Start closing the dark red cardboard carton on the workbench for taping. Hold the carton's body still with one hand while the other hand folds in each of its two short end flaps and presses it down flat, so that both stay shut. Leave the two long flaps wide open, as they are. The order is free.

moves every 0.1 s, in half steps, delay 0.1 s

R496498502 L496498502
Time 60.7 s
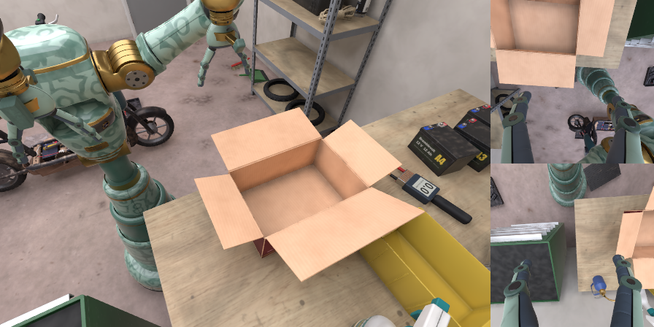C551 R431563308500600500589500545083t500451596i500549597e369533313 L488562355500600500411500455083t500550596i500451597e483548411

R496506502e508528480 L496504502
R496520502e518574458 L496518500e501520497
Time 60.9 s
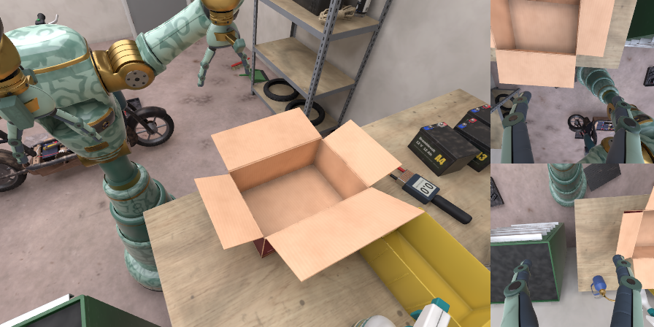C551 R431564309500600500589500546083t500450596i500549597e369535311 L488562355500600500411500455083t500550596i500451597e483549411

R497536499e526608452 L497536499e500536496
R497544499e532614460 L497544499e501546497
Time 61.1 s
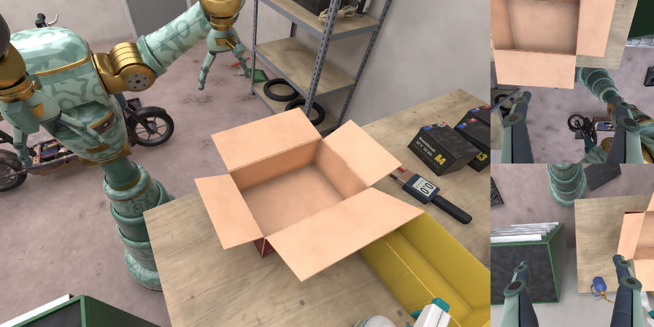C551 R431568308500600500589500546083t500450596i500549597e372547306 L488567355500600500411500455083t500550596i500451597e483553410

R496544502e525596474 L496544502e502544499
R495536503e515566489 L495536504e501538497
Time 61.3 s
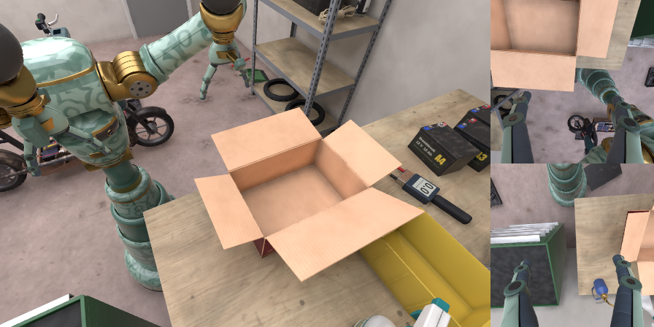C551 R431573308500600500589500545083t500450596i500549597e375557303 L489572355500600500411500455083t500550596i500451597e483558411

R495522503e507534497 L495522504e498526496
R495506503 L495506503
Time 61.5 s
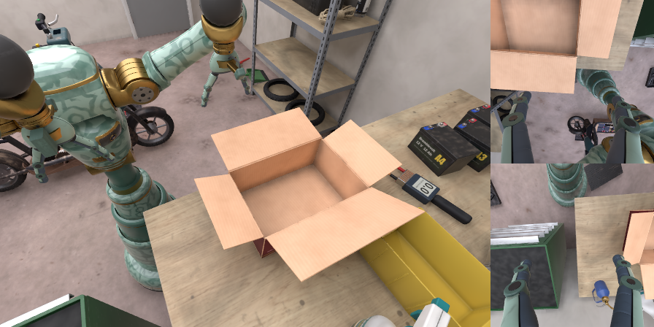C551 R431576308500600500589500545083t500450596i500549597e375562302 L488575355500600500411500455083t500550596i500451597e483561411

hold
L496498502
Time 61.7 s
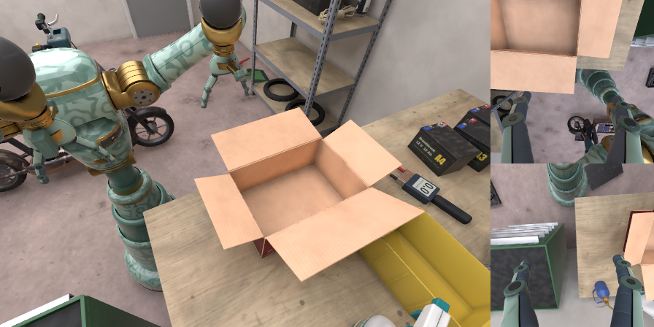C551 R431576308500600500589500545083t500450596i500549597e375561302 L488574355500600500411500455083t500550596i500451597e483561411

hold
hold
R500508504502500495500t500507500i500490500 L504506500499498498500t500492500i500511500
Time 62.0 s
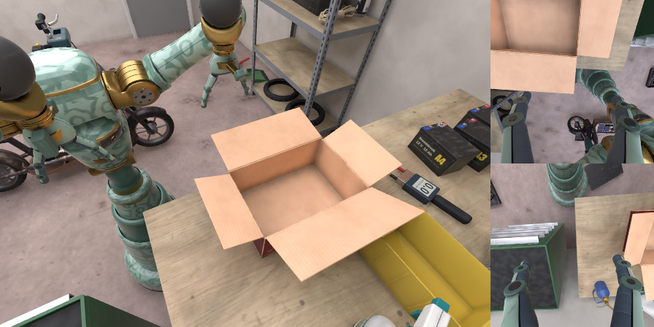C551 R431576308500600500589500545083t500450596i500549597e375561302 L488574355500600500411500455083t500550596i500451597e483561411

R505520506506500488500t500512500i500488500e489510490 L513514498496494497500t500488500i500512500
R512536507511500477500i500489500 L527528496493490495500t500489500i500511500e516532497
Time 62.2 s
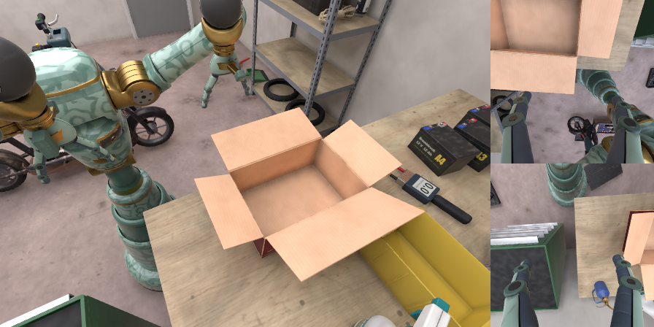C551 R432577309502600501589497545079t500454597i500544598e374562301 L489576355501600500411500454079t500546597i500456597e483562411

R518552509516500468500t500510499i500492499 L541542494492486493500t500491499i500510499e522548496
R525570510520500459500i500496500 L557556490491482491500t500493500i500511500e522554496
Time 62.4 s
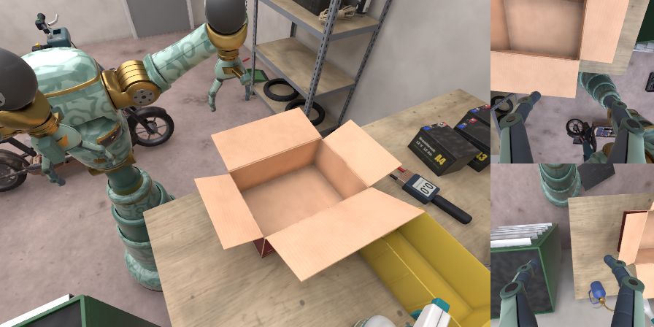C551 R434582310512599506588487545065t500462597i500537597e371567298 L493579354503600497414501450065t500538597i500462597e486567411

R530582512522500454500t500502500i500499500 L570566489488480488500t500494500i500511500e519556502
R532586516525500450500t500507501i500481499 L574572489485476487500t500495500i500512500
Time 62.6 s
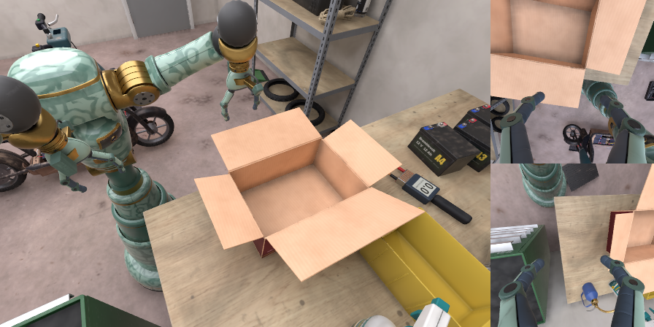C551 R437590311527595513585470543058t500466596i500535597e367576294 L500586353506600494417502444054t500534596i500469597e488573411

R533586518525500450500t500499500i500499500 L574572489485476487500t500494500i500512500
R533586518525500450500t500505500i500490499 L576572488487476486500t500493500i500512500
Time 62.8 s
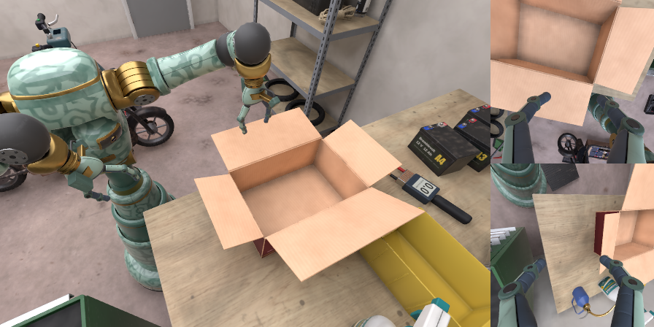C551 R441597312540590520580455541055t500466597i500533597e365581292 L507592352510599490421502438047t500532597i500473597e488576412

R534586515525500450500t500498500i500507500 L576574488487476486500t500492500i500511500
R534586515525500450500t500499500 L574574489485476487500t500493500i500505500
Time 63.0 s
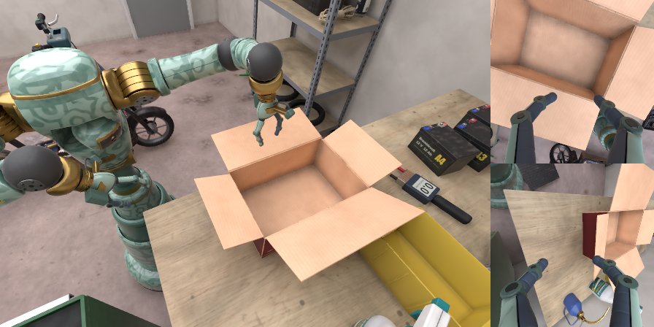C551 R446608314559575529567434534047t500468597i500527597e361599290 L518602350518597486429503430034t500527597i500482597e489581412

R532584516525502450500 L572568488485478487500t500488500i500504500
R529574515521502457500 L562558490488480488500t500495499i500508498
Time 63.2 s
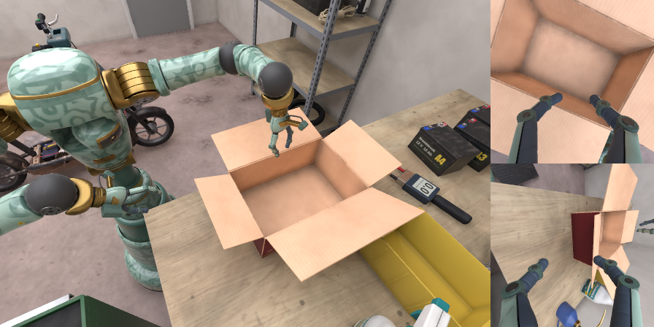C551 R450618316571560536554420527052t500467597i500531597e358611292 L526610348523596482435501424026t500522597i500486597e490583412

R523562511518502465500e493576528 L549548492491484491500t500482493i500527485
R515544508512500474500 L533532495495490494500t500496499i500505498
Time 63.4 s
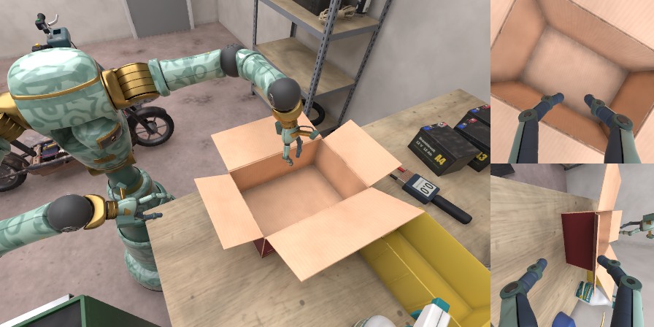C551 R453623317578549538544413522054t500467597i500532597e357616294 L531615347527594481440501420019t500517597i500487597e490583411

R509526505507500486500 L519518498496494495500t500483493i500519489e504506489
R502510504504500494500 L506506499t500503503i500486506e502508495
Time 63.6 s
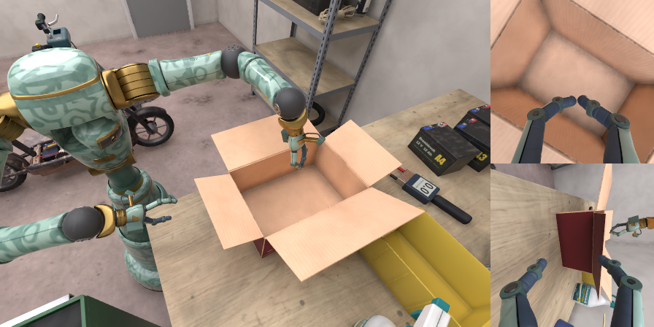C551 R455629318583538541534407517055t500467597i500533597e357623297 L536619346531593480443501417000t500510594i500500591e490584410

R499502503
hold
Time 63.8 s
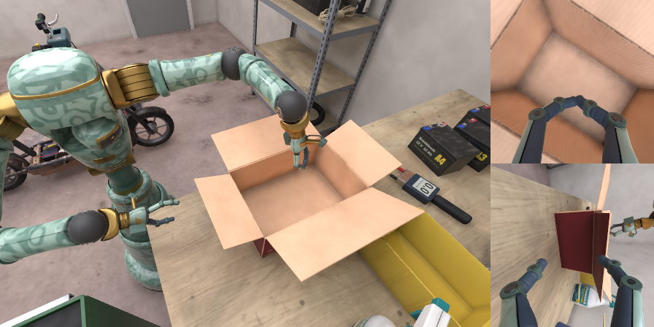C551 R455630318584536541532407516055t500467597i500533597e357624297 L537620346531593479444500417000t500509594i500498593e490585410

hold
hold
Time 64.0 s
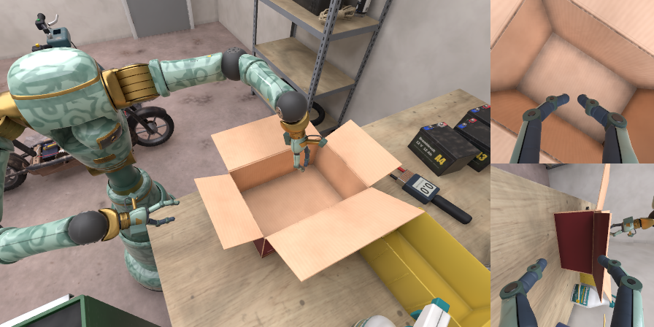C551 R456630318584536541532407516055t500467597i500533597e357624298 L537620346531593479444500417012t500512596i500489596e490585410

hold
R495496503
L492496502
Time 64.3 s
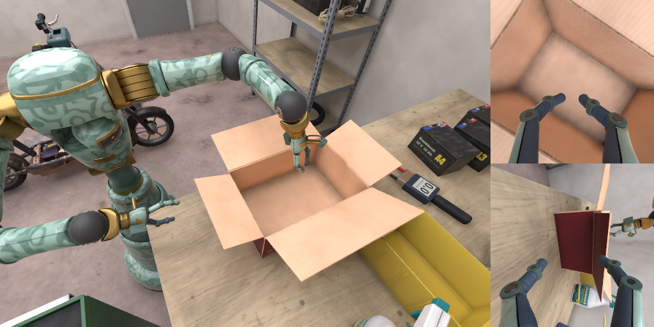C551 R456630318584536541532407516055t500467597i500533597e357624297 L537620346531593479444500417014t500512596i500488596e490585410

R495496503
hold
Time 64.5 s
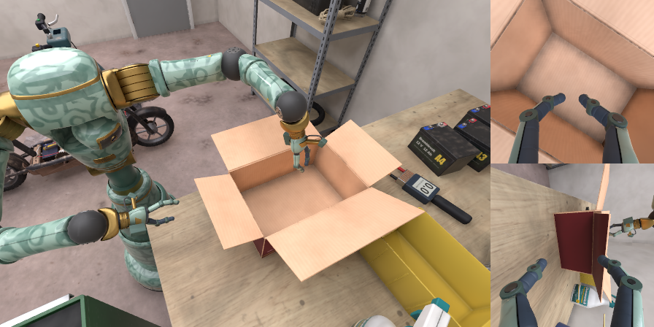C551 R455630318584536541532407516055t500467597i500533597e357624297 L537620346531593479444500417014t500512596i500488596e490585410

hold
L498512501502498504500
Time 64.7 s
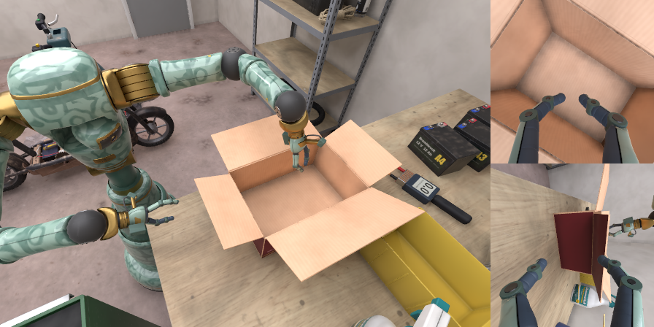C551 R455630318584536541532407516055t500467597i500533597e357624297 L536620346531593479444500417014t500512596i500488596e490585410

L500528500505498506500
L504554498508500512500
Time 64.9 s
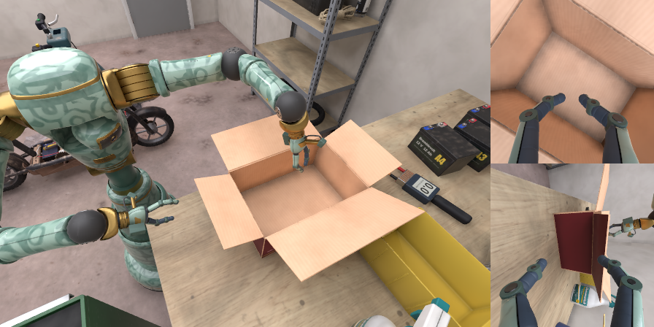C551 R455630318584536541532407516055t500467597i500533597e357624297 L537622346530593480445500417014t500512596i500488596e491585409

L505578497510500515500
L507594497512500516500
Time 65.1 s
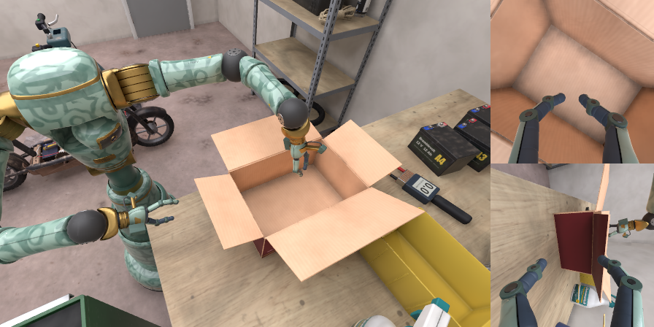C551 R455630318584536541532407516055t500467597i500533597e357624297 L537629346525595483445500417014t500512596i500488596e491585405

L506598495512500516500
L505592496509500514500
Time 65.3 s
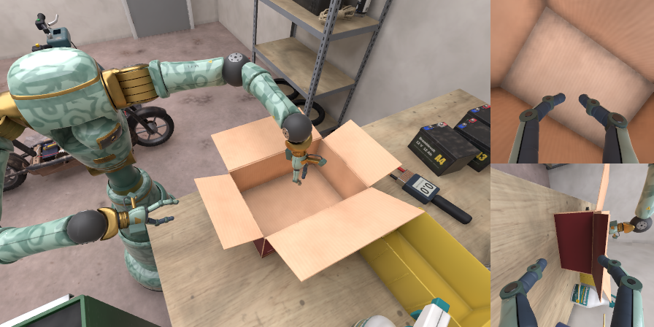C551 R455630318584536541533407516055t500467597i500533597e357624297 L538640346519597488445501417014t500512596i500488596e492587399

L504580498505500511500
L502558499503500507500
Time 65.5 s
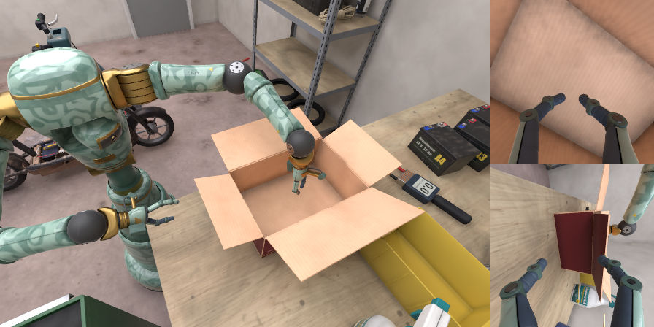C551 R455630318584536541533407516055t500467597i500533597e357624297 L539649345514599491445500417014t500512596i500488596e492590394

L500540500
L498522501
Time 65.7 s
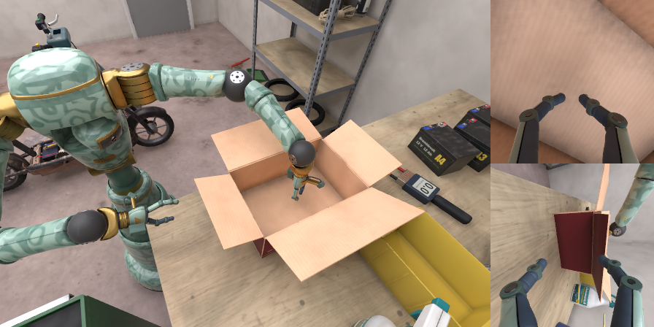C551 R455630318584536541533407516055t500467597i500533597e356624297 L540655345512599492445500417014t500512596i500488596e492592392

L496510500
hold
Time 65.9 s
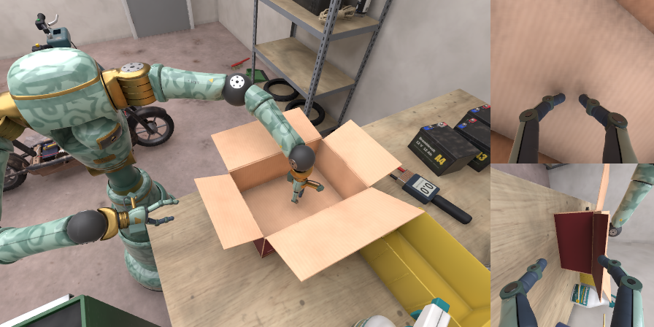C551 R455630318584536541532407516055t500467597i500533597e356624297 L540658345512599492445500417014t500512596i500488596e492593391

L496498502
hold
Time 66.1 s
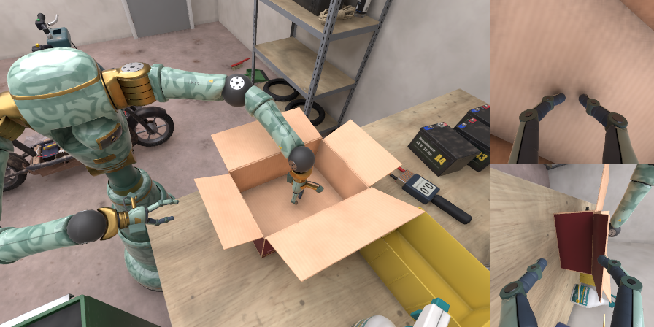C551 R455630318584536541533407516055t500467597i500533597e356624297 L540658345512599492445500417014t500512596i500488596e492593391

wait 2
L496500502
L496502502
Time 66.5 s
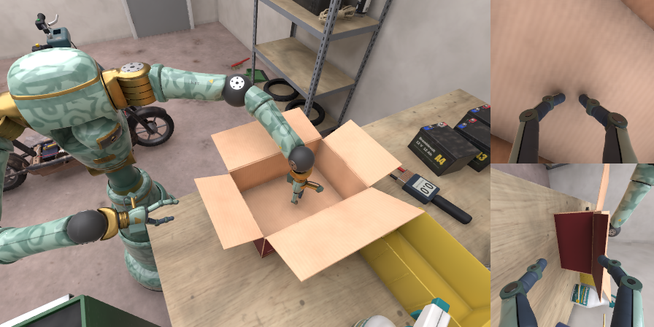C551 R455630318584536541532407516055t500467597i500533597e356624297 L540658345512599492445500417014t500512596i500488596e492593391

L496504502
L496504502
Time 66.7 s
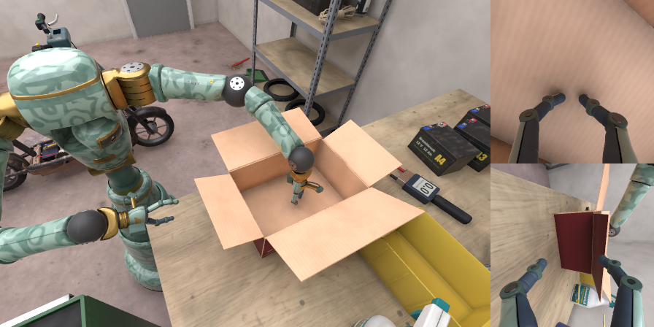C551 R455630318584536541532407516055t500467597i500533597e357624297 L540659345512599492445500417014t500512596i500488596e492593391

hold
L496504502503500501500i500500501
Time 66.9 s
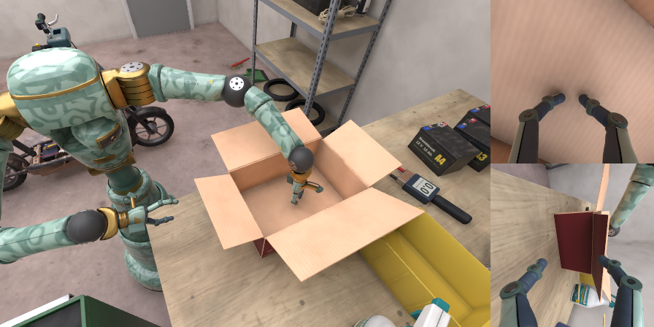C551 R455630318584536541532407516055t500467597i500533597e357624297 L540659345512599492445500417014t500512596i500488596e492594390

Lt500499500i500501500
Lt500494498i500509497
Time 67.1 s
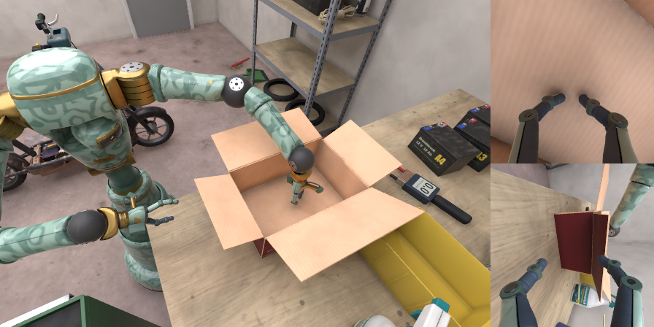C551 R455630318584536541532407516055t500467597i500533597e357624297 L540659345512599492445500417014t500512596i500488596e492594390

R502500504 Lt500489496i500517493
R511510508 Lt500487494i500519491
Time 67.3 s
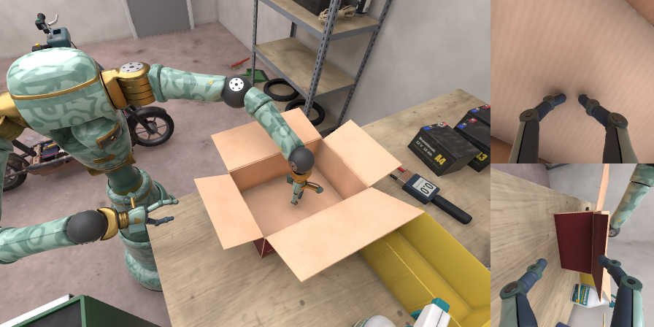C551 R455630318584536541532407516055t500467597i500533597e357624297 L540659345511599492445500417009t500511595i500491595e492594390

R524522513499500498500 Lt500504502i500494503
R539532521 L497502504t500509503
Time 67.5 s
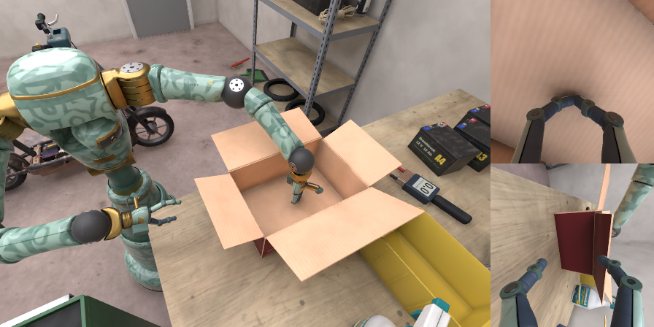C551 R458632319584536541532407516055t500467597i500533597e359625298 L540659345511599493445500417000t500506593i500498593e492594390

R542530522 Li500490504
R522514514 Lt500509504i500491503
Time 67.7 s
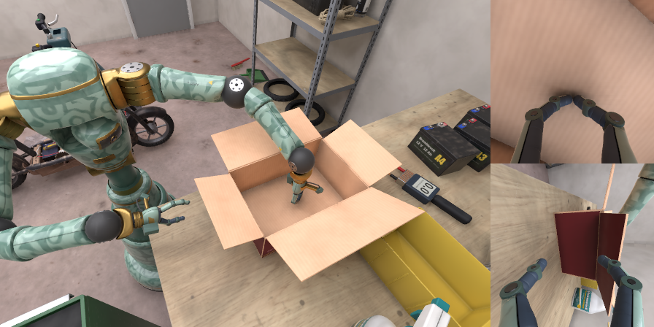C551 R463636322584536541532407516055t500467597i500533597e364627301 L540659345512599493445500417001t500507594i500495594e492594390

Lt500510504i500490503
Lt500510504i500489503
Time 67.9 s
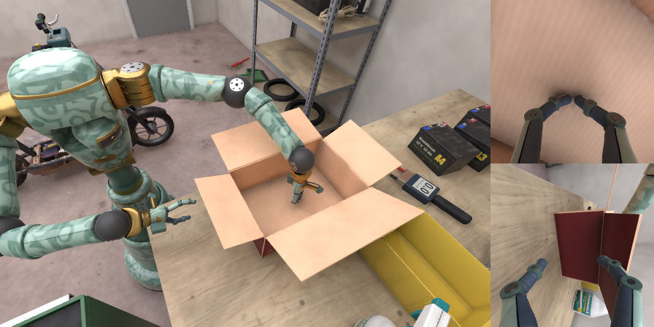C551 R464636322584536541532407516055t500467597i500533597e365627301 L540659345512599493445500417004t500508594i500493595e492594390

R498500501 L496504500t500512504i500489503
R504504503 Lt500512504i500489503
R513504509 Lt500513504i500489503
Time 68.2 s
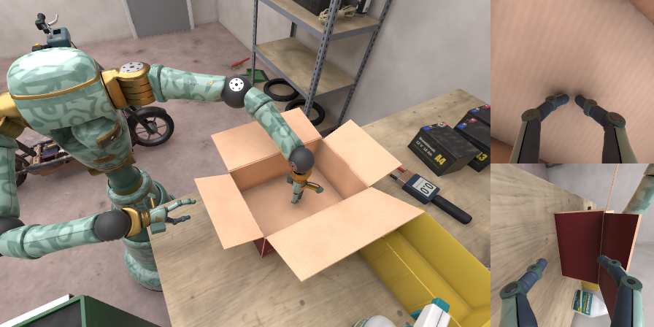C551 R464637322584536541532407516055t500467597i500533597e365628301 L540659345512599493445500417007t500509595i500491595e492594390

R536500520501500502500 L496504500500500500500t500513504i500489503
R551488527 Lt500514504
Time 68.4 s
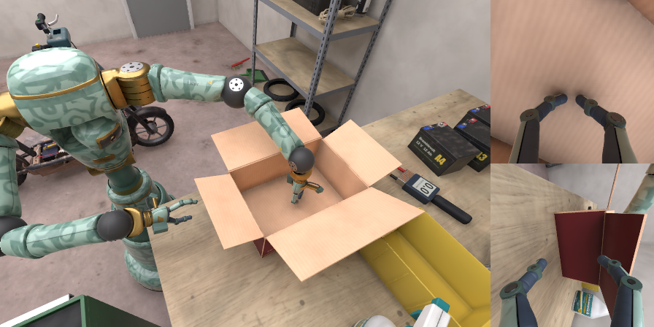C551 R466637323584536541532407516055t500467597i500533597e369627302 L540659345512599493445500417009t500509595i500489595e492594390

R543464524498500505500 L496504502t500513504i500491503
R531444518495500507500 Lt500513504
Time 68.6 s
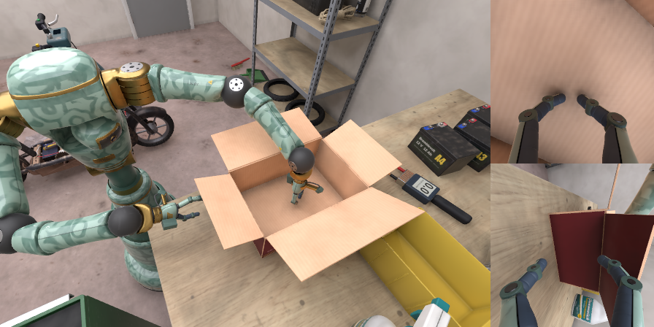C551 R472636326583537541533407516055t500467597i500533597e375625303 L540659345512599492445500417012t500511596i500488596e492594390

R532434516495500509500 L496504500t500513503i500492503
R539434521494500512500 Lt500513503
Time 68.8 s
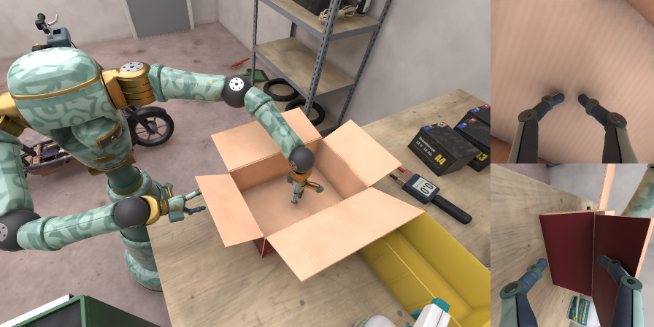C551 R476629328582540541536408518055t500467597i500532597e380620303 L540658345512599492445500417015t500512596i500486597e492594390

R551446529493500512500
R559464531492500515500i500502499 L496504502i500494502
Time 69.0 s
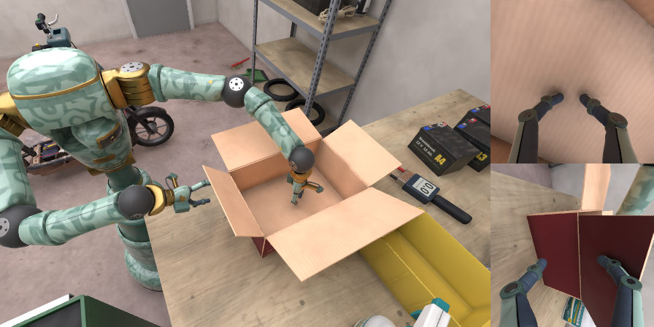C551 R479624330581543540539410519054t500467597i500532597e383617303 L540658345512599492445500417017t500514597i500486597e492594390

R559492531491500518500 Lt500510502
R551518529491500518500 Li500495502
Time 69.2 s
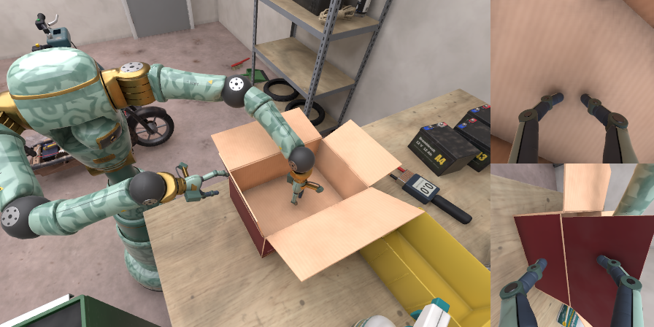C551 R487620334577551538545414523054t500467597i500532597e395609309 L540658345511599492445500417019t500515597i500485597e492593390

R535540521493500512500i500502500 Lt500508502
R519552513497500508500 L496504500t500507501i500496501
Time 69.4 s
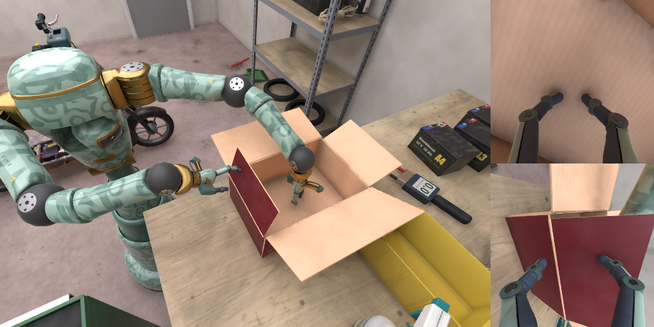C551 R493623337574557537551418525056t500467597i500534596e399608314 L540658345511599492445500417019t500516597i500486598e492593390

R507550505 Lt500506501
R502540504i500499500e505512511 Lt500505501i500497501
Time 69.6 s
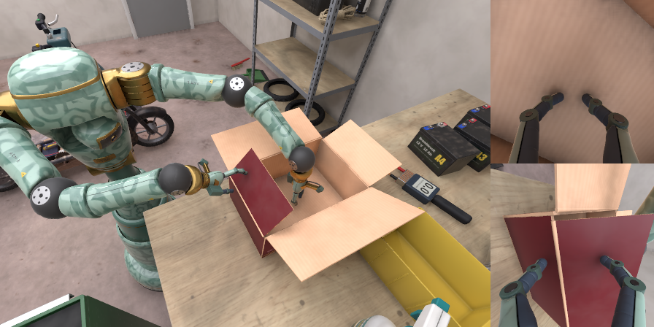C551 R495629338572559536553419526058t500467597i500536596e401611316 L540658345511599492445500417020t500516598i500486598e492593390

R499528503i500498500 Lt500504500
R498516501 Lt500503500i500498501
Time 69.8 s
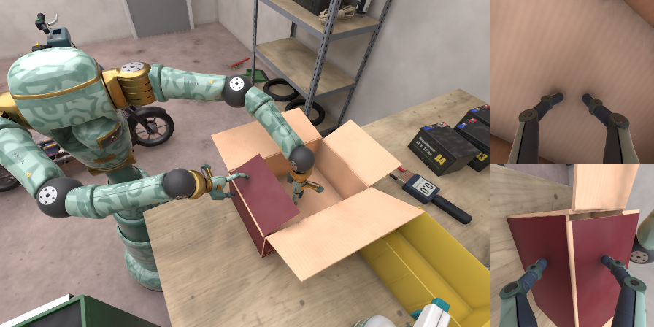C551 R495633338572559536553419526058t500467597i500536596e401611316 L540658345511599492445500416020t500516597i500485597e492593390

Ri500496501 Lt500502500
Li500499501
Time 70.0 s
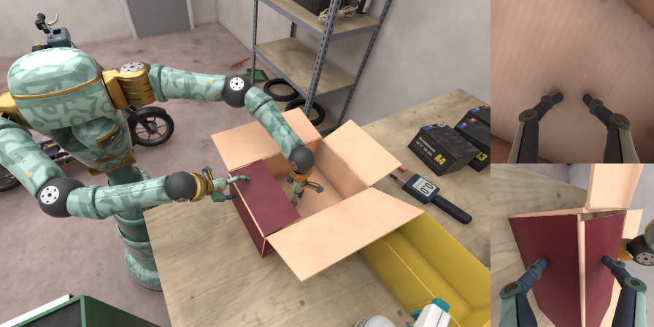C551 R495635338572559536553419526058t500467597i500536596e401612317 L540658345512599493445500416021t500518597i500485597e492593390

Ri500495501 Lt500499500
Lt500498500i500500501
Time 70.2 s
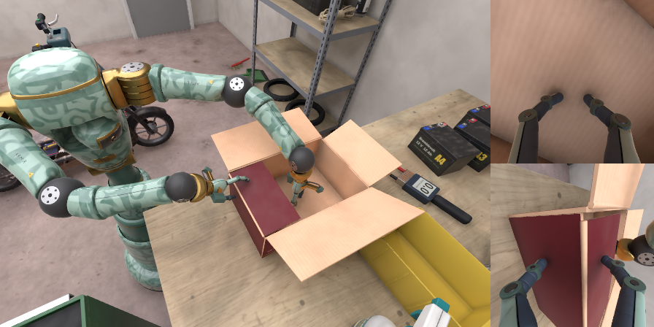C551 R495635338572559536553419526057t500467597i500535597e401612317 L540658345512599493445500416021t500518597i500485597e492593390

Rt500502500i500498500 Lt500497500
Rt500510500i500501500 Lt500496500
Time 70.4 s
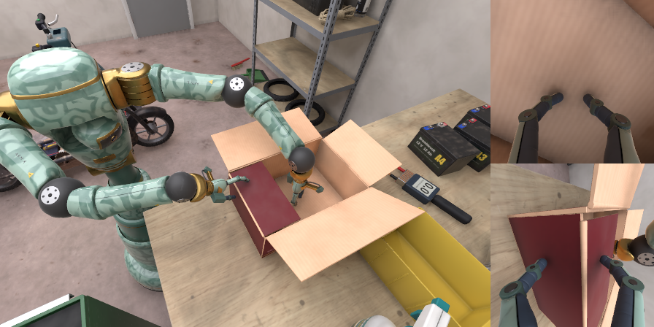C551 R495635338572559536553419526057t500467597i500535597e401612317 L540658345512599493445500416021t500517597i500485597e492593390

Lt500496500i500501501
Rt500508500 Lt500496499i500502500
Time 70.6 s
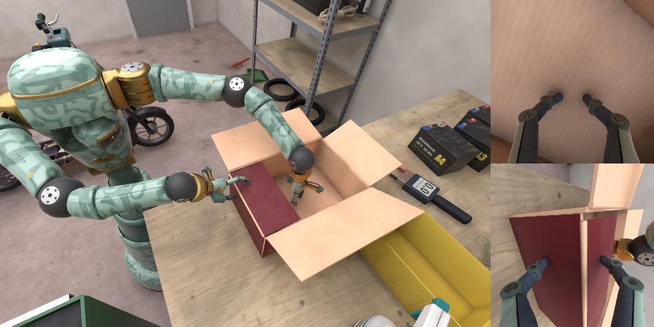C551 R495635338572559536553419526053t500471597i500535597e401612317 L540658345512599493445500417020t500516597i500485598e492593390

R498500501t500498500i500494500 Lt500496499
R499504503t500502500i500487500 Li500503500
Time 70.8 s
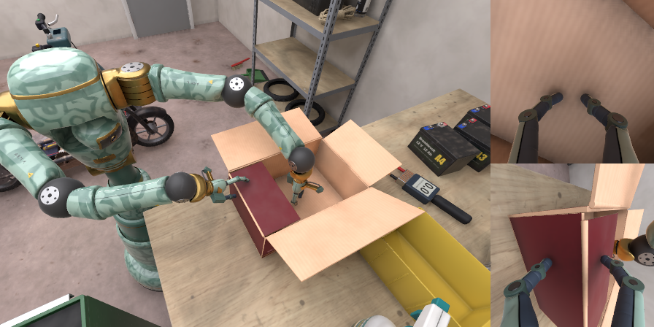C551 R495635338572559536553419526052t500473597i500536597e401612317 L540658345512599493445500417018t500514597i500485598e492593390

R497506504 L496504502t500499500i500503500
R496508502t500505499 L496504500t500501500i500503500
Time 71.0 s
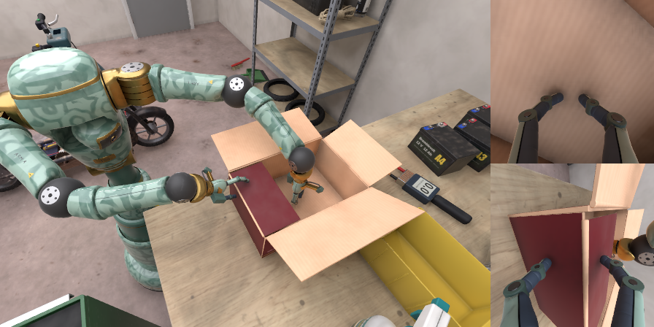C551 R495635338573559536553419526051t500472597i500534597e401612317 L540658345512599493445500416015t500512596i500486597e492593390

R498510501i500488500 L496506500i500503500
Rt500502500i500486500 Li500504500
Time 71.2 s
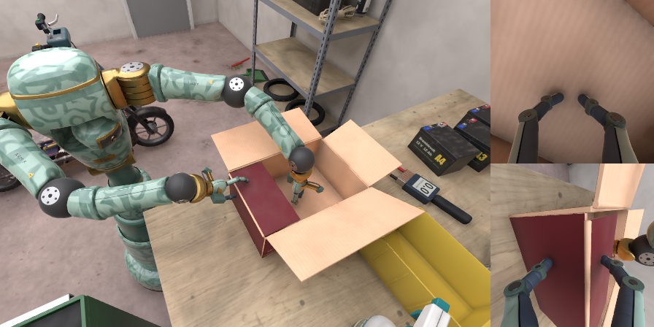C551 R495636337573558536552419526051t500474596i500536597e401612317 L540658345512599493445501416015t500512596i500486597e492594390

R499504503
R499504503498500501500 Lt500501500i500505500
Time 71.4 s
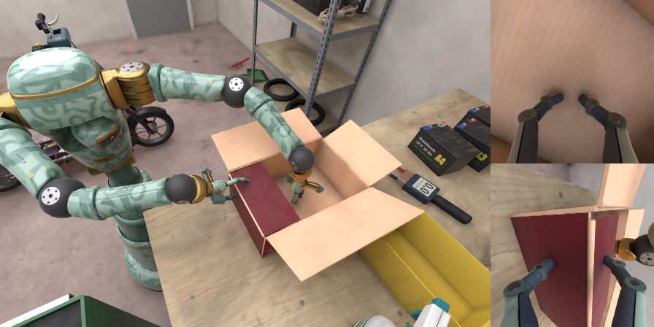C551 R495636337573558536552419526051t500475596i500537596e401613317 L540659345512599493445501416015t500512596i500486597e492594390

R499506503
hold
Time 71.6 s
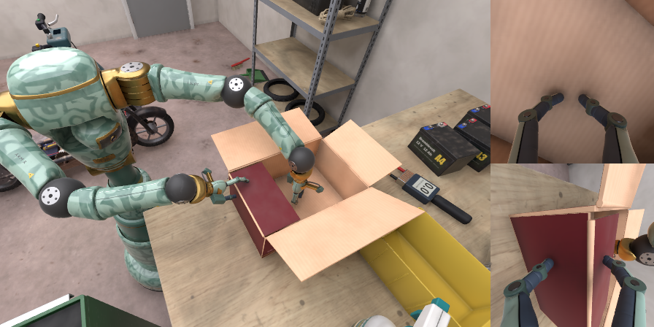C551 R495636337573558536552419526051t500475596i500537596e401613317 L540659345512599493445501416015t500512596i500486597e492594390

L496504500t500501501i500505500
R499508503
Li500506500
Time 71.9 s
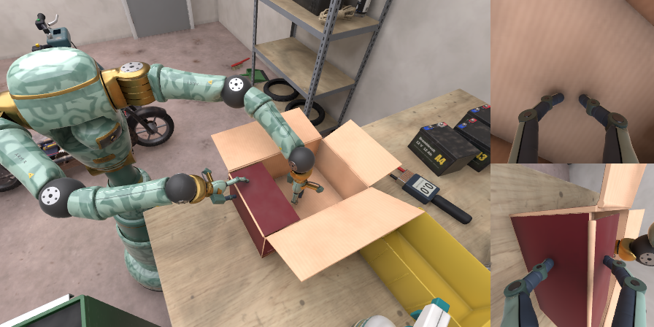C551 R495636337573558536552419526051t500475596i500537596e401613317 L540659345512599493445501416015t500512596i500486597e492594390

R499506503
Rt500499500 Lt500502500
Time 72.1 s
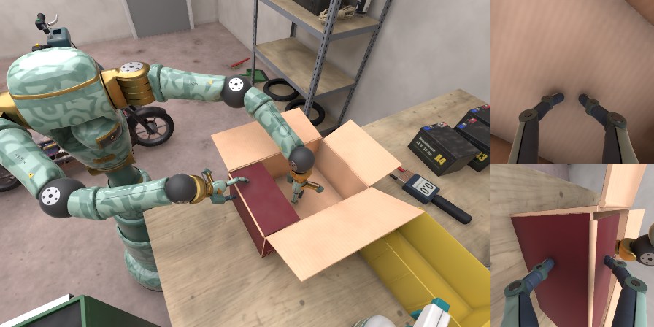C551 R495636338573558536552419526052t500474596i500538596e401613317 L540658345512599493445501416015t500513596i500487597e492594390

R499506503 Li500506499
hold
Li500506499
Li500506499
L498496501500500500500t500503500i500504499
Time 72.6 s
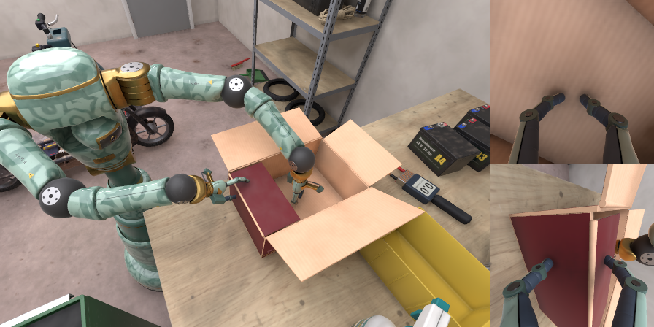C551 R495636337573558536552419526053t500474596i500538596e401613317 L540659345512599493445501416014t500513596i500488597e492594390

L498478505498504496500
L497452512497508490500i500498500
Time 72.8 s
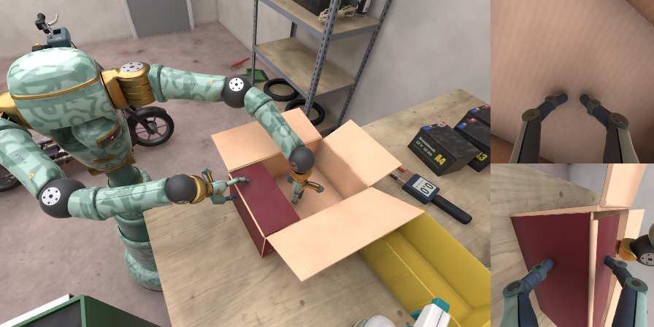C551 R495636337573558536552419526053t500474596i500538596e400613317 L540657345513599493444501417013t500515596i500491596e492593391

R497506504 L497420521499512485500t500499500i500495501
L502392528500516482500t500499500
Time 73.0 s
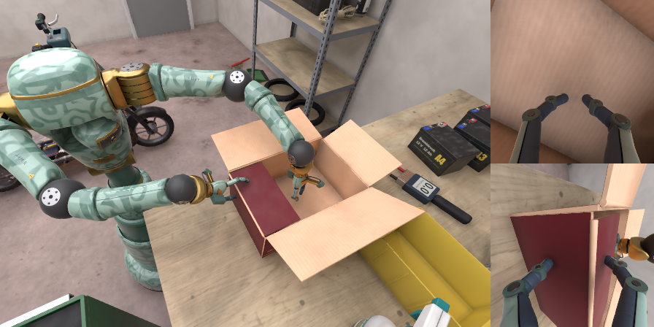C551 R495636337573558536552419526053t500474596i500538596e400613317 L540649347518598491441504420015t500516596i500489596e492590397

L504380531500518478500
R499508503 L506382535500520476500
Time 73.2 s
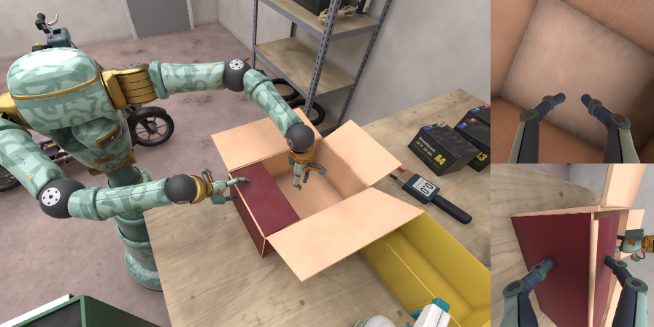C551 R495636337573558536552419526053t500474596i500538596e400613317 L541640350523597490437507423017t500515596i500487597e492588401

L518402547500524471500
L534426561501528464500
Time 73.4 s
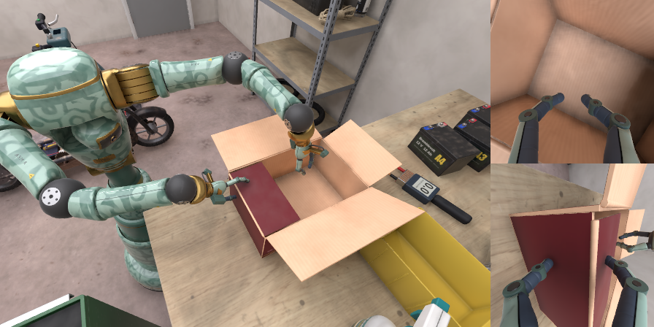C551 R495636337573558536552418526054t500474596i500539596e400613317 L543625355534593487431515430018t500515596i500486597e490587411

L544446574501532460500
L550456580500534458500
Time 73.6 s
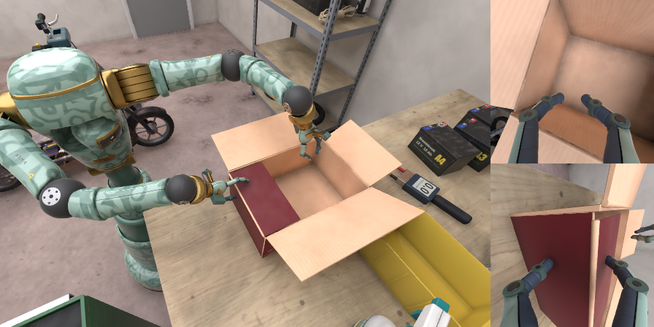C551 R495636337573558536552418526054t500474596i500539596e400613317 L548619363545588483426526438018t500515596i500486597e488590418

L552458581500536458500
L552460581500536458500
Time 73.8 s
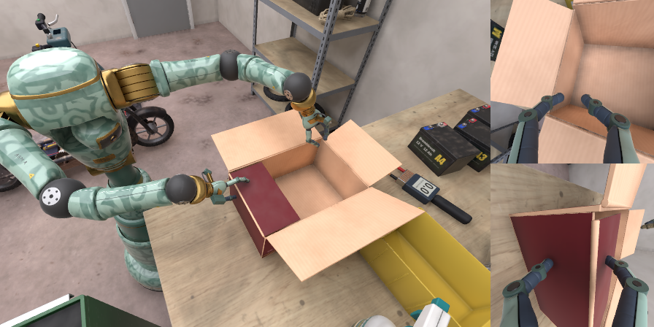C551 R495636338573558536552418526054t500474596i500539596e400613317 L554615371555580476423538448018t500515596i500486597e486594424

L555472582499528461500e477534535
L559486585493518463500e483536524
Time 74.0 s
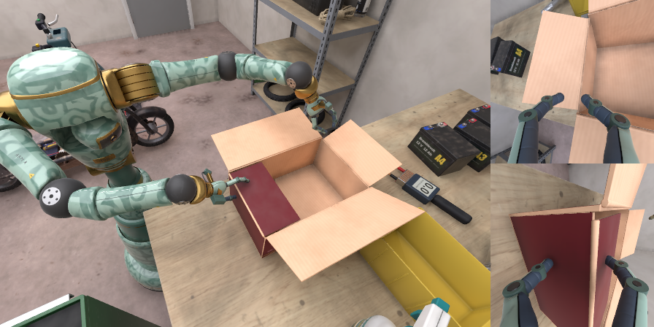C551 R495636337573558536552418526054t500474596i500539596e400613317 L561611380564571469424549456018t500515596i500486597e483598429

R499508503 L559502585490510469500
L556516584490504474500
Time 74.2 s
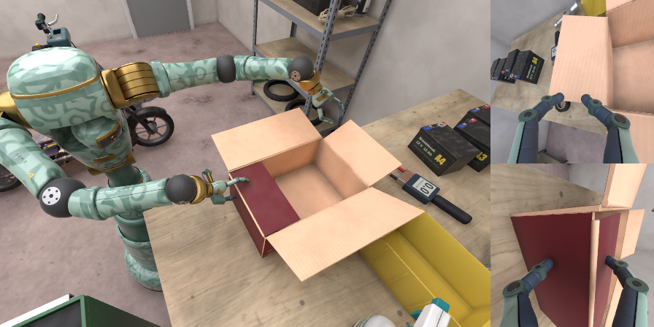C551 R495636338573558536552418526054t500474596i500539596e400613317 L567611389570562463429555457018t500515596i500486597e482601431

L545536565492500479500
L530558539493500486500
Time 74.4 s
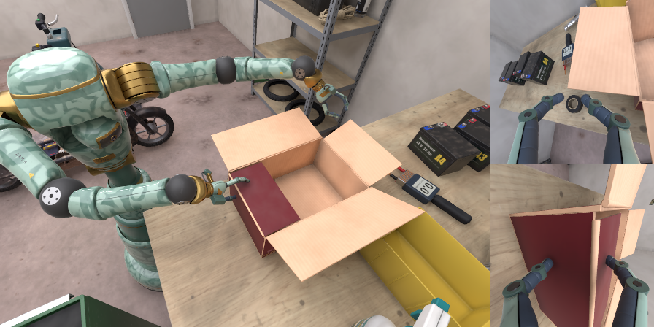C551 R495637338573558536552418526054t500474596i500539596e400613317 L573615396574555461433559455018t500515596i500486597e481602431

L519570517495500489500
L515570504497500493500
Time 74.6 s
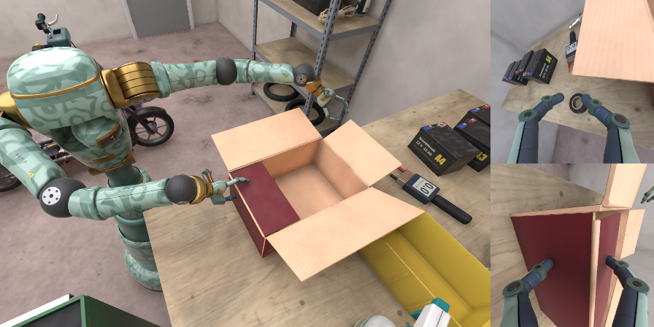C551 R495637337573558536552418526054t500474596i500539596e400613317 L576623398576551460436561454018t500515596i500486597e481603431

L515550480498500496500
L517522456
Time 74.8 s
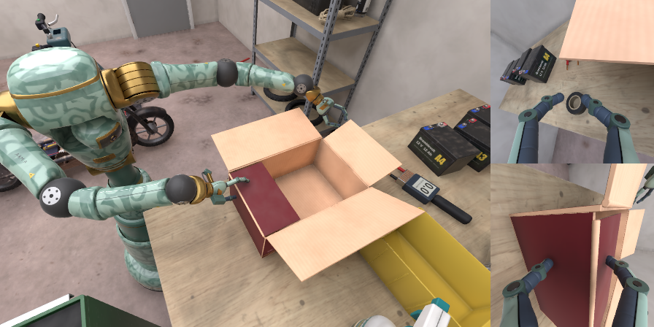C551 R495637338573558536552418526054t500474596i500539596e400613317 L577628398577550460436562454018t500515596i500486597e482604430

L512492452
L505468460
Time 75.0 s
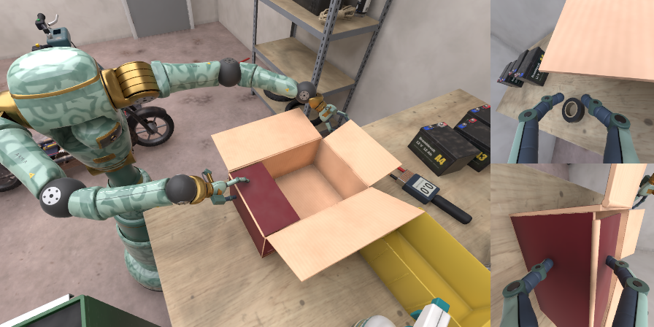C551 R495637337573558536552418526054t500474596i500539596e400613317 L579629391577549460437562454018t500515596i500486597e485599425

L488454466
L473444471
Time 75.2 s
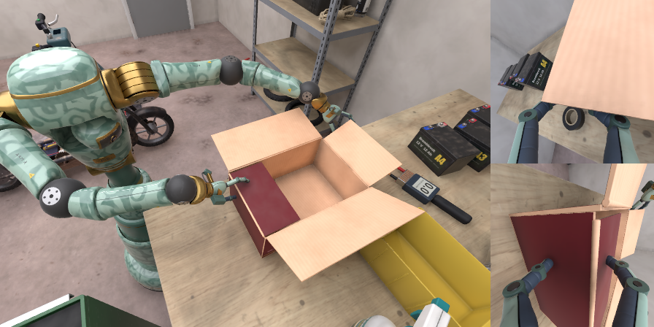C551 R495637337573558536552418526054t500474596i500539596e400613317 L579624387577549460436562454018t500515596i500486597e486598424

L452446474500498504500
L435452471498496510500
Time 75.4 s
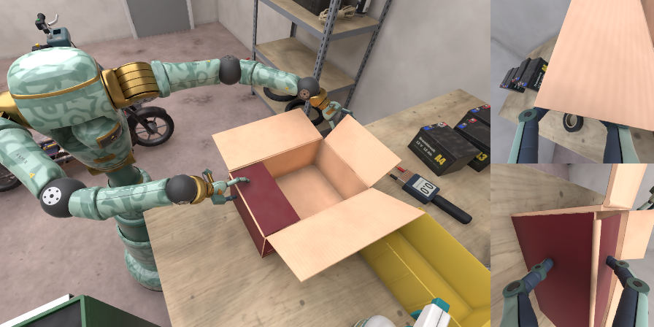C551 R495637338573558536552418526054t500474596i500539596e400613317 L575619385576550460436561454018t500515596i500486597e484600428

L428464466498494519500
R496508502 L427478464498492528500
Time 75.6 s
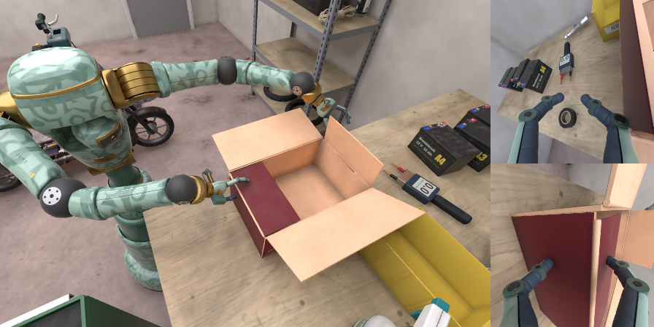C551 R495637338573558536552418526055t500474596i500539596e400613317 L569615382575553461434558452017t500515596i500486597e483601429

Ri500481501 L429494463498488538500
L434508460501484548500
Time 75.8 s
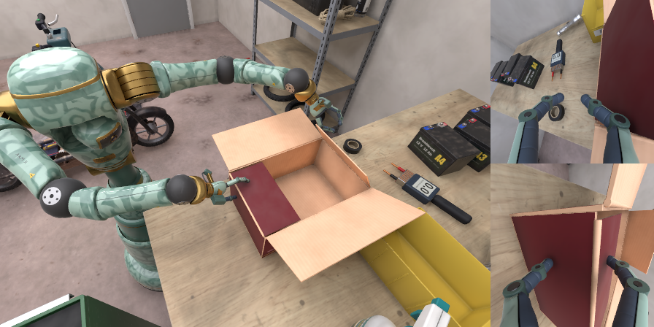C551 R495637338573558536552418526055t500474596i500540595e400613317 L560614377568564464428547448017t500515596i500486597e482601431

L443522459502482550500
L451536462503482547500
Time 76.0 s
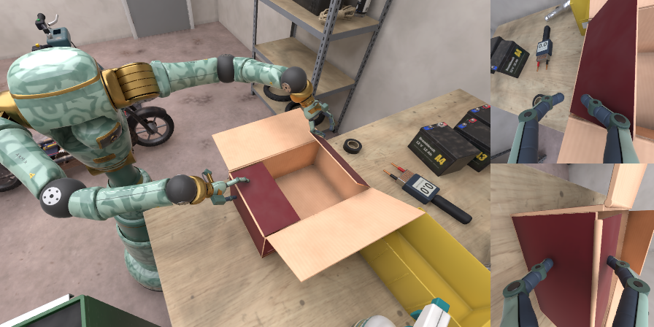C551 R495637337573558536552418526055t500474596i500540595e400613317 L554617372557576468424533444017t500515596i500486597e484598428

R497508504 L466542472503484539500
L480540481503490525500
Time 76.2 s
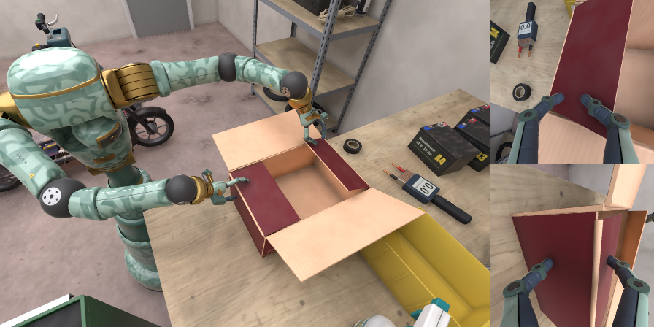C551 R495637338573558536552418526055t500474596i500540595e400613317 L550622369546584473424522439017t500514596i500486597e485595425

L490532489502496513500
L495522498
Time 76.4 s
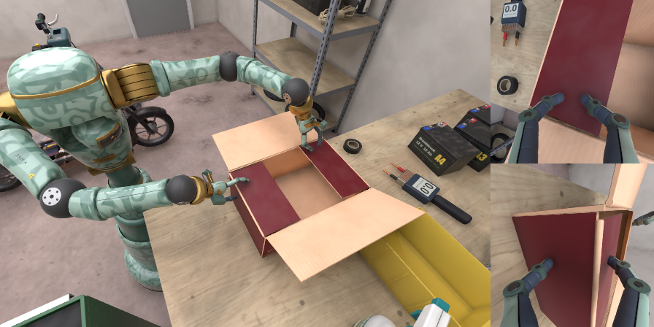C551 R495637338573558536552418526056t500474596i500541595e400613317 L549626368542587474424519438017t500514596i500486597e486594424

L496510502
hold
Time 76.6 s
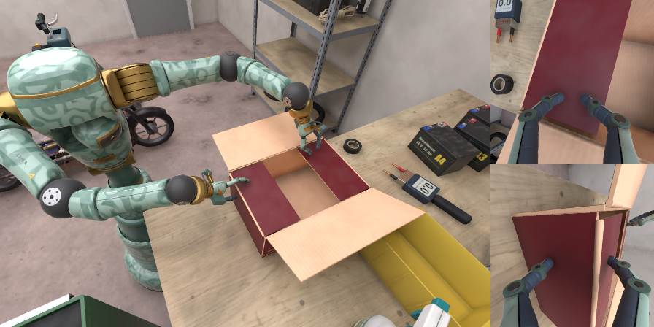C551 R495637338573558536552418526056t500474596i500541595e400613317 L548627368542587474424518438017t500514596i500486597e486595424

Lt500501501
R498508501
Lt500502501
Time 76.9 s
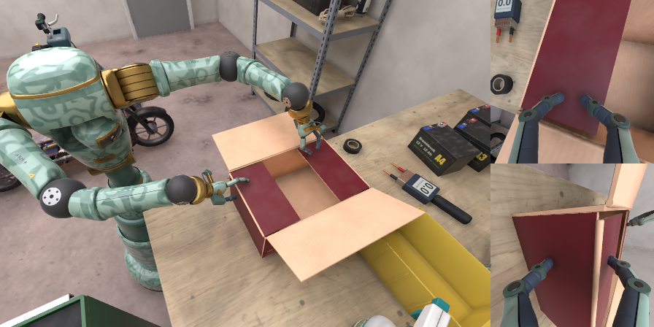C551 R495637338573558536552418526056t500474596i500541595e400613317 L548627367542587474424518438016t500513596i500486597e486595424

hold
hold
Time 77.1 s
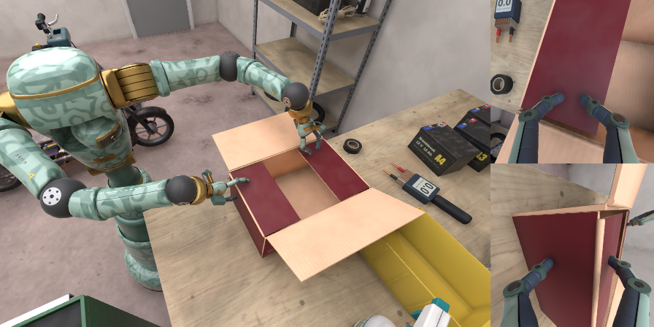C551 R495637337573558536552418526056t500474596i500541595e400613317 L548627367542587474424518438016t500513596i500486597e486595424

L499502503t500503501
L499504503
hold
L499506503
Lt500504502
hold
Rt500502500i500480501
R499508503 Lt500505502
Lt500508502i500497500
R496504502t500497502i500484503 L499500503t500523500i500485500
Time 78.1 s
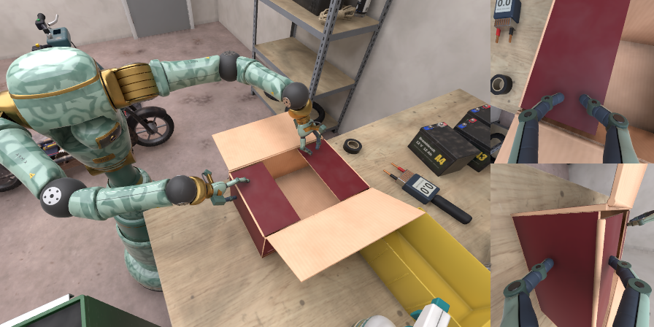C551 R495637337573558536552418526056t500475596i500542595e401613317 L548627367542587474424518438016t500513596i500486597e486594424

R494500501t500486502i500495504 L499490503t500539497i500473500
R488490497t500478500i500505502 L495468504t500551491i500468500
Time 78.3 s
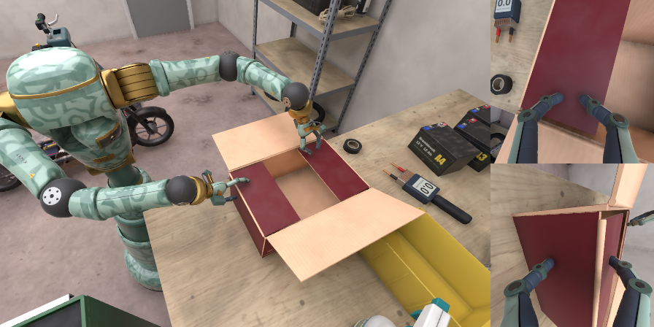C551 R495637337573558536552418526057t500473597i500542595e400613317 L549626368542587474424518438028t500518596i500480597e486594424

R479478492t500480499i500507501 L489446505t500541488
R467456487t500487498i500508500 L480420510t500511497
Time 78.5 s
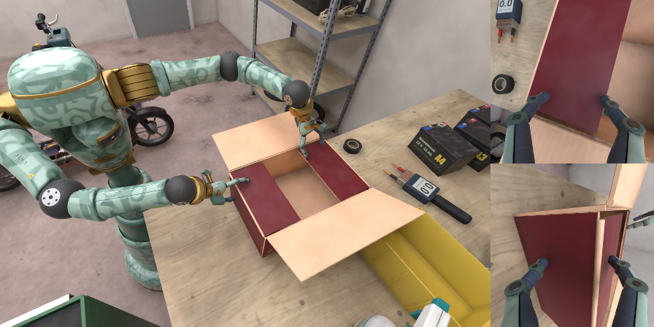C551 R494636337573558536552419526074t500459598i500544597e399613315 L548623368542587474424518438083t500554593i500459598e486594424

R456434483i500504500 L473402513t500492505i500495499
R453424480 L474402515t500487508
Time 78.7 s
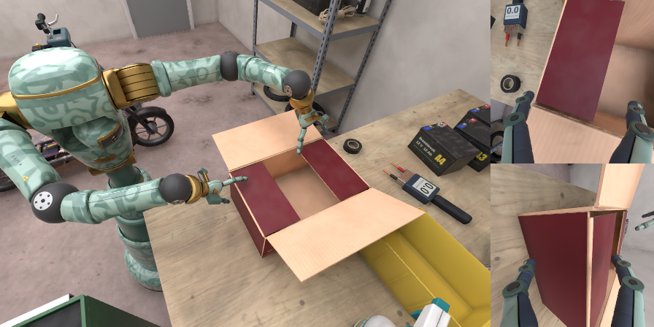C551 R490631335573559536553419526083t500451597i500550597e395610310 L547614369542587474424518438083t500561589i500452597e486593424

R456422481 L476410514
R464436486i500499500 L481434511
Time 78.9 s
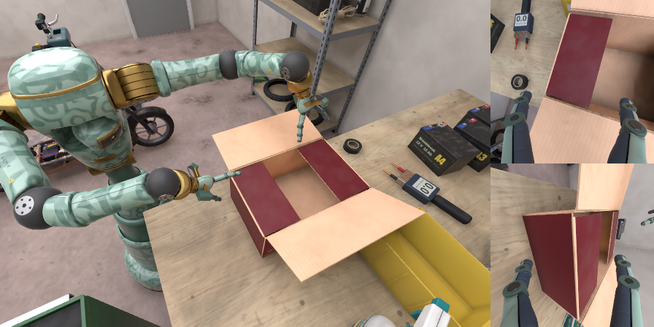C551 R486622333573559536553419526083t500450596i500550597e392607306 L544604370542587474424519438083t500553595i500451597e486592424

R476458492 L487460506t500498501
R485478496 L493480503
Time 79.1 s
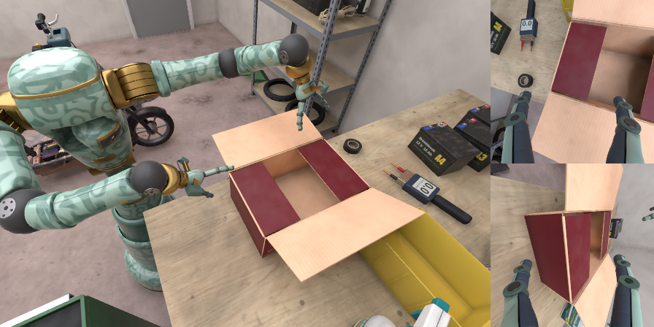C551 R483617332573559536553419526083t500450596i500550597e391605305 L543598371542587474424519438083t500550596i500451597e486591423

hold
hold
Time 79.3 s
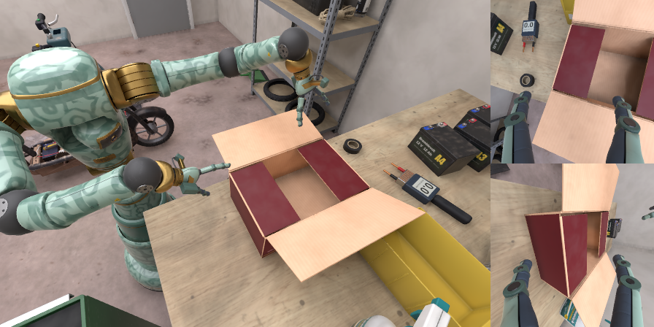C551 R482615331572559536553419526083t500450596i500549597e390604304 L542596371542587474424518438083t500550596i500451597e487590423

L496498502
hold
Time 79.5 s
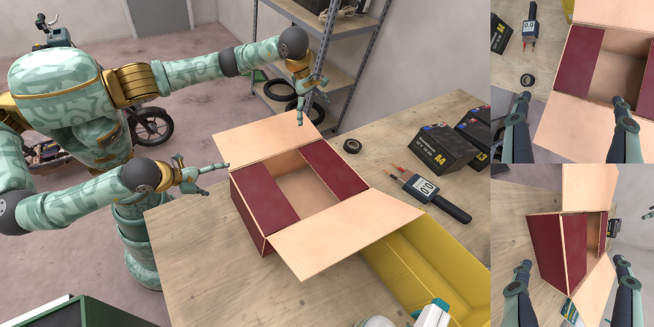C551 R482615331572559536553419526083t500450596i500549597e390604304 L542596371542587474424519438083t500550597i500451597e487590423

hold
hold
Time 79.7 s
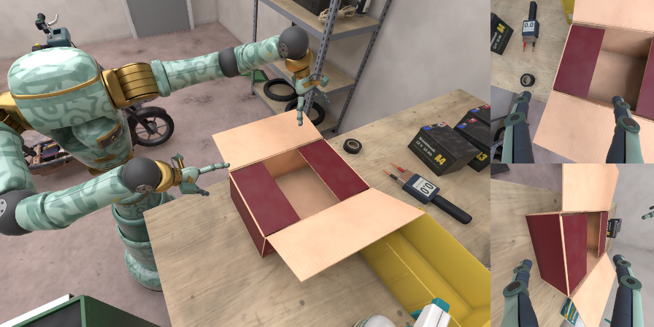C551 R482615331572559536553419526083t500450596i500549597e390604304 L542596372542587474424519438083t500550597i500451597e487590423

hold
R496500502
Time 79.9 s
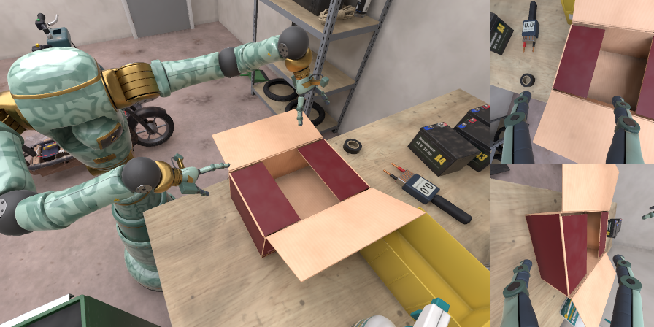C551 R482615331572559536553419526083t500450596i500549597e390604304 L542596372542587474424519438083t500550597i500451597e487590423

hold
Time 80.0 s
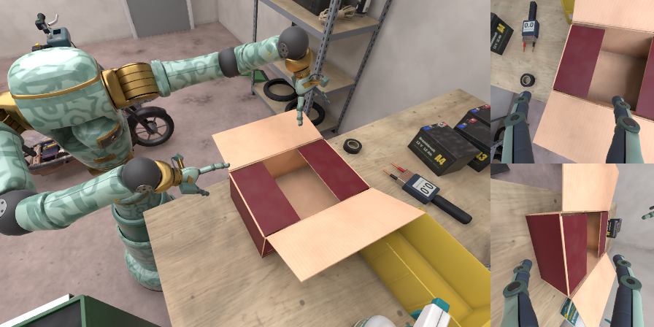C551 R482615331572559536553419526083t500450596i500549597e390604304 L542596372542587474424519438083t500550597i500451597e487590423

hold
hold
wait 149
done
